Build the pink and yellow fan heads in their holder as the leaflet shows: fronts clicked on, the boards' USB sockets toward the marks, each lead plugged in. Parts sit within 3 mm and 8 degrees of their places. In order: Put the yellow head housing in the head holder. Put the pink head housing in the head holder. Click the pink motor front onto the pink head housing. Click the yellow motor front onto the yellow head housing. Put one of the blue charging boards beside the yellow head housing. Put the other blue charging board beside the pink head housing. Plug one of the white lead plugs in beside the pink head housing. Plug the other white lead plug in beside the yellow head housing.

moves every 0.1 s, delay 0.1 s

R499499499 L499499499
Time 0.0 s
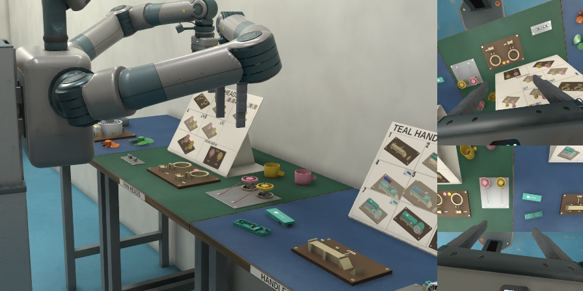C514 R511595685500600500541500409128e524539602 L489589786500600500459500591128e413534824

B497503506
B490509521
B481516538
B476520549
B476520548
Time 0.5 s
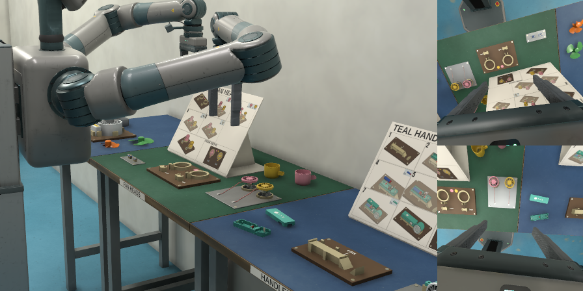C514 R504595696499600500548501412128e522539611 L474589795499600500452499588128e400534827

B482515537
B491507518
hold
hold
hold
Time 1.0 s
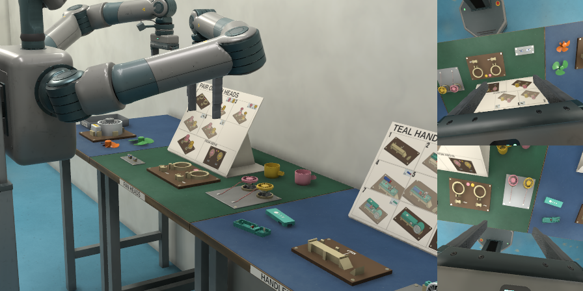C514 R494595708500600500555500417128e518539628 L455589804500600500445500583128e375534830

hold
hold
hold
hold
hold
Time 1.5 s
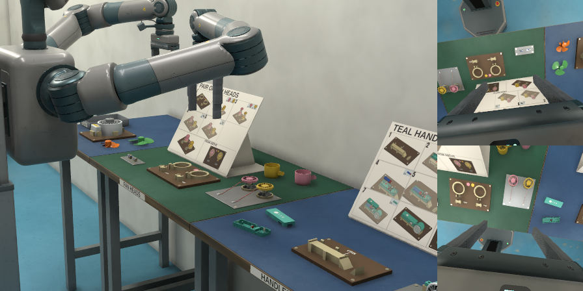C514 R492594709500600500555500417128e518538629 L454589805500600500445500583128e374534830

hold
hold
hold
hold
R509508510499509502460 L497503501500489500500
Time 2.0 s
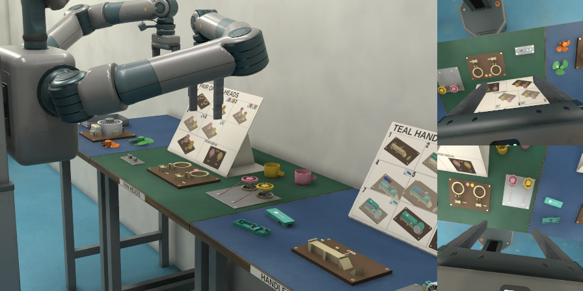C514 R493595709500600500555500417128e518539628 L454589805500600500445500583128e374534830

R520517522498519504460 L494508503500477500500
R531528536497529506460 L491513505500465500500
R538534545498536507488 L489516507500458500500
R542537549499539507500e503523538 L488516507500455500500e487503504
R544538550500541508500e502524538 L488516507500454500500e487501503
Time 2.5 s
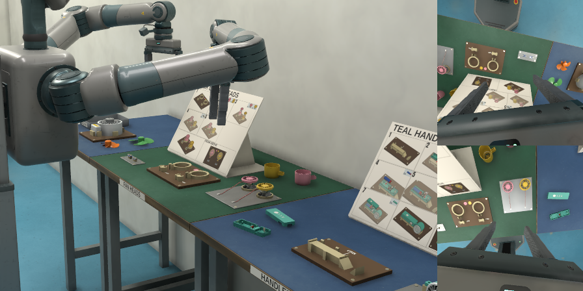C514 R503604721492600498524500403080e520544637 L452593807500600500416500554128e371536831

R544539550501542508500 L487515506500454500500
R545539551502542508500 L488515506500454500500
R546539552503542507500 L488516506500454500500
R546539553504543507500 L488516506500454499500e488504503
R546540553505543507500 L488516506500454500500e488503503
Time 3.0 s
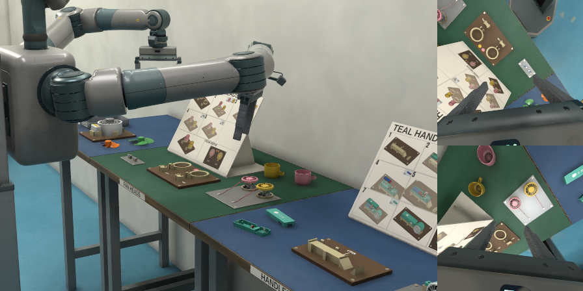C514 R524622745479597509459499409080e519557656 L446601810500600500401500483128e364537833

R546540553506543506500 L487515506500454500500e490502502
R547541553507543505500 L488515506500454500500
R546540551508542504500 L488516506500454500500
R539536543507535503500 L488516507500454500500
R530529532506527501500 L488516507500454500500
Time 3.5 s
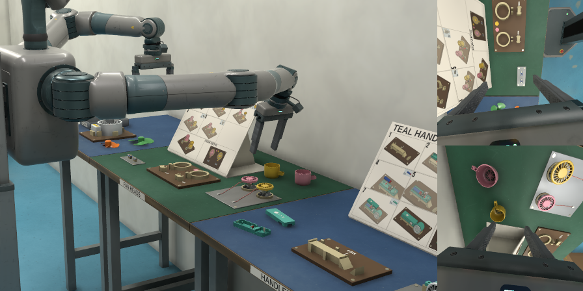C514 R541638766480594527417498444080e515568670 L442608813500600500429500429128e359538834

R517518519504516500500 L488516506500454500500e490504502
R508508508503508499500 L488516506501454500500e492502501
L488515505501454500500
L488515505500454500500
L488516506500454500500
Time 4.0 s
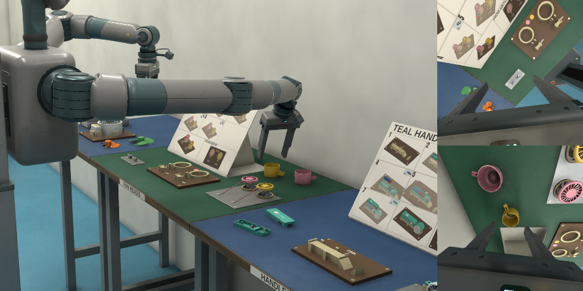C514 R547644772485593534408500461080e513574676 L436615817500600500497500400128e353540835

L488517507500454500500
L488516507500454500500e491506502
L488515506500454500500e492504501
L488515506501454500500e492503501
L489516506501454500500e494504501
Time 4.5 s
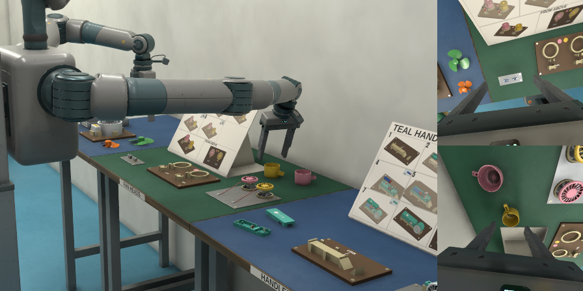C514 R547644773485593535408500461080e513574676 L431623820500600500560500420128e348543836

L488516506500454500500
L488516506500454500500
L488516506500454500500
L488517506500454500500
L488517506500453500500e493507501
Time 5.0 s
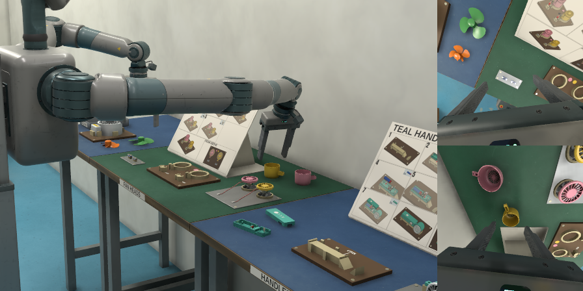C514 R547644773485593535408500461080e513574676 L427630823500600500595500470128e345545836

L489518507501454500500e494505501
L489518507501454500500e494506501
L489518506500455500500e495508501
L490517505500461500500e494514502
L492515503500470500500e495518503
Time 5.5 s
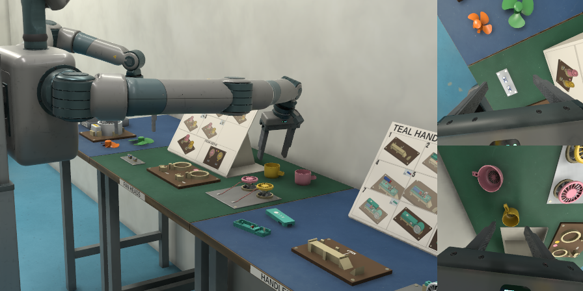C514 R547644773485593535408500461080e513574676 L422638826500600500591500541128e340550837

L495510501500482500500e499513502
Le501506501
L499501499
hold
L500499499501500500500
hold
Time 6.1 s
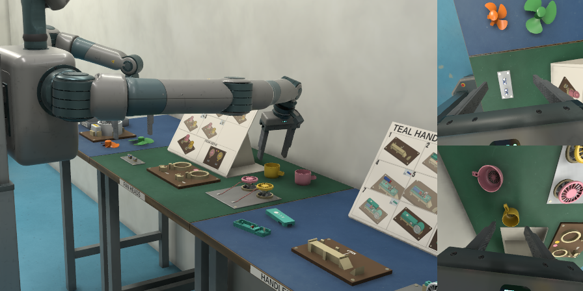C514 R547644773485593535408500461080e513574676 L421641827500600500583500555128e339553837

hold
hold
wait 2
R498498497 L499497498
hold
hold
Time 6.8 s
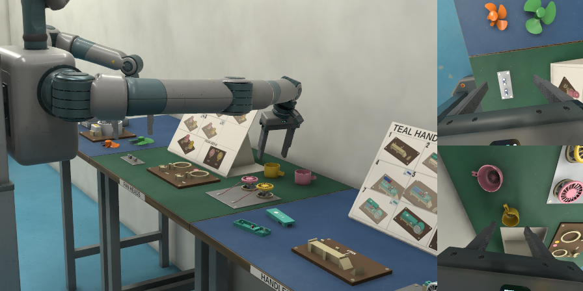C514 R547644772485593535408500461080e513574676 L421641827500600500583500555128e339553837

hold
hold
R500510499500499500500
R500522499500497500500
R499531499 L500499498
R499530499
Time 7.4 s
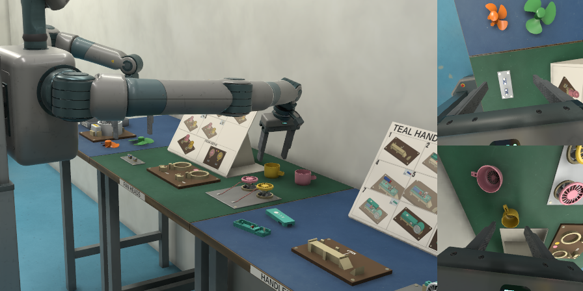C514 R547647772485593534408500460080e512576677 L421641827500600500583500555128e339553837

R499520498
R499510497
hold
R499499498500500499471
hold
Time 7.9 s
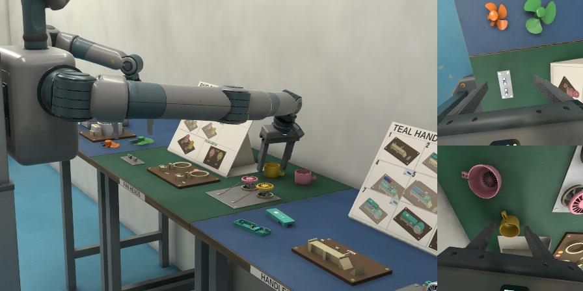C514 R547655772484593534409500459080e511581678 L421641827500600500583500555128e339553837

hold
hold
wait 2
R499487499
R498474498500502500500
R494461496500508500500
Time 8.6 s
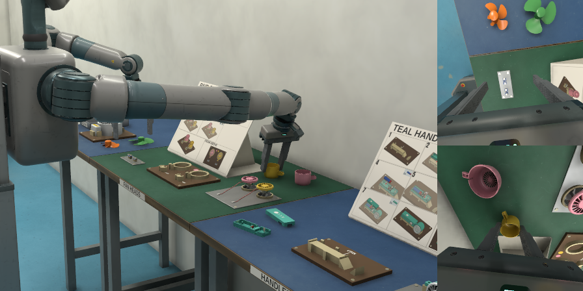C514 R547655772485593534409500459053e511580678 L421641827500600500583500555128e339553837

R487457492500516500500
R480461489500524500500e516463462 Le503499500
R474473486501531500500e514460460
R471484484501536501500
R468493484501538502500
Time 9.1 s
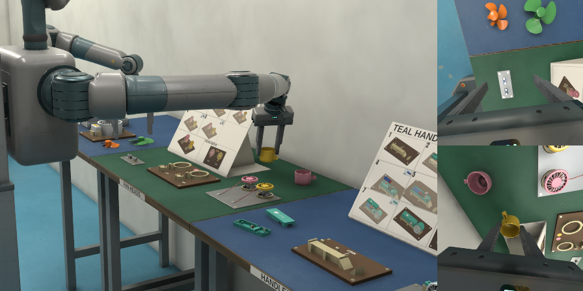C514 R541639769497593537401502487053e518563662 L421641827500600500583500555128e339552837

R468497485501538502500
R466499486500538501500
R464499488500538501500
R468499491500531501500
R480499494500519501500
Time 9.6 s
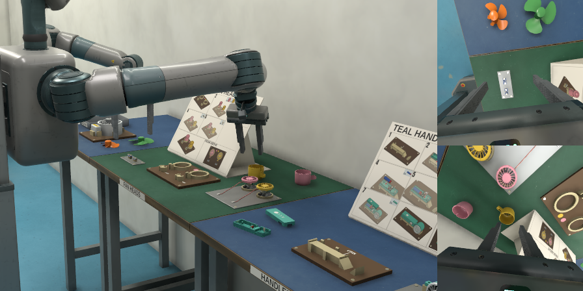C514 R527638764516593534409501542051e518551659 L421641827500600500583500555128e339552837

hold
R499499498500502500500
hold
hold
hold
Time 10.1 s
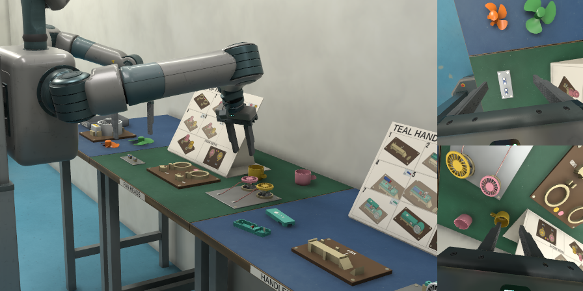C514 R524638763520593532414500552051e517550660 L421641827500600500583500555128e339552837

R500500498500491500529
R502502498500481500500
R505504497500469500500
R508505498500462500500
R511506500501458500500
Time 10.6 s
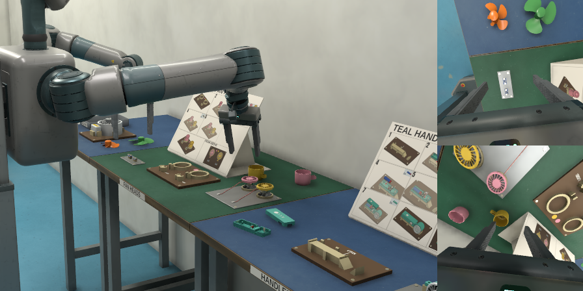C514 R525639763512593535405501530080e518552657 L421641827500600500583500555128e339552837

R515506503501459500500e504540500
R519510506501467500500e501540508
R521513508500478501500
R517511507500489500500
R510506504
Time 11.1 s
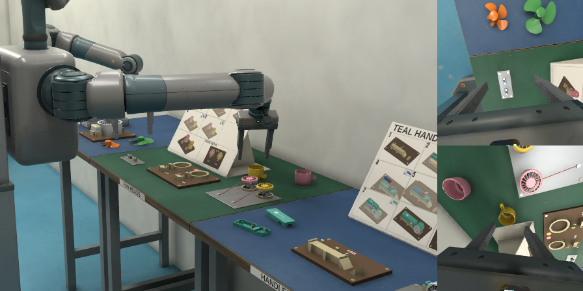C514 R532643765493593537402499482080e520566657 L421641827500600500583500555128e339552837

R503501501501499499500
hold
hold
hold
hold
hold
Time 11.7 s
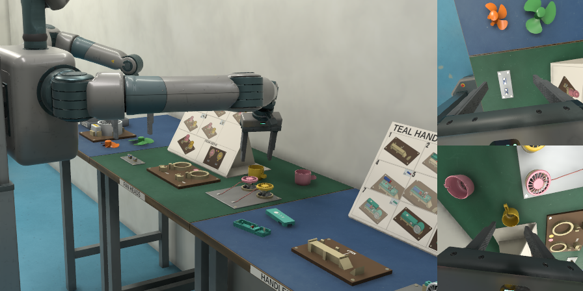C514 R534644766493593537402500481080e519568659 L421641827500600500583500555128e339552837

R500499499
hold
hold
R500499499
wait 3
R499510499
R499522498
R499531498
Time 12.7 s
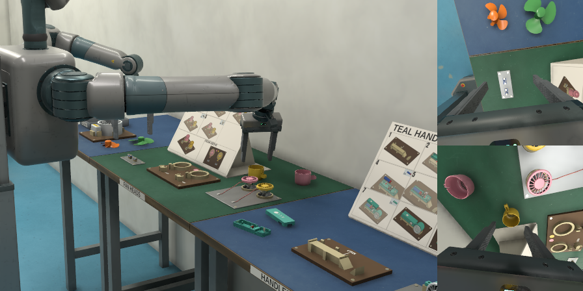C514 R534646766493593537402500481080e519569659 L421641827500600500583500555128e339552837

R500530498
R500520499
hold
hold
R500499498500499500471
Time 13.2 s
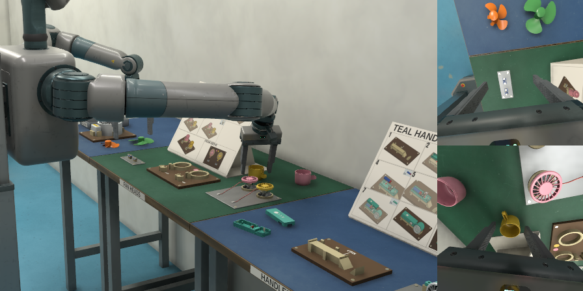C514 R534655766493593537402500480080e519575660 L421641827500600500583500555128e339552837

hold
hold
hold
R499499499
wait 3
R499487499
R498474498500502500500
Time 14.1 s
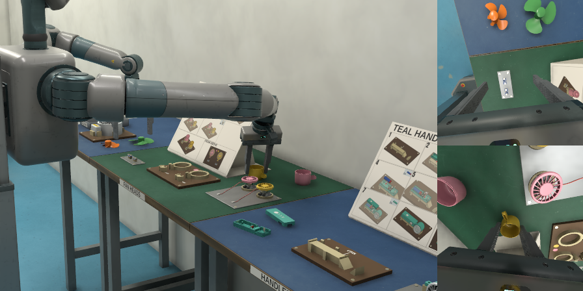C514 R534655766492593537402500480053e519575660 L421641827500600500583500555128e339552837

R492458496500509500500
R484453493500517500500
R475461490500526500500
R469474488500532500500
R466488487500536500500
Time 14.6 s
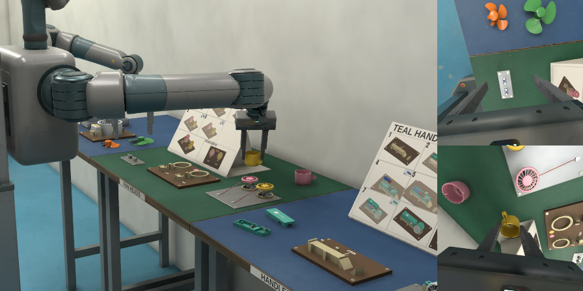C514 R530641765499593538400500496053e520564655 L421641827500600500583500555128e339552837

R464495487500538501500e498484502
R463498488500539501500e497495511
R461499490500541501500
R460498493500542500500
R459499496500543500500
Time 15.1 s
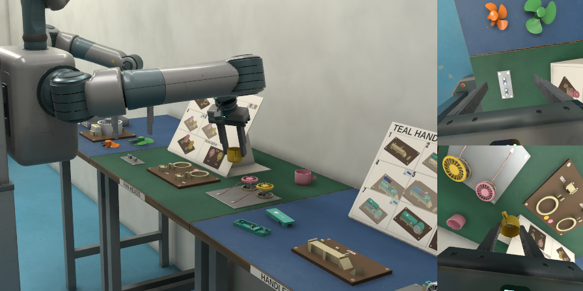C514 R515638760518593533413500549053e519557656 L421641827500600500583500555128e339552837

R459499499500543500500
R459500502500543500500e480496553
R459503503500543500500
R459509504500543500500
R464517503500537500500
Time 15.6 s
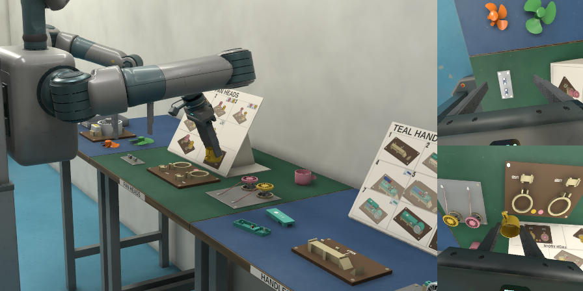C514 R497639760534593516458500591053e512555676 L421641827500600500583500555128e339552837

R473526502500527500500
R484525500500516500500
R493516499
R497506499
hold
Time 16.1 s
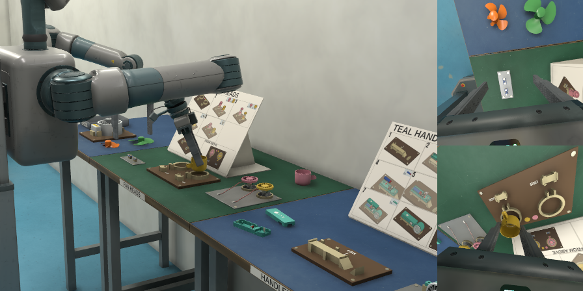C514 R487647761537593502495500600053e505562690 L421641827500600500583500555128e339552837

hold
R500503499
R501507500
R501511499
R500511499
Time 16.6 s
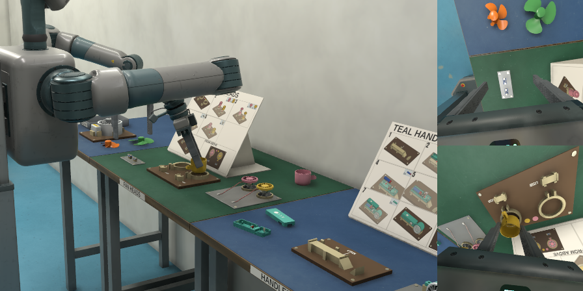C514 R487649761537593502495500600053e505563690 L421641827500600500583500555128e339552837

R499510499
R499508499500499500517
hold
hold
hold
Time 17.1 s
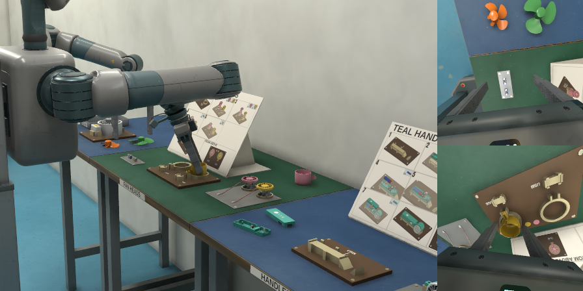C514 R487653761537593502494500600070e505566691 L421641827500600500583500555128e339552837

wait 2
R500487499
R503476498
R517469492501499501500
R534473485500498502500
R552482478500496503500e522487458
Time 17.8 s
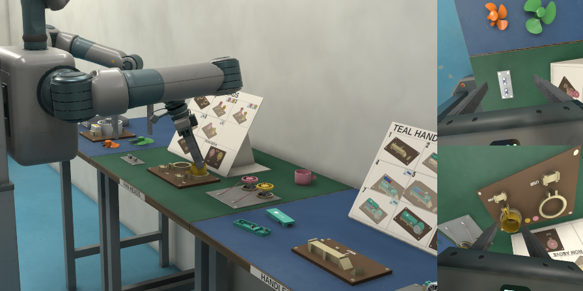C514 R488647761537593502493500600070e506562689 L421641827500600500583500555128e339552837

R561490475500495504510
R566495474500494504500
R568497476500494504500
R569498480500494504500
R570499485500494504500
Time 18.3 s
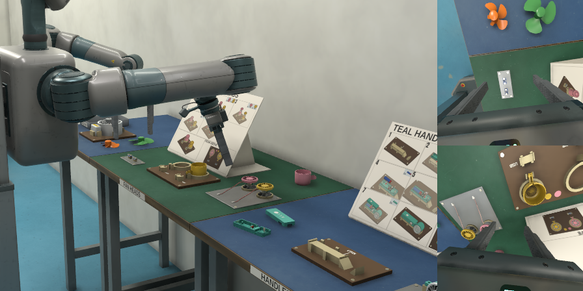C514 R513643752532595505486500599080e515559669 L421641827500600500583500555128e339552837

R571499491499494503500
R572500497499494503500
R572499503499495503500
R570499507500495503500
R566499509500495503500
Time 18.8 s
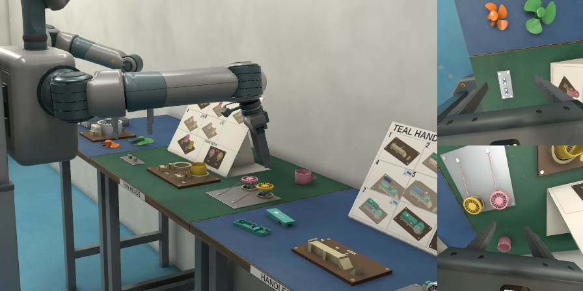C514 R543643749525597505478500598080e518563661 L421641827500600500583500555128e339552837

R561501510500495503500
R553502510500495502500
R543504508500496501500
R529504506
R515502503
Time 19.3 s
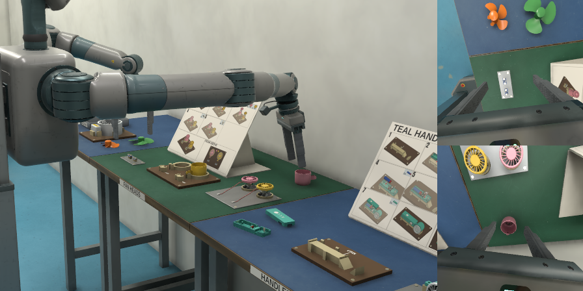C514 R569644753519598506471500596080e513569675 L421641827500600500583500555128e339552837

hold
R500499499
hold
hold
hold
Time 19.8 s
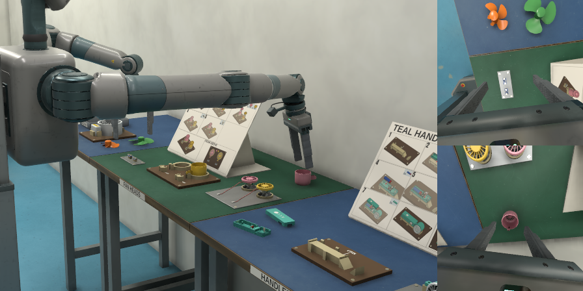C514 R573644754520598506470500595080e511570679 L421641827500600500583500555128e339552837

hold
R498499498
hold
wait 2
R499511498
R499522497500499500500
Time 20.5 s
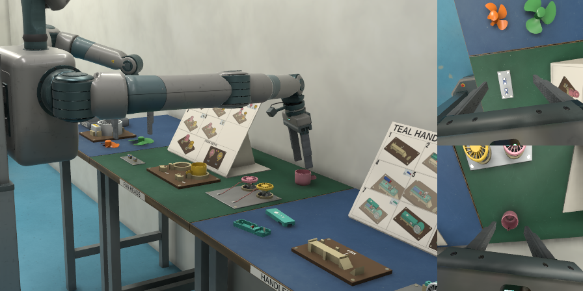C514 R573645754520598506470500595080e511570679 L421641827500600500583500555128e339552837

R499531497
R500529498
R499520498
hold
hold
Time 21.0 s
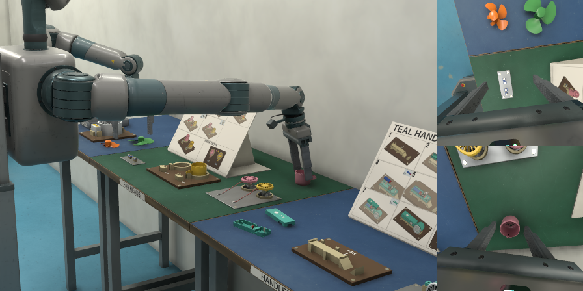C514 R573655754520598506469500595080e511576680 L421641827500600500583500555128e339552837

R499500498500500500471
hold
hold
hold
hold
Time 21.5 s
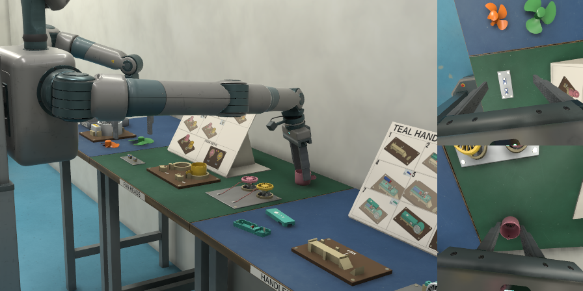C514 R573656754520598506469500595053e510577680 L421641827500600500583500555128e339552837

hold
R498487498
R496474498500498500500
R486459499501489500500
R473454499501477500500
R459461498500466500500
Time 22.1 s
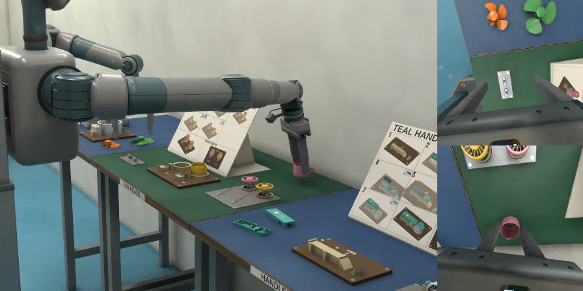C514 R569645754519598509459500591053e514570674 L421641827500600500583500555128e339552837

R450473499500458501500e513482465
R444486500500454501500e510488468
R443493501500452501500e508496475
R442497500500452501500e506501478
R442498500500452501500
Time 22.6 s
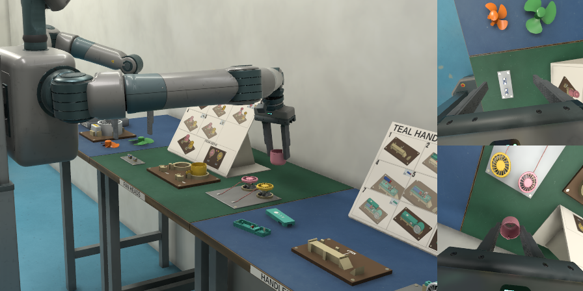C514 R550638754512598517416501555053e518564661 L421641827500600500583500555128e339553837

R442500501500452501500
R443500503500451501500
R444500505500451501500
R446499507500452501500
R447499510500452501500
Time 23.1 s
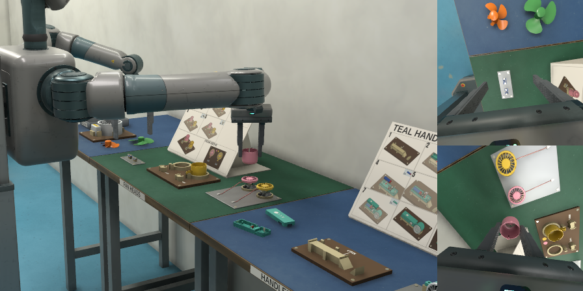C514 R524638756497598521402501480053e519566657 L421641827500600500583500555128e339552837

R448499513500452501500
R449499518500452501500
R451499520500453501500
R452499523500453500500
R453499525500453500500
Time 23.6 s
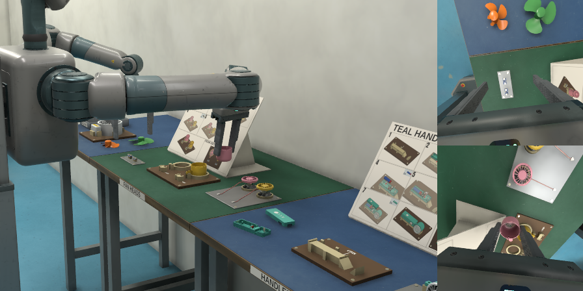C514 R503638764484598513438500421053e516569669 L421641827500600500583500555128e339552837

R453499527500452500500
R455499529500452500500
R455500529500452500500
R455501529500453500500
R455506529500453500500
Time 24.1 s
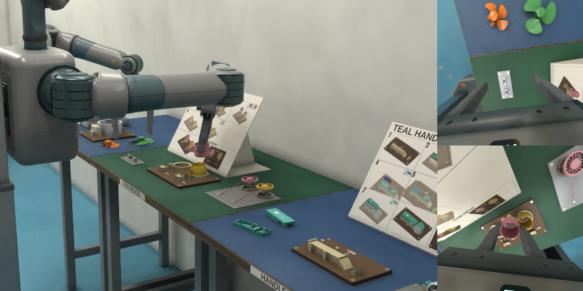C514 R485639775479598500497500400053e507570687 L421641827500600500583500555128e339552837

R457511528501454500500
R464521523501462500500
R474526516501472500500
R486521508501484500500
R494511503
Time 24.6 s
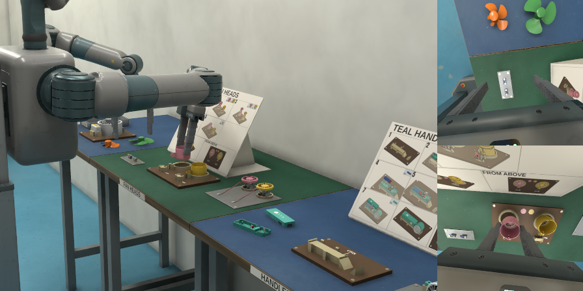C514 R470646785481598489551500414053e492574707 L421641827500600500583500555128e339552837

hold
hold
R500499499500500499500
hold
hold
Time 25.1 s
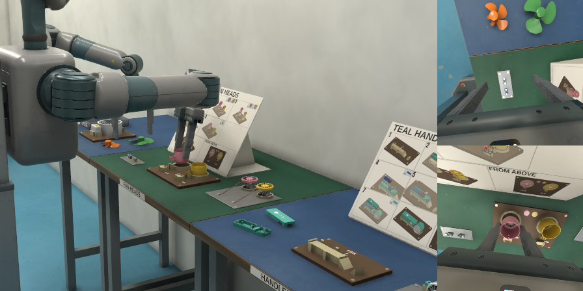C514 R469648786482598489554500416053e490576708 L421641827500600500583500555128e339552837

R500503498
R500507498
R500510499
R500511499
R500509499
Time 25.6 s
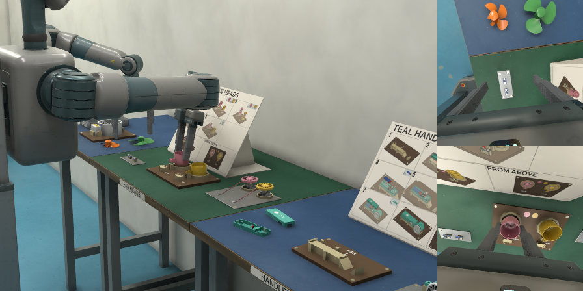C514 R469651786483598489554500416053e489577709 L421641827500600500583500555128e339552837

R500508498500500500517
hold
hold
hold
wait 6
R500487499
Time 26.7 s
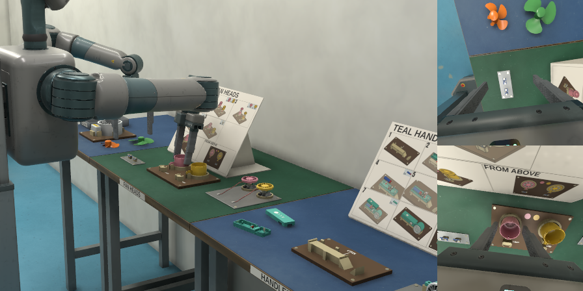C514 R469653786483598489554500416070e489579709 L421641827500600500583500555128e339552837

R503475497
R514469487501500499500
R528472474502499497500
R542481461503499496500e536482461
R550488454503500496503e539487452
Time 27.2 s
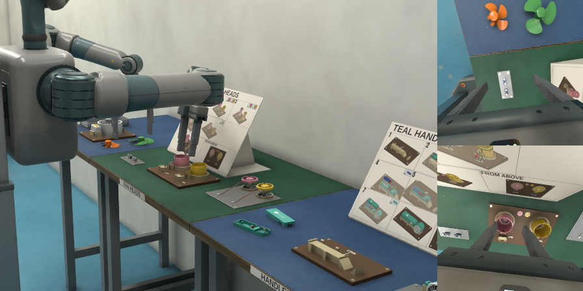C514 R475644781485598490555500416070e493574705 L421641827500600500583500555128e339552837

R554494451503500496500
R554497450502500496500
R554498451502500496500
R554499450503500495500
R555499450503500495500
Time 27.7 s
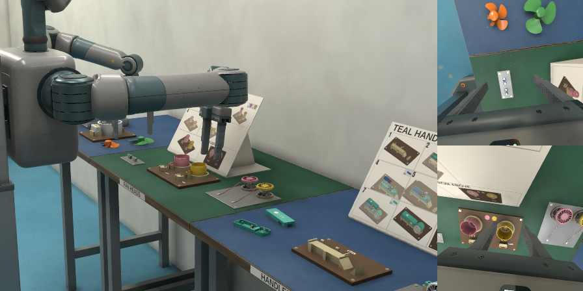C514 R500642760492600495555500416073e512569678 L421641827500600500583500555128e339553837

R555500450503500495500
R555500450502500495500
R553502452502500495500
R544504460502500496500
R533506470502500497500
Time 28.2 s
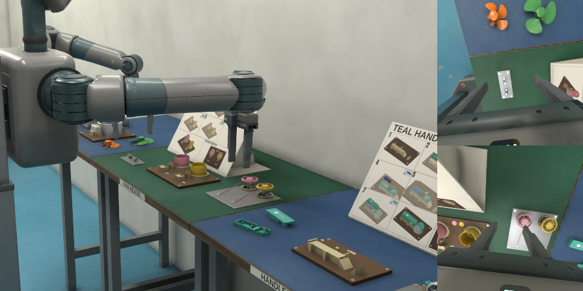C514 R521643741498600499555500416073e519569659 L421641827500600500583500555128e339553837

R518505482
R508503491
hold
hold
R500499499
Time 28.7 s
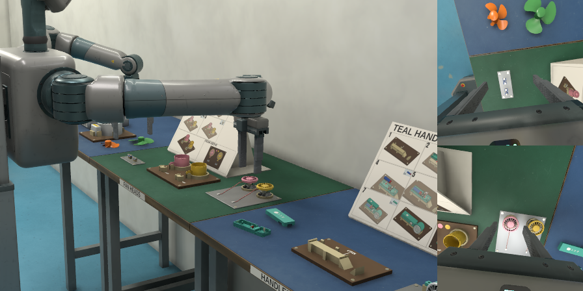C514 R528645736500600500555500416073e521570651 L421641827500600500583500555128e338553837

hold
R500504498 Le504497501
R500514498
R500521497500501500500
R500522497
R500514498
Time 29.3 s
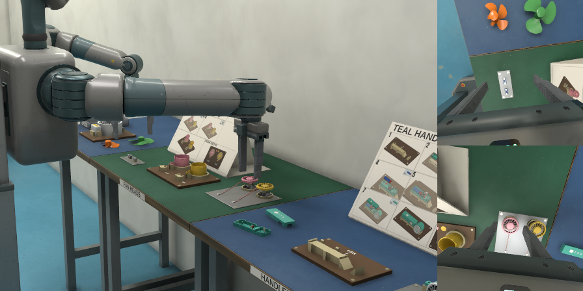C514 R528650735500600500554500416073e521571651 L421641827500600500583500555128e339552837

R500507499
hold
hold
R499499499500500500479
hold
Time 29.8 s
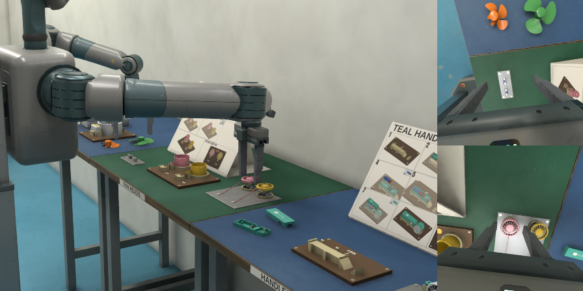C514 R528653735500600500554500416072e521573651 L421641827500600500583500555128e339553837

hold
hold
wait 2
R500489498
R500479498
R500465499
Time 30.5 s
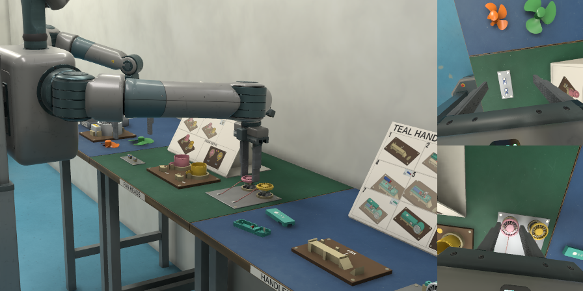C514 R528651735500600500554500416053e521573651 L421641827500600500583500555128e339553837

R497459501
R486458511500503500500
R472463523500507500500
R458474536500511500500
R449485543500513500500
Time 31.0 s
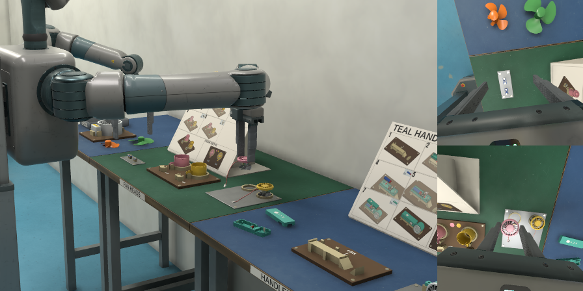C514 R523635740500600500550500414053e520565653 L421641827500600500583500555128e339553837

R445493547500514500500
R444496548500514500500
R443498548501514501500e478496556
R443499548501514501500e475498556
R443499548501515500500
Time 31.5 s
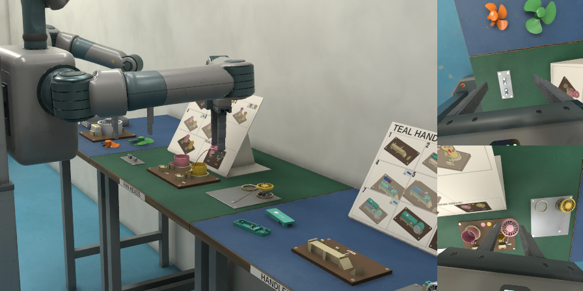C514 R497633762500600500529500404053e512562678 L421641827500600500583500555128e339553837

R443500548500515500500
R444503548501514500500
R446506546501514500500
R455512537501511500500
R468515526501508500500
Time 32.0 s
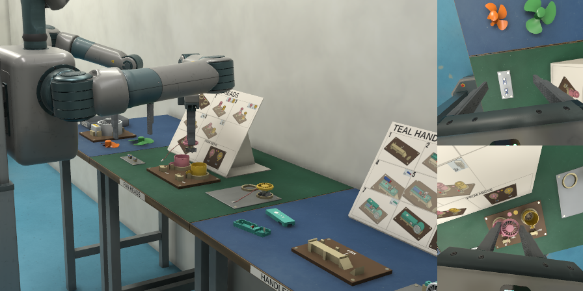C514 R474635782500600499509499400053e497563700 L421641827500600500583500555128e339553837

R482512514
R493506505
hold
hold
hold
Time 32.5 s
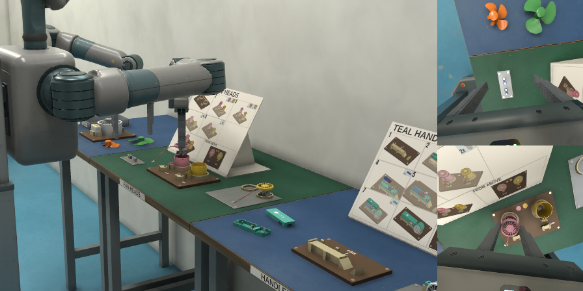C514 R470638786500600500506500400053e494565704 L421641827500600500583500555128e339552837

R499499499
hold
hold
hold
R501507498
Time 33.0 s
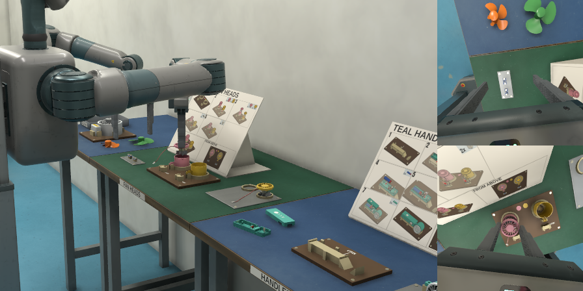C514 R469638786500600500506500400053e494565704 L421641827500600500583500555128e339553837

R501514499500501500500
R501519499
R500518499500498500490
R500513499500485500490
R500508498500471500490
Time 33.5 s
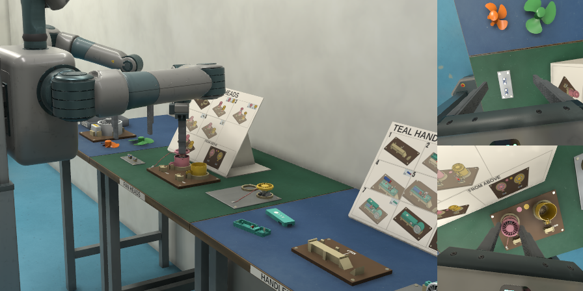C514 R470645786500600500507500400052e494569705 L421641827500600500583500555128e339553837

R500503499501460500500
R500501499501458500500
R499504499500469500500
R499509499
R499512499
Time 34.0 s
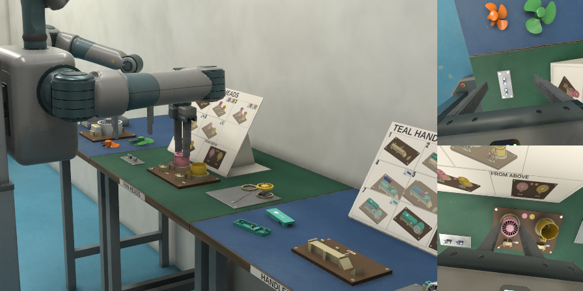C514 R470647786500600500554500416052e494570704 L421641827500600500583500555128e339553837

R500512499
R500512498
R500512498500500500500
hold
hold
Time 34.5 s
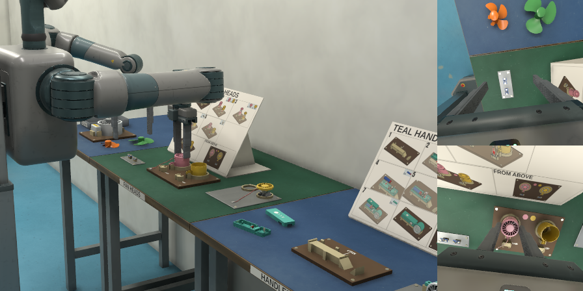C514 R470648786500600500556500417052e493572705 L421641826500600500583500555128e339553837

hold
R500505498
R500500498
R500497498
R500494498
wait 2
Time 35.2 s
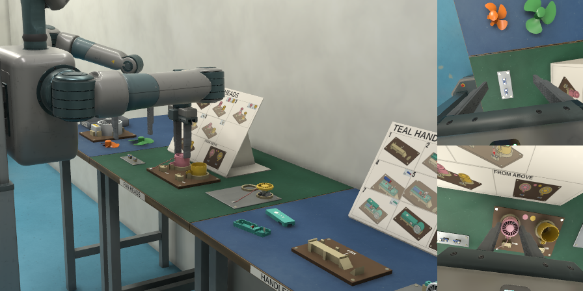C514 R470648786500600500556500417052e494571705 L421641827500600500583500555128e339553837

hold
hold
hold
R499501499
R499503499500500500520
hold
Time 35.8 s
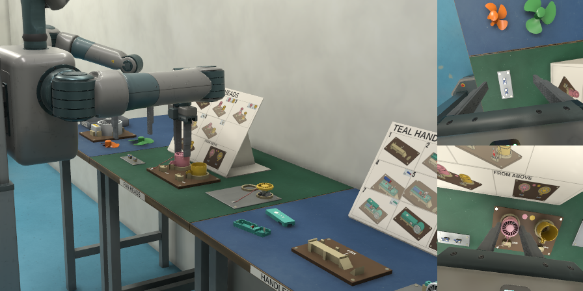C514 R470647786500600500556500417052e494571705 L421641827500600500583500555128e339553837

hold
R500500498
hold
hold
hold
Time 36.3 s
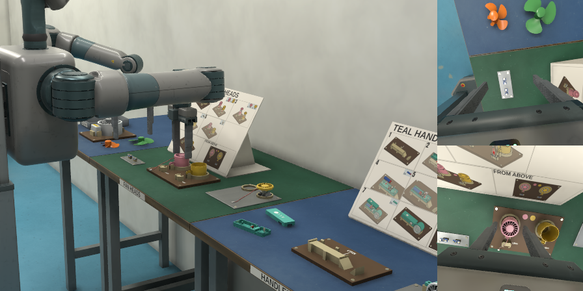C514 R470648786500600500556500417072e494571705 L421641827500600500583500555128e339553837

hold
R499490499
R502483496
R515481483
R532486467
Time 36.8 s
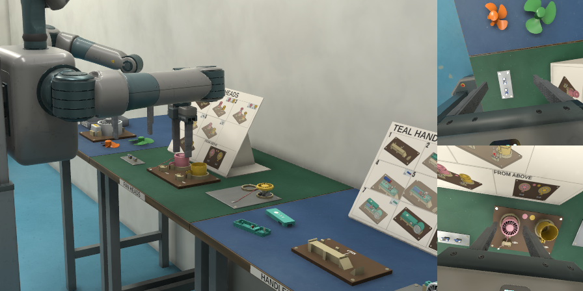C514 R470645786500600500556500417072e495569703 L421641827500600500583500555128e339553837

R546493453
R552496446
R554498443
R554499443500501500500
R555499443
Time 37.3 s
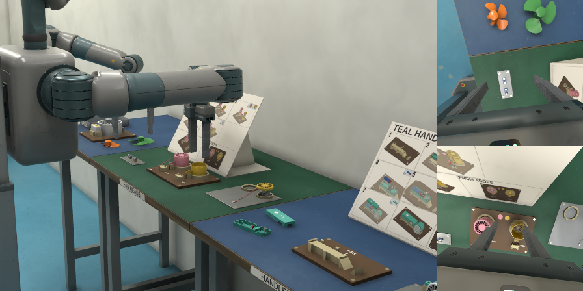C514 R490643766500600500556500417072e511567681 L421641827500600500583500555128e339553837

R555499443
R555499443
R555499443e517499444
R555499443e514498446 Le503498500
R555500443e511499447
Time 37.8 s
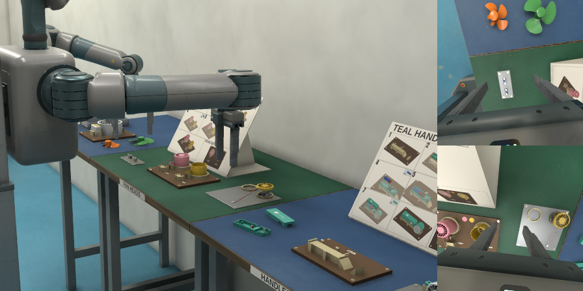C514 R514642743500600501555500416072e520567655 L421641827500600500583500555128e339552837

R554501443e508500449 Le504498500
R553502444499501500500
R545505452
R534506464
R519505479
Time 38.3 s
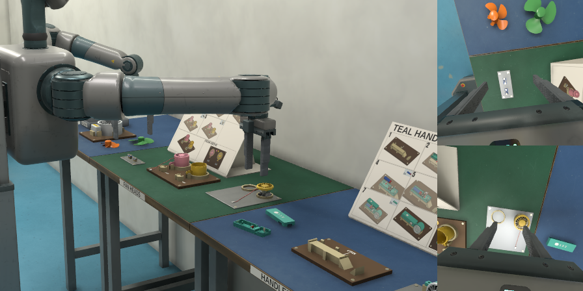C514 R536644721499600500554500416072e522568636 L421641827500600500583500555128e339552837

R509503490
hold
hold
hold
R499499499
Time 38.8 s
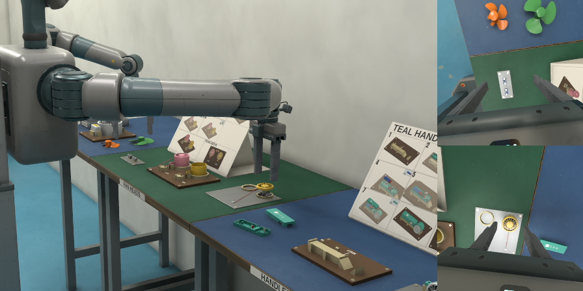C514 R539645717500600500554500416072e523568634 L421641827500600500583500555128e339552837

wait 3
R499499500
hold
R499499499
hold
hold
R499509499
R499518499501500500500
R499523498
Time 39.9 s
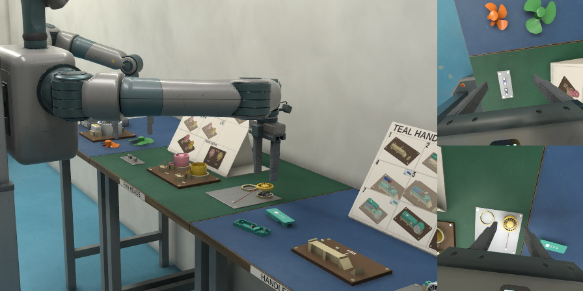C514 R539645718500600500554500416072e523568634 L421641827500600500583500555128e339552837

R500518499
R500510498
R499504499
R499501499
R499500499500500500479
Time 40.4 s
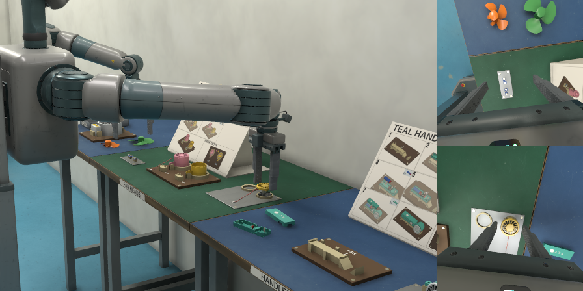C514 R539653717500600500554500416072e522572634 L421641827500600500583500555128e339552837

hold
hold
hold
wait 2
R500489499
R500478499
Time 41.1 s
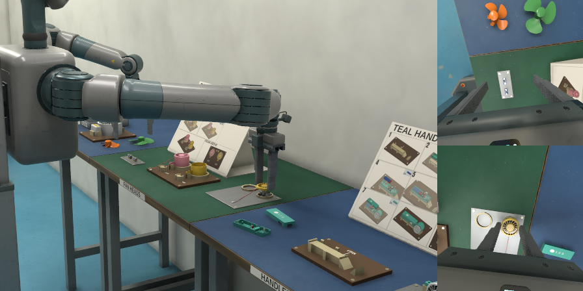C514 R539653717500600500554500416053e522572634 L421641827500600500583500555128e339552837

R500465499
R496459501500501500500
R484458511500504500500
R469463524500508500500
R454474538500513500500e497482534
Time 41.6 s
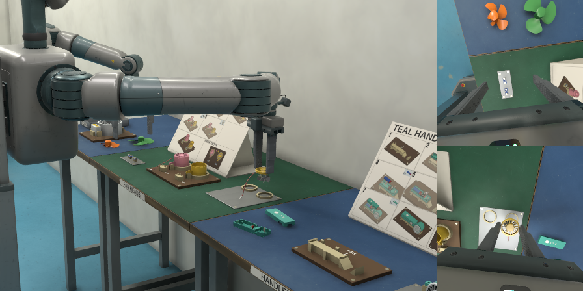C514 R535637721500600501551500414053e522564636 L421641826500600500583500555128e339552837

R444485545500515500500e495487546
R440493549500517500500e493492552
R438497549500517500500
R438498549500517500500
R438500548500517501500
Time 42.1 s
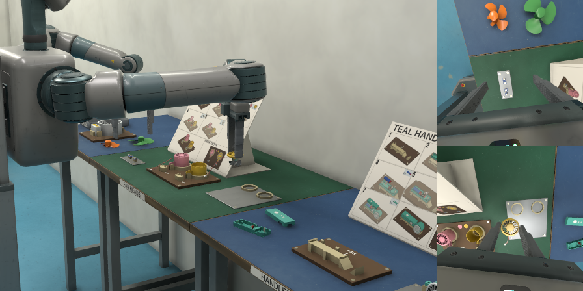C514 R513633739501600500531500405053e520560652 L421641827500600500583500555128e339552837

R438502549500517501500
R441505547501517501500
R451511539501514500500
R464516528501510500500
R479513515
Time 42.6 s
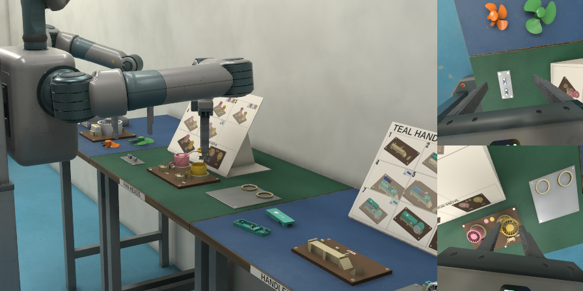C514 R489636758500600500508499400053e513561675 L421641827500600500583500555128e339552837

hold
hold
hold
hold
hold
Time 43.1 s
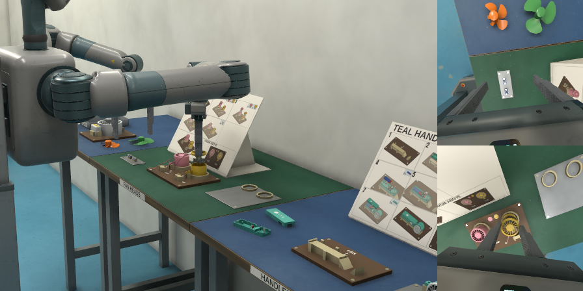C514 R485638761500600500505500400053e511563680 L421641827500600500583500555128e339552837

hold
hold
hold
R500508499
R500515499
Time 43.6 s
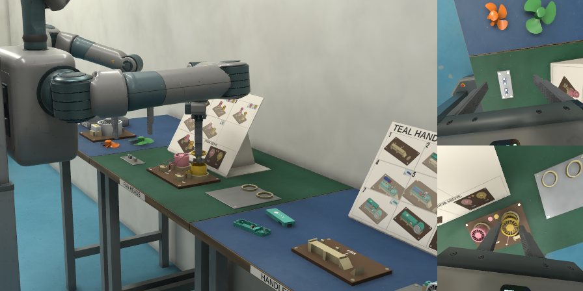C514 R485639761500600500505500400053e511564680 L421641827500600500583500555128e339552837

R500521499
R500519499500498500490
R499514498501486500490
R499507498501472500490
R500502498501460500500
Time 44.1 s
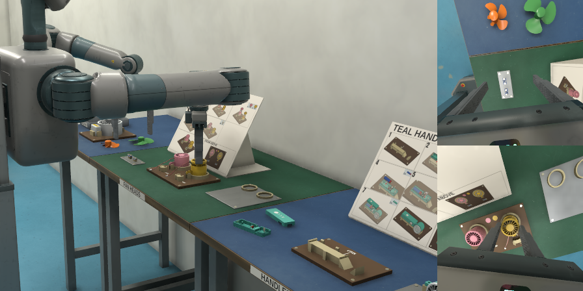C514 R485646761500600500514500401052e511568680 L421641827500600500583500555128e339552837

R500502499500458500500
R500505499500469500500
R499509499
R499512499500494499500e498504504
R499512498
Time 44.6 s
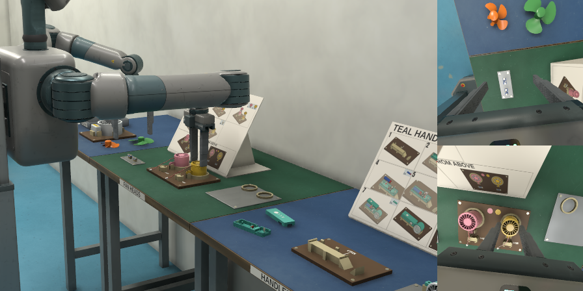C514 R486648761500600500555501417052e511570680 L421641827500600500583500555128e339552837

R500513498
hold
hold
R499506498
R499500498
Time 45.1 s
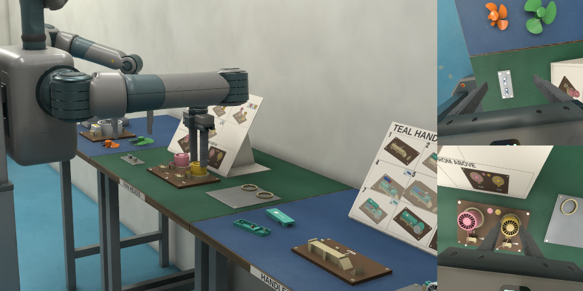C514 R486648761501600501556500417052e511569681 L421641826500600500583500555128e339552837

R499497498
R499495498500501501500
hold
hold
hold
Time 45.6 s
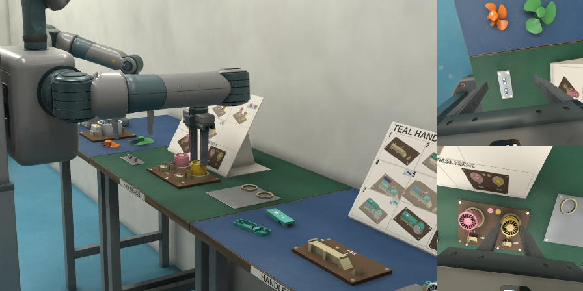C514 R485648761500600500556500417052e511568680 L421641827500600500583500555128e339552837

R500498499
hold
hold
hold
R500501499
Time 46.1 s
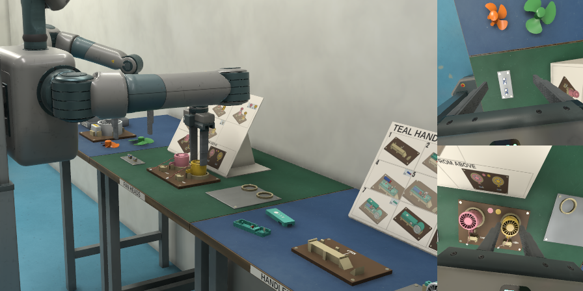C514 R485647761500600500555500417052e511568680 L421641827500600500583500555128e339552837

R500503499500500500520
R500504499
hold
hold
hold
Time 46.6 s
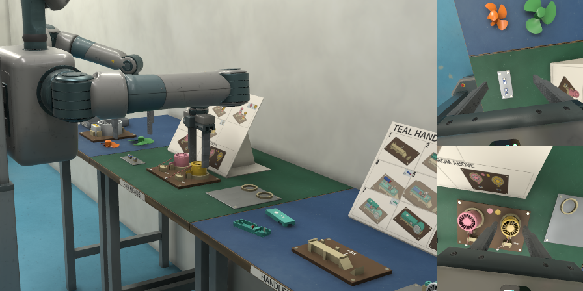C514 R486648761500600500555500417072e511569680 L421641827500600500583500555128e339552837

hold
R499490498 L498502495507500505460
R501482496 L495507492515500510460
R510474484501500500500 L493513487525500516460e562497500
R522474469502500501500 L492517484530500519460e579501497
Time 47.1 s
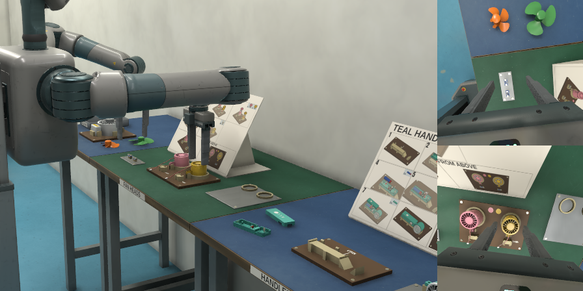C514 R486645761500600500555500417072e511568680 L420643825493599510583500555088e343551837

R533480454503500502500 L493519485529500518460e580513495
R538488445504500503500 L495518487523500514476e567519493
R541495441504501503500 L497512492514500508500e541519495
R541497440503501503500
R541498440503501502500
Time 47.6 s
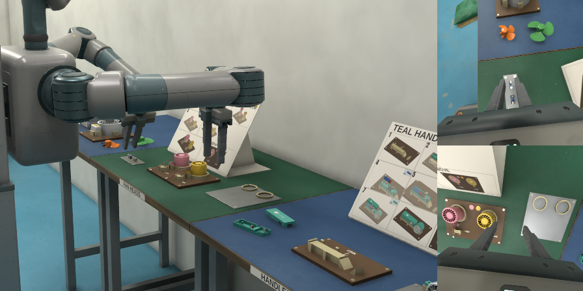C514 R502639739497600506555507417072e521564652 L418650820473587542583499555027e372556835

R541499440503500502500 L498500499
R542500440504500502500
R541501442503500503500
R535503450503501502500
R526504462e497504463
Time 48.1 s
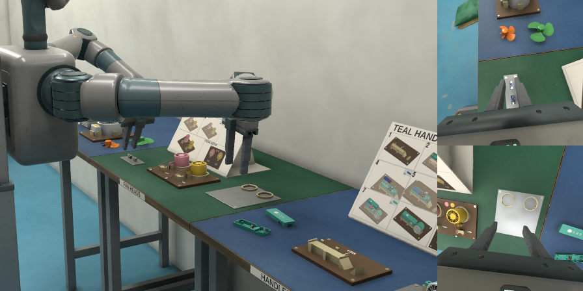C514 R520639715493599511554513417072e522567622 L417650820473587542583499555027e372556835

R514503478e498502480
R506501490500500500500e500500493
hold
hold
hold
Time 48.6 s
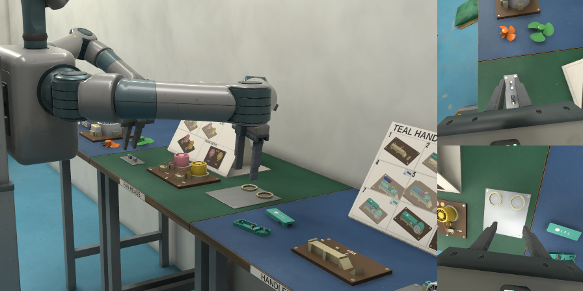C514 R524640709493599512554514417072e521568616 L417650820473587542583499555027e372556835

hold
hold
hold
R499499500 L499500500
L499500500500500501500
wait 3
L499509500500500500497
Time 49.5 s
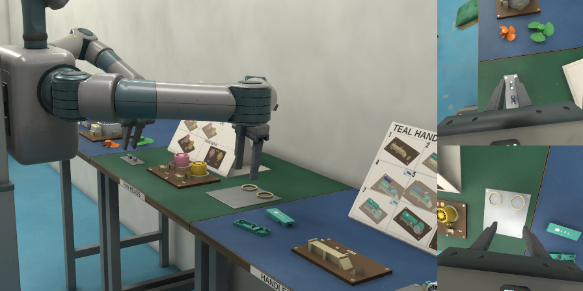C514 R524640709493599512554514417072e521568616 L417651821472586542583500555027e373556835

L499517500
L499519500500500500497
L500513500500500499497
L500506500
hold
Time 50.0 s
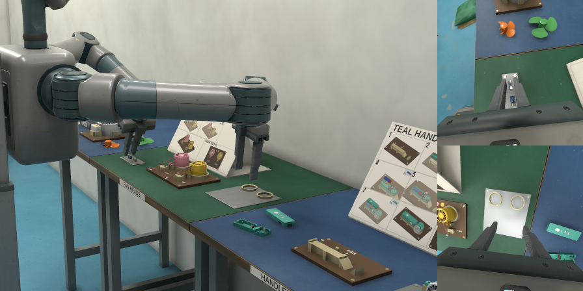C514 R524640709493599512554514417072e521568616 L417656821472586542583500555021e374559835

hold
L500499499500500500497
hold
L500499500500500500497
L499499500
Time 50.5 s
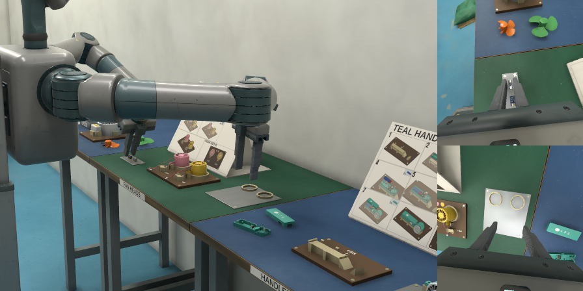C514 R524640709493599512554514417072e521568616 L418657821472587542583500555015e374560836

L499499500500500500497
hold
L499499499500500500497
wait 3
L499492500
L501483498500502500500
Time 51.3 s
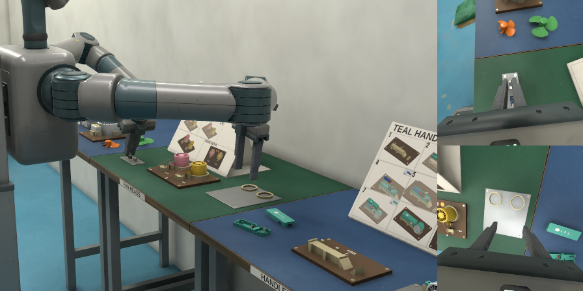C514 R524640709493599512554514417072e521568616 L417656821472587542583500555013e373560836

L508475490500513500500
L517472479500526500500e511481495
L524477470500538500500e517482493
L529484466500544500500e520485492
L530492464500546500500e519491493
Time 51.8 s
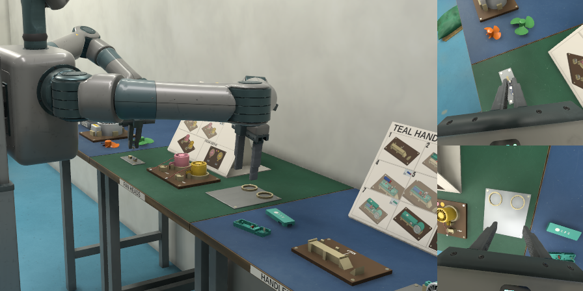C514 R524640709493599512554514417072e521568616 L423647814486587548596500528013e375554834

L531495463500547500500e518494493
L530498462500547500500e514495495
L530499461500547500500e510497496
L530499461500547500500e505497498
L530499460499547500500e498504501
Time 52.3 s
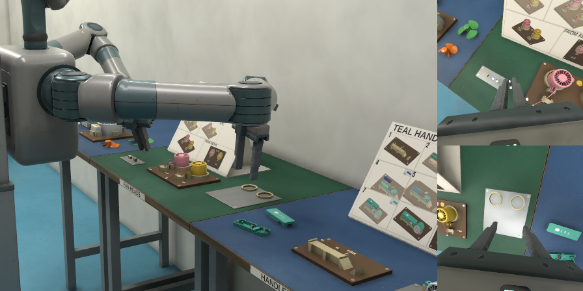C514 R524640709493599512554514417072e521568616 L437646799520586546592501460013e382551832

L530499460499547500500e492510504
L529499460499547499500e490506504
L528500460499547499500e487510505
L528499459499547499500e488507505
L528499459499547500500e492503503
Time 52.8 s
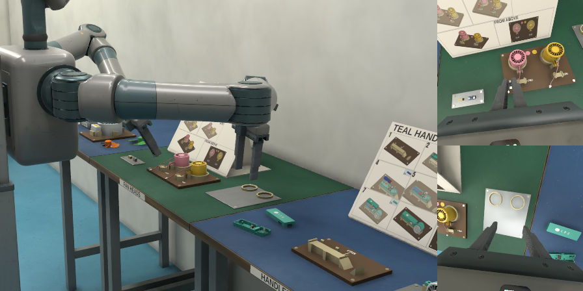C514 R524640709493599512554514417072e521568616 L450646782544587523545501411013e381552832

L528498459499548499500e498494499
L527499459499548499500e501497499
L526499459499547499500
L525500459499547500500
L525500460499546500500e534469481
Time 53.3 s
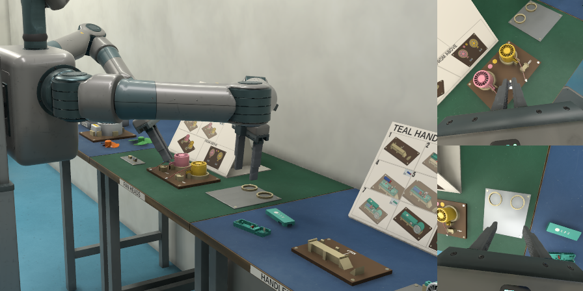C514 R524640709493599512554514417072e521568616 L461646764548587489477501403013e381552832

L522502465499541500500e539465476
L519502470499534499500e540466473
L515503476499529499500e536476475
L514505478500526499500e530495483
L513511480500525499500e523522494
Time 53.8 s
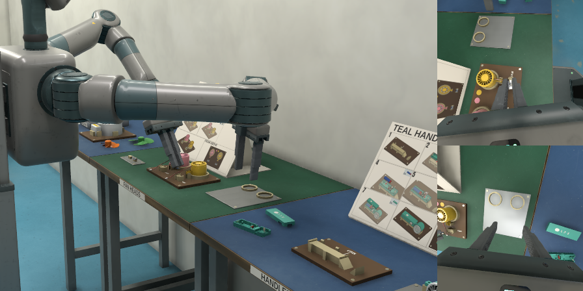C514 R524640709493599512554514417072e521568616 L470648751535587465430500429013e396539823

L509513483500520500500e515533501
L504509489e508527503
Le503514502
L498499498500502499500
hold
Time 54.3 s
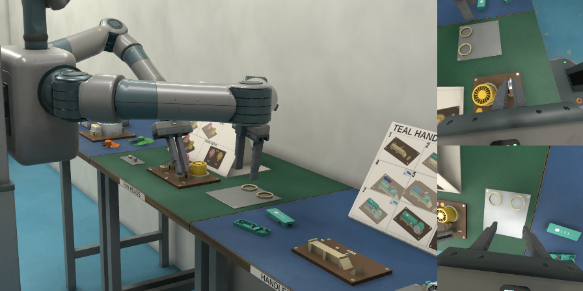C514 R524640709493599512554514417072e521568616 L473651746527587458416500445013e402546822

hold
hold
L497502504
L494504508e492513507
L493505510e488516510
L493503509e486517511
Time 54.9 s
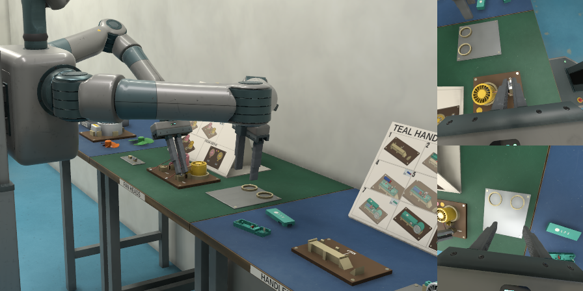C514 R524640709493599512554514417072e521568616 L473652747527587458416500446013e401548823

L495502505e493512506
L497501502
L498502500
L499504500
L499503500
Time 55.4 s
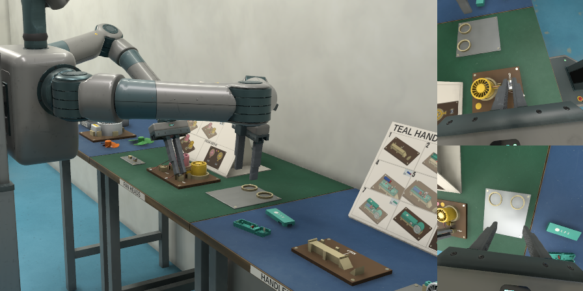C514 R524640709493599512554514417072e521568616 L471654749527587458416500446013e398552826

hold
hold
L499500499500499500504
hold
hold
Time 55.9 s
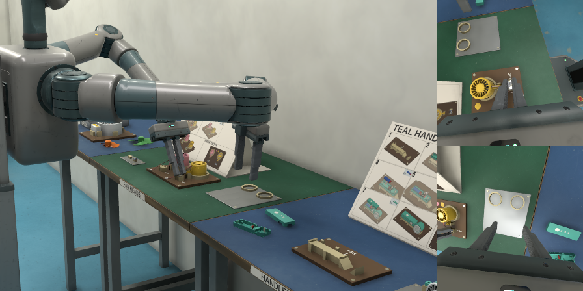C514 R524640709493599512554514417072e521568616 L471654749527587458416500446017e398552826

hold
L499496500
L499492500
L499486500
L499480500
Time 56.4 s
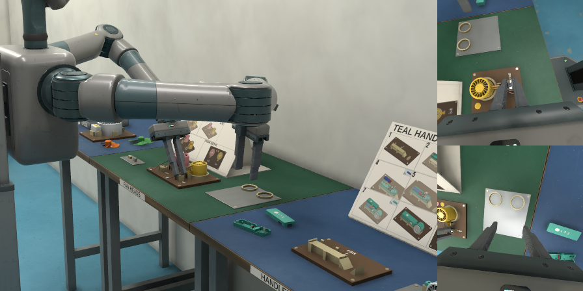C514 R524640709493599512554514417072e521568616 L471654749527587458416500445017e398552826

L491480509
L477486528500501500500
L462493547e442506524
L453497559e427511527
L449499563499501500509e423513523
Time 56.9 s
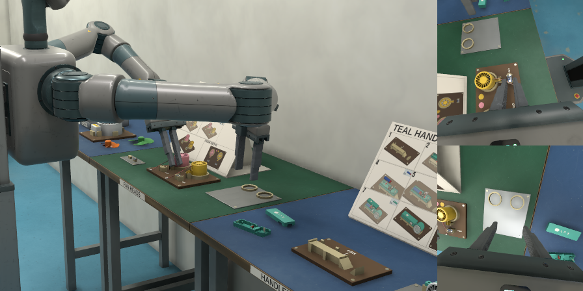C514 R524640709493599512554514417072e521568616 L466647757527587458416501446017e386550830

L449499564
L449500564
L449500565
L449500565501501501500
L449501565
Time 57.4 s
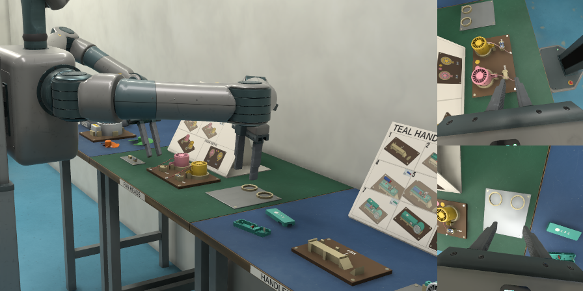C514 R524640709493599512554514417072e521568616 L442647787528586457416500446026e345558838

L454505559
L462509547500501501500
L474510531
L486507516
L495503506
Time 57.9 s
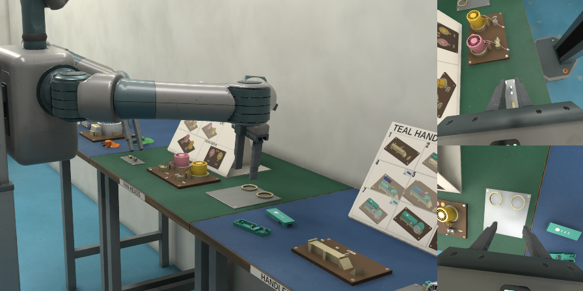C514 R523640709493599512554514417072e521568616 L426650807527586457415500448026e328563836

hold
hold
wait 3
L500498499
hold
hold
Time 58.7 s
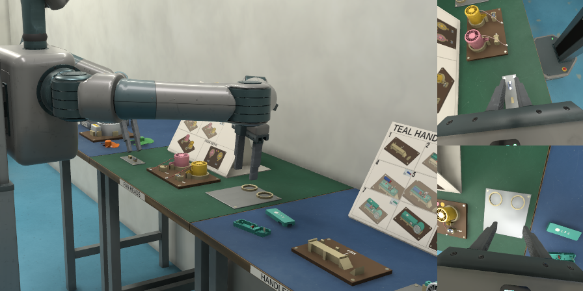C514 R524640709493599512554514417072e522568616 L425651808526587457415500448026e327563836

L501508499500499500497
L501517500
L501519500
L500514500
hold
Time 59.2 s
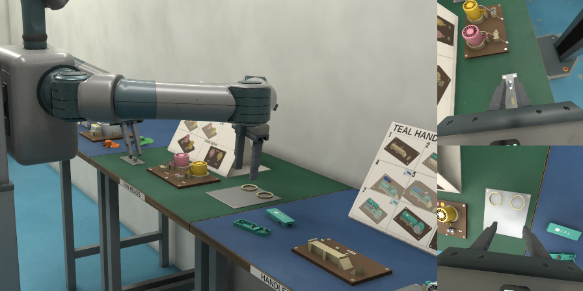C514 R524640709493599512554514417072e521568616 L426656809526586457415499447023e329565837

hold
L499499499501500499497
hold
L500499499501500500497
hold
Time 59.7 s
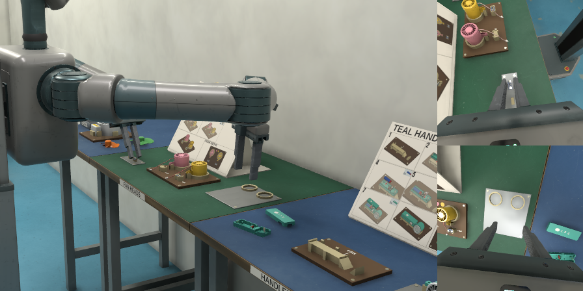C514 R524640709493599512554514417072e521568616 L425657809527587458415500447017e329565837

L500499499500500500497
hold
L499499499500500500497
hold
L499499499500500500497
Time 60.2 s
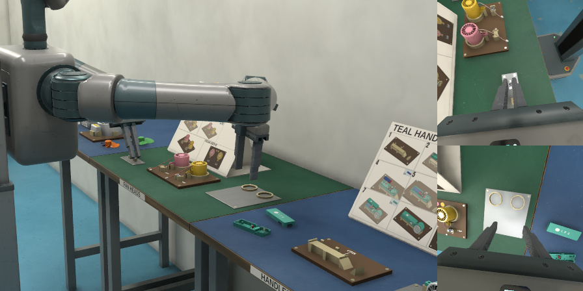C514 R524640709493599512554514417072e521568616 L425657809527587458415500447013e329565837

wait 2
L500491499
L502483497
L511473486
L522470473
L533476458
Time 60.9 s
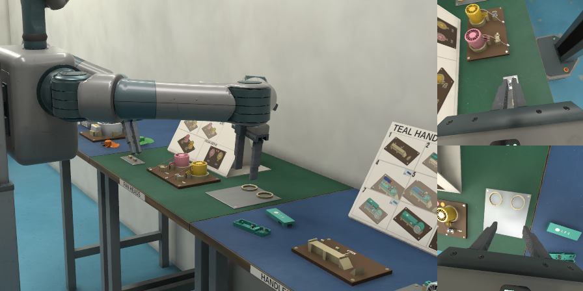C514 R523640709493599512554514417072e521568616 L427651807527587458415500447013e328564837

L540484450500499500500e551485504
L544493445
L545497444
L545501444
L543506446e570494494
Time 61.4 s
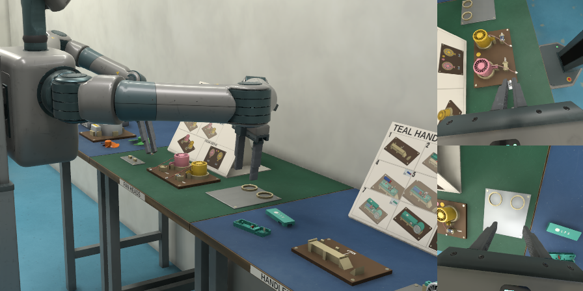C514 R524640709493599512554514417072e521568616 L447646784527587458416500446013e354558838

L534512457
L524515469
L512513483
hold
hold
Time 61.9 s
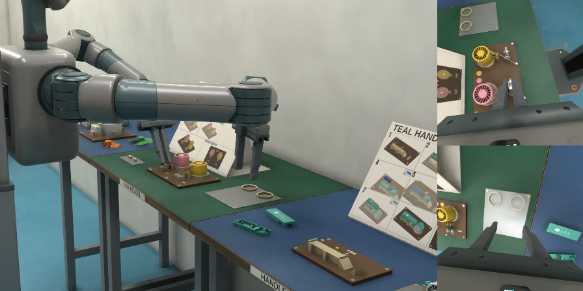C514 R524640709493599512554514417072e521568616 L457651771527587458416500446013e371558836

hold
hold
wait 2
L500499500500499500500
L499499500
hold
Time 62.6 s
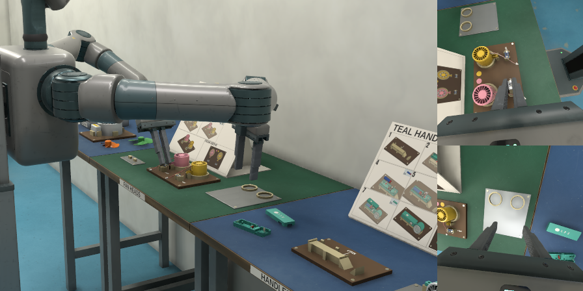C514 R524640709493599512554514417072e521568616 L457652771527587458416500446013e370558836

hold
hold
L497502504
L494504507
L493505509
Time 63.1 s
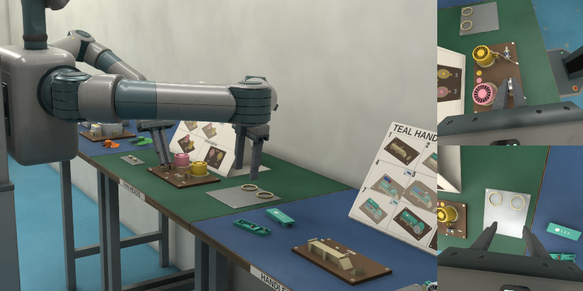C514 R524640709493599512554514417072e521568616 L457652772527587458416500445013e369558836

L493503508
hold
L498501502
L499502500
L499503500
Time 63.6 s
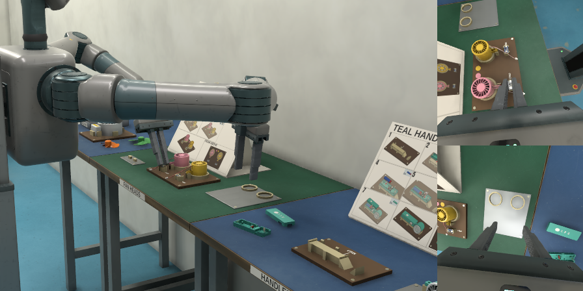C514 R524640709493599512554514417072e521568616 L455653775527587458416500445013e367559837

hold
hold
hold
hold
L499500499500500500504
hold
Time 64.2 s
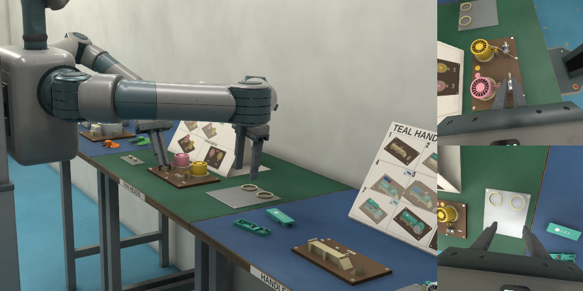C514 R524640709493599512554514417072e521568616 L455654775527586458416500445013e367560837

hold
hold
L500496499
L500492499
L500485500
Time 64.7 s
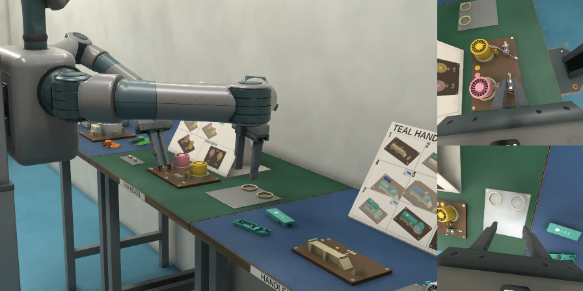C514 R524640709493599512554514417072e521568616 L455654775527586458416500445017e367560837

L499480500
L498480499499508499500
L494486499497520499500e500516501
L491493500495533498500
L489497501493540498500
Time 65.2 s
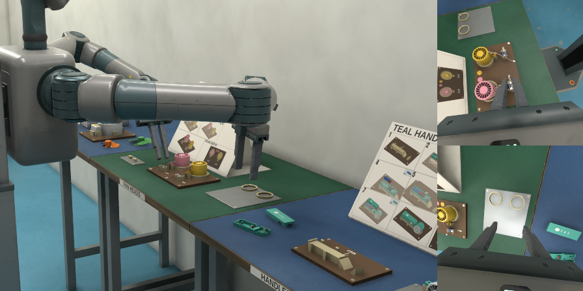C514 R524640709493599512554514417072e521568616 L454647775520585452408500462017e366562837

L489498501491544498529
L489498500491546499500
L489498500491546501500e548515488
Re501500502 L489498501492546502500
L489498502492546503500
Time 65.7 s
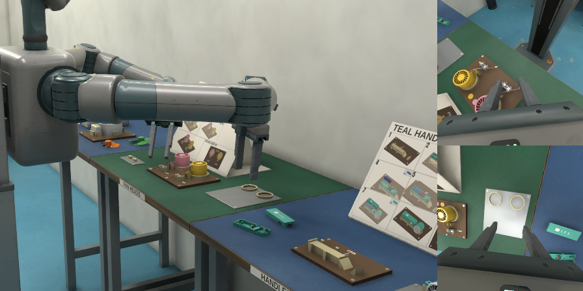C514 R524640709493599512554514417072e521568616 L450647775488579440402500519046e376570835

L489498503493546504500
L489500503493546505500
L490500504494546506500
L490502504495546506500e560507465
L491503504497547507500e559497461
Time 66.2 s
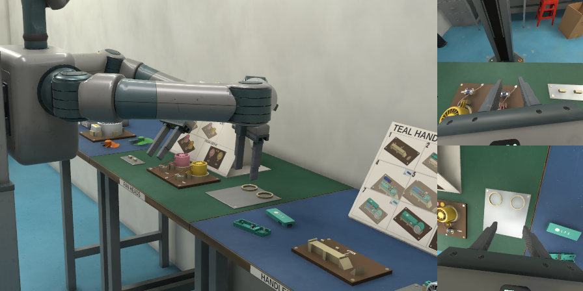C514 R524640709493599512554514417072e521568616 L445647777442569457440501580046e404574823

L492506504498543507500e552495462
L494508504499535506500e544498466
L495509504500524504500e529499476
L497506503500513502500
hold
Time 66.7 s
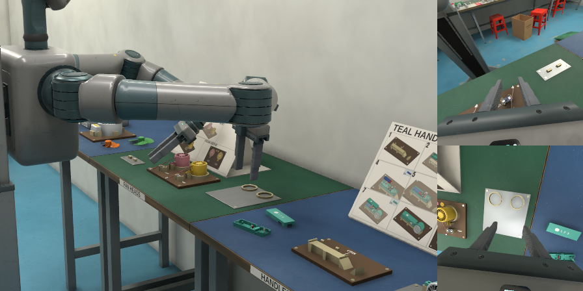C514 R524640709493599512554514417072e521568616 L443650778424563486482500598046e419573812

hold
hold
hold
L497509501500504502473
L496517502500506505500
L496520502500506505500
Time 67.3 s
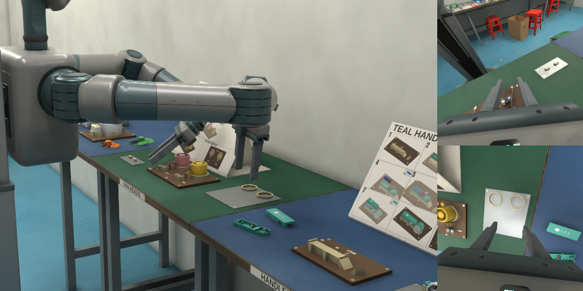C514 R524640709493599512554514417072e521568616 L443651779423563488485500599025e421573811

L498514501
hold
L498502500
hold
L499500500500500500481
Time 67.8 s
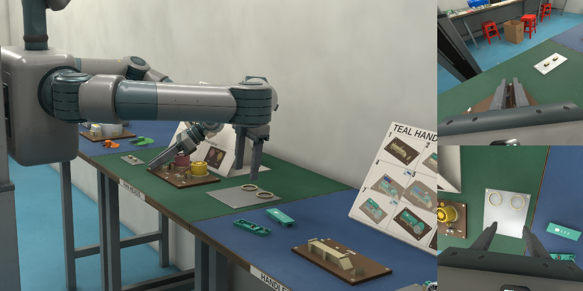C514 R524640709493599512554514417072e521568616 L442656779420559492490500600019e424578808

hold
hold
hold
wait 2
L495492499501500492500
L493485498502498484500
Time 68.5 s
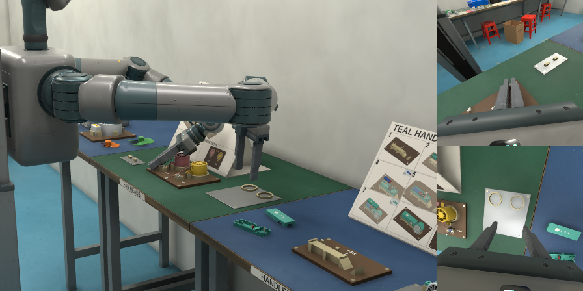C514 R524640709493599512554514417072e521568616 L442656779420559492490500600006e423577808

L492477495503494475500
L495473492504489469500e449456540
L502473490505484465500e444457538
L509475489507481464500e445460532
L515481489509479465500e451468525
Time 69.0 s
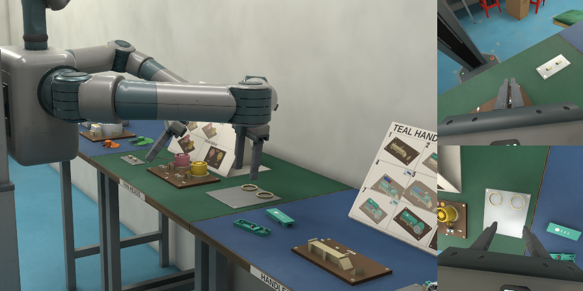C514 R524640709493599512554514417072e521568616 L441649777445583491481498598006e408563821

L518488491510478467500
L520495495511480471500
L520502498511482474500
L518508502510487478500
L515512504510492481500
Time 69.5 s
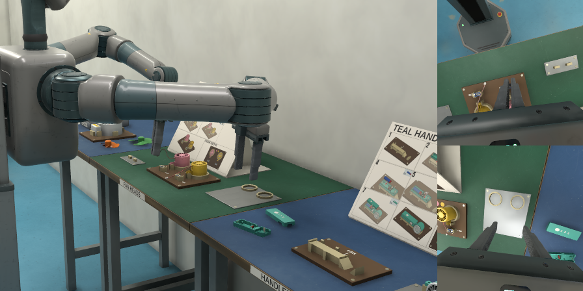C514 R524640709493599512554514417072e521568616 L449645774494600498450499587006e391553829

L512513505509496483500
L509513505508499484500
L503512502503499483500e482513510
L497510499496499482500e465519516
L493508496489500485500e455521518
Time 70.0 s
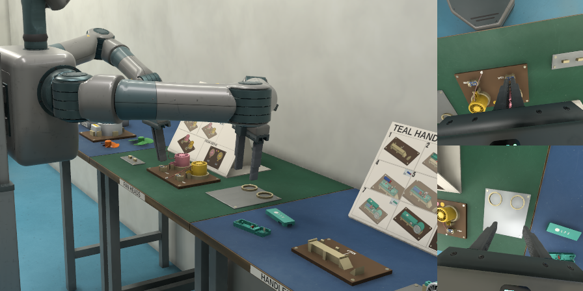C514 R524640709493599512554514417072e521568616 L454650776516598509446502584006e389556830

L491506495485500490500e454521516
L494504496488501495500e467513511
L496502497
L499500498498500499500
hold
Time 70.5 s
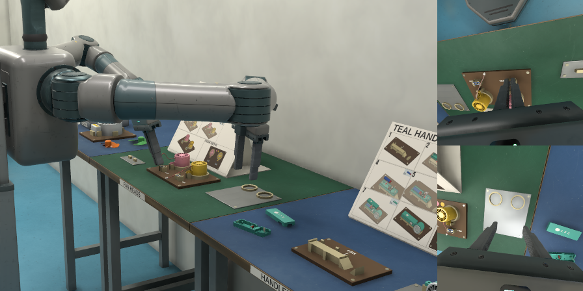C514 R523640709493599512554514417072e521568616 L451653775530595494447522582006e374562836

L499499499
hold
hold
L499501500
L499502500
L499503500
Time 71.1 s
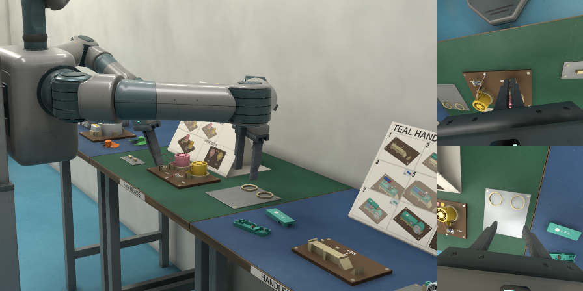C514 R524640709493599512554514417072e521568616 L451653774531595494447522582006e373563836

L500502500
L501501501
L501500502
L500501503
L499501503501500500500
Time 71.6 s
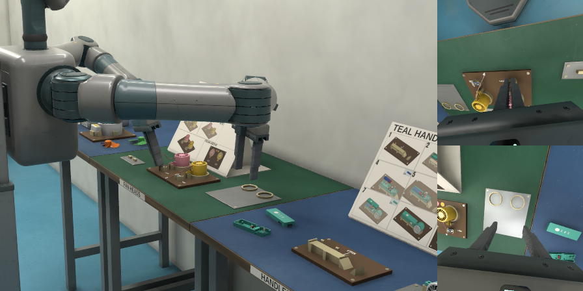C514 R524640709493599512554514417072e521568616 L452654775531595494447522582006e373563836

L498501503503499498500
L498502502509499497500
L499502501516498495500
L499502501521498495500
L499502500524498495500
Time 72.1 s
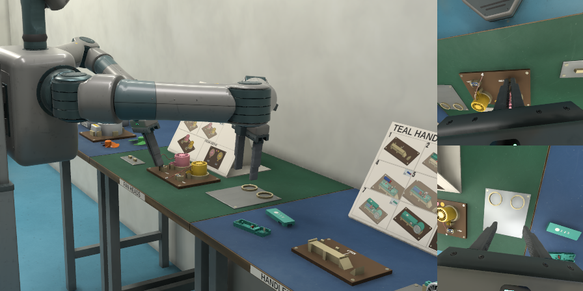C514 R524640709493599512554514417072e521568616 L451654775534594501447518583006e376564835

L500502500520498496500
L500501499513499496500
L500501499506499497500
hold
L499500500
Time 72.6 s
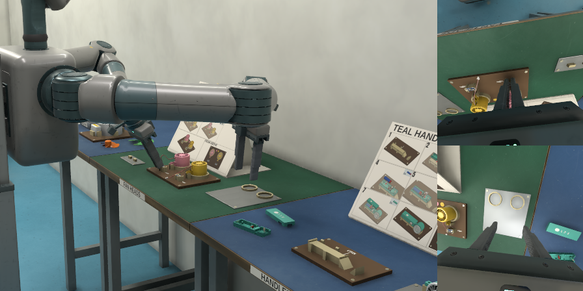C514 R524640709493599512554514417072e522568616 L451655775539589525446500584006e390567830

hold
hold
L499502500500500501500
L499504500499500502500
L500506500
L500507500
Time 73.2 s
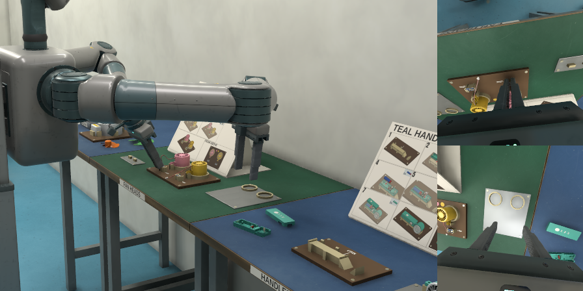C514 R524640709493599512554514417072e521568616 L451655775539589525446500584006e391567830

hold
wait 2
L499504500500500501500
L499501500500500500500
L499499500
L499497500
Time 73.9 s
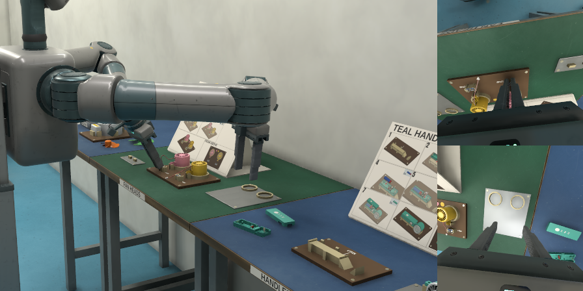C514 R524640709493599512554514417072e521568616 L451655775539588526446500584006e391568830

hold
hold
hold
hold
hold
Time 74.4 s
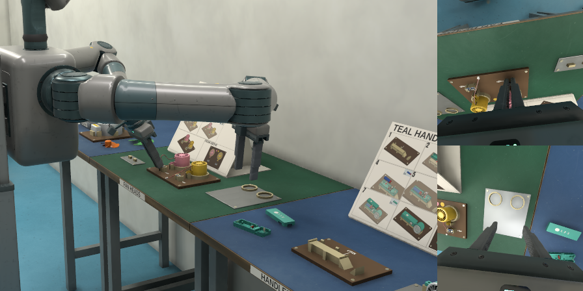C514 R524640709493599512554514417072e521568616 L451654775539589525446500584006e391567830

L499500500
L499502500500500500510e502498499
Le502498499
hold
hold
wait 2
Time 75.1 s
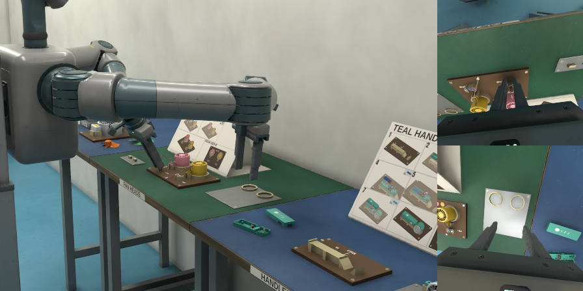C514 R524640709493599512554514417072e521567616 L451655775539589525446500584016e391567830

L496495498498500503500
L493491496496500507500
L488484493493500512500
L486481489490501517500
L491484484486505524500
L500489480483509531500
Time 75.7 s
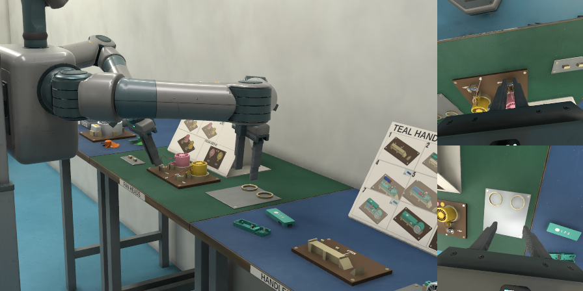C514 R524640709493599512554514417072e521567616 L448650773525595517446499584016e390558830

L509494476480513536500
L514495474480514539530
L516496472481515541500
L515496472482515543500
L514498473485515542500
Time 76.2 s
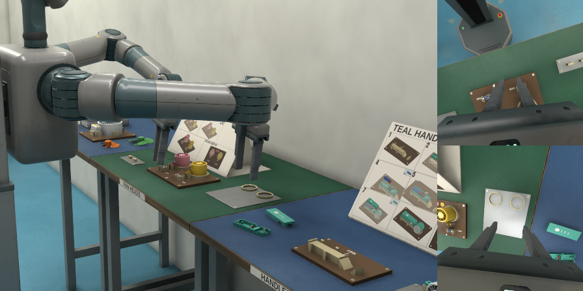C514 R524640709493599512554514417072e521567616 L452648763473596491464498593046e411559818

L514500475487514540500
L512503478491513535500
L510506482493511530500e555541433
L506506488497507520500e538528449
L502504494499504511500e521515469
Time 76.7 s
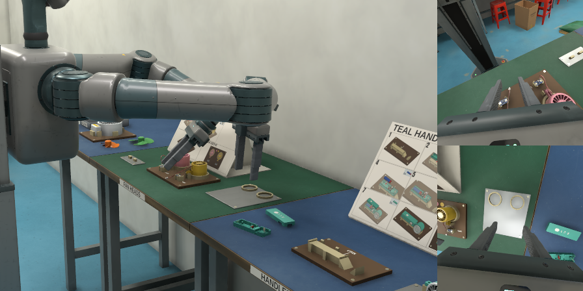C514 R524640709493599512554514417072e521568616 L458649754425565486482501598046e437575793

hold
hold
hold
hold
L498509502500503501472
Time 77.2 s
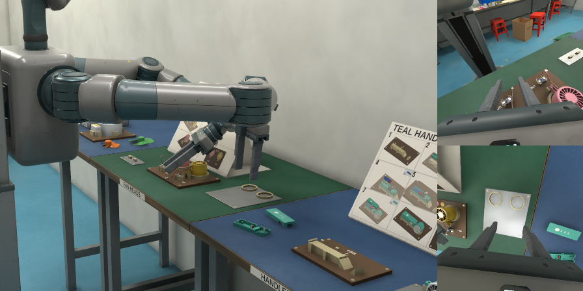C514 R524640709493599512554514417072e521568616 L459650753421561488485500599046e438576790

L498518503500506502500
L497520503
L498514502500504501500
L498506501
hold
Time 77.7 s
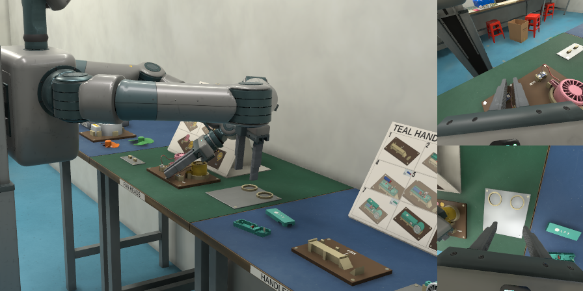C514 R524640709493599512554514417072e521568616 L459656754420559492490500599018e440581787

L498500500500500500500
L499500500500500500482
hold
hold
hold
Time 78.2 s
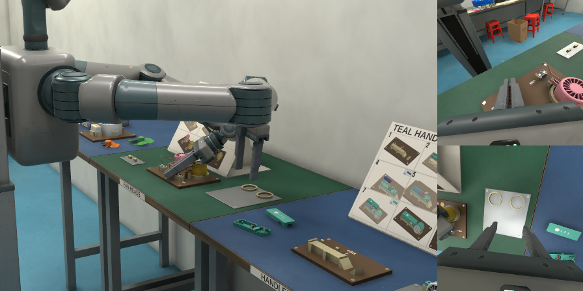C514 R524640709493599512554514417072e521568616 L459656754419559493491500600006e440581787

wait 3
L498499501
hold
hold
L498500501
hold
hold
L495493500501499492500
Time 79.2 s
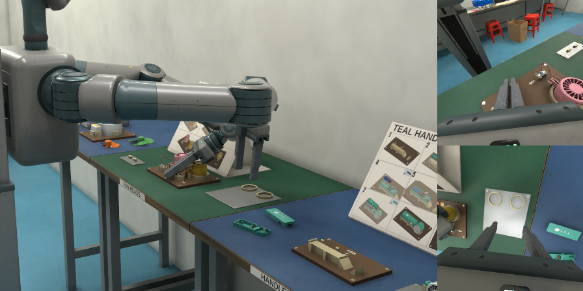C514 R524640709493599512554514417072e521568616 L459656754419559492491500600006e440581787

L493486498502498483500
L493477496503494473500
L496472492504489468500e461445551
L502471490505484465500e459444546
L509474488507480464500
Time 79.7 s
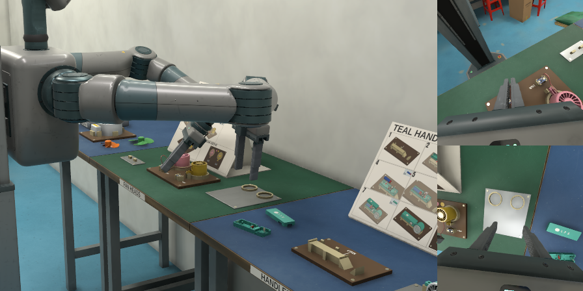C514 R524640709493599512554514417072e521568616 L457649752446583491481498598006e428563804

L515480489509479465500
L518487491510478467500
L519495495511480471500
L519501498511483474500
L517507502510488478500
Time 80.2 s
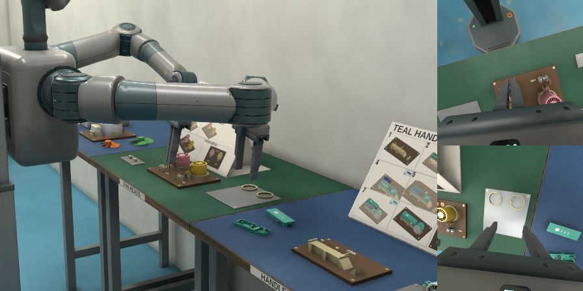C514 R524640709493599512554514417072e521568616 L464644749487599495454498589006e418549811

L515511504509492481500
L512513506509496483500
L509513505508498484500
L503512503503499483500e495507507
L498510499496499482500e482515520
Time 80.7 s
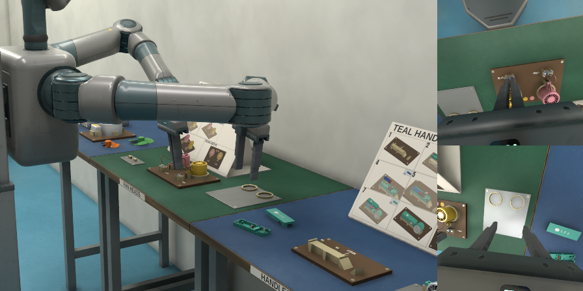C514 R524640709493599512554514417072e521568616 L470649751514599509446500584006e419546810

L493508496489500484500e470521530
L490506495485500489500
L492504496488501495500
L496501498
hold
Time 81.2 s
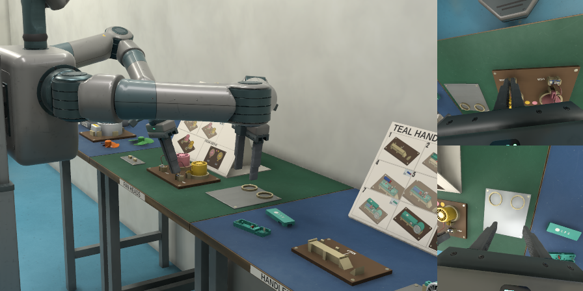C514 R524640709493599512554514417072e521568616 L467652750531595494447522582006e408554820

hold
hold
hold
L499501500
L499502499500499499500
L499503499
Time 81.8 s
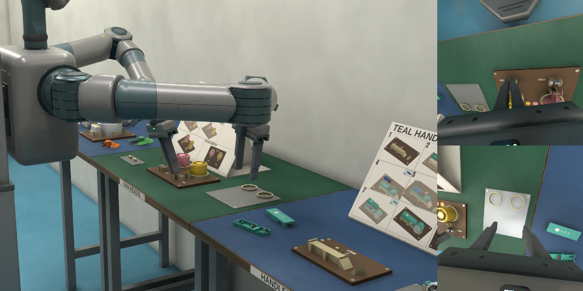C514 R524640709493599512554514417072e521568616 L468652750531595494447522582006e408554820

L499503500
L500501501500500500500
L500501502
L500501503
L499501503
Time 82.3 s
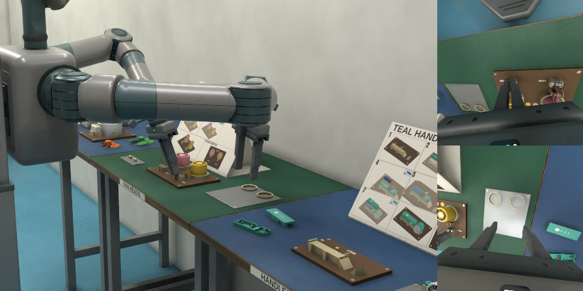C514 R524640709493599512554514417072e521568616 L468653749532595494447523582006e408555820

L499501503502500499500
L498502503505499498500
L498502502512498496500
L499503502519497495500
L499503501523497495500
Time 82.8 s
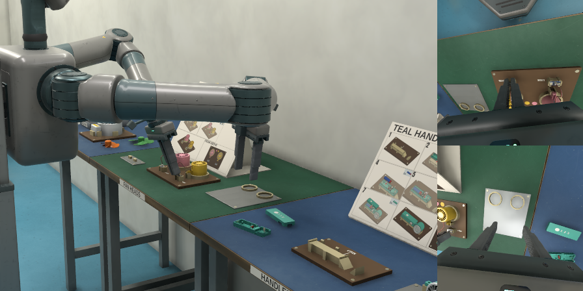C514 R524640709493599512554514417072e521568616 L468654750534594499447520582006e409555819

L499502500523498496500
L499502500516499496500
L499501499509499497500
hold
L499500500501500499500
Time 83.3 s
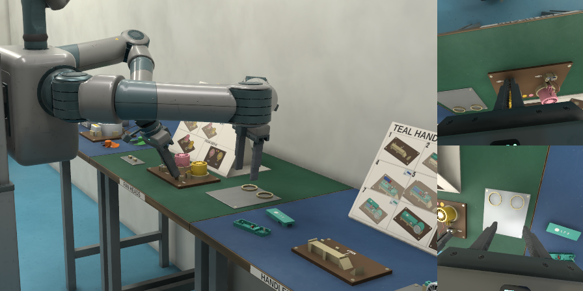C514 R524640709493599512554514417072e522568616 L468655750539588525445501584006e425555806

hold
hold
hold
L499502500499500501500
L499504501499500502500
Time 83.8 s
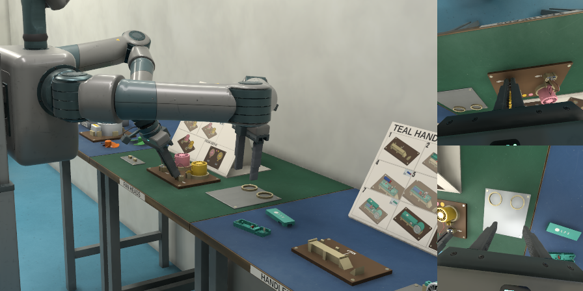C514 R524640709493599512554514417072e521568616 L468655750540588526445500584006e426555805

L499506501
L500508501
hold
hold
hold
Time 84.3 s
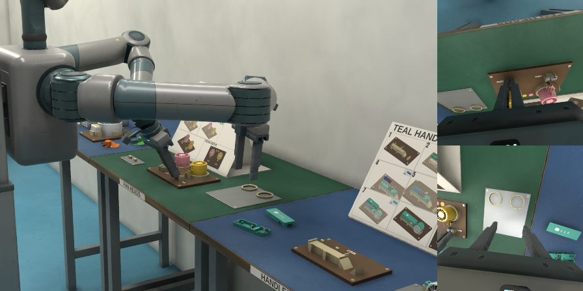C514 R524640709493599512554514417072e521568616 L468655750540588526445500584006e426556805

L499504501499500501500
L499501500500500500500
L498499500e500498500
L499498500e500497500
L499497500e499496501
Le500497499
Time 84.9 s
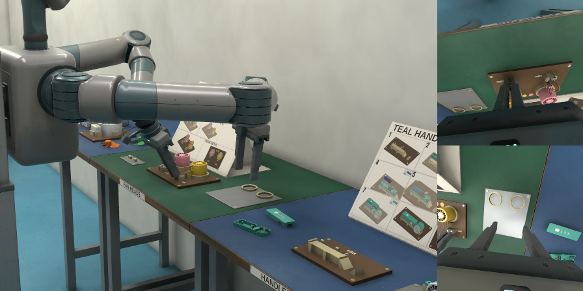C514 R524640709493599512554514417072e522568616 L468655750539588526445500584006e426555805

hold
hold
hold
L498501501
L498502501500500500510
hold
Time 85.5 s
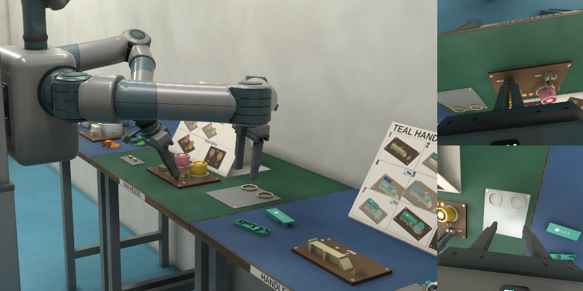C514 R524640709493599512554514417072e521568616 L468654750539588526445500584006e426554805

L499501500
hold
hold
hold
L496496499498500503500
L493491497495500507500
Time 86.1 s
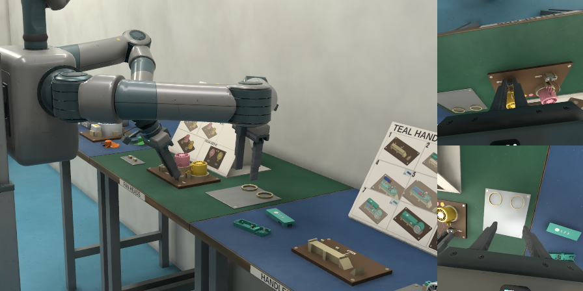C514 R524640709493599512554514417072e521568616 L468655750539588526445500584016e426555805

L488484494492500512500
L484478493490500515500
L482466507489500516500
L483457523490500515540
L484456537490500514540
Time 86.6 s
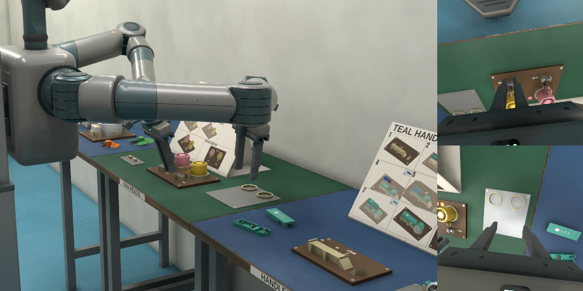C514 R524640709493599512554514417072e521568616 L463648748524596517445499584016e420547809

L485464539491500512540
L490478528494500508540e467489519
L494489514497500504540
L498496504500500502532
L499499500
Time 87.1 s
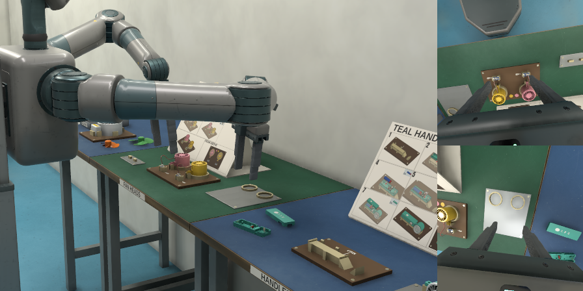C514 R524640709493599512554514417072e521568616 L458635761510599505446501584108e402538819

hold
hold
hold
hold
hold
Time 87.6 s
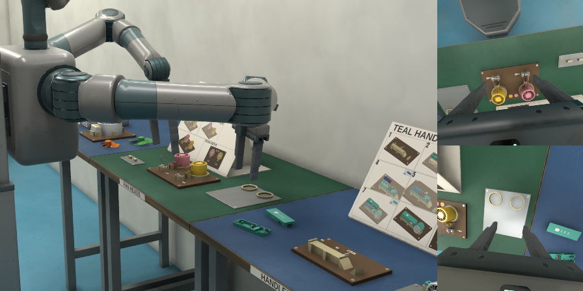C514 R524640709493599512554514417072e521568616 L458635761509599506445500584128e403537819

hold
hold
hold
hold
hold
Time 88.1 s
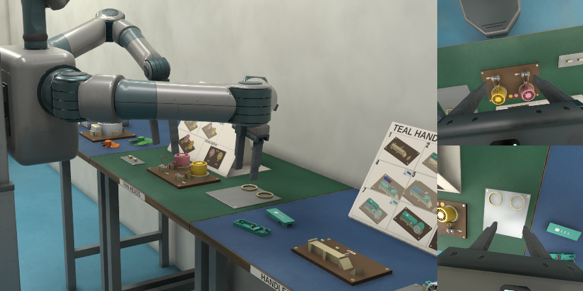C514 R524640709493599512554514417072e521568616 L458635761509599506445500584128e403537819

hold
L499499500
done
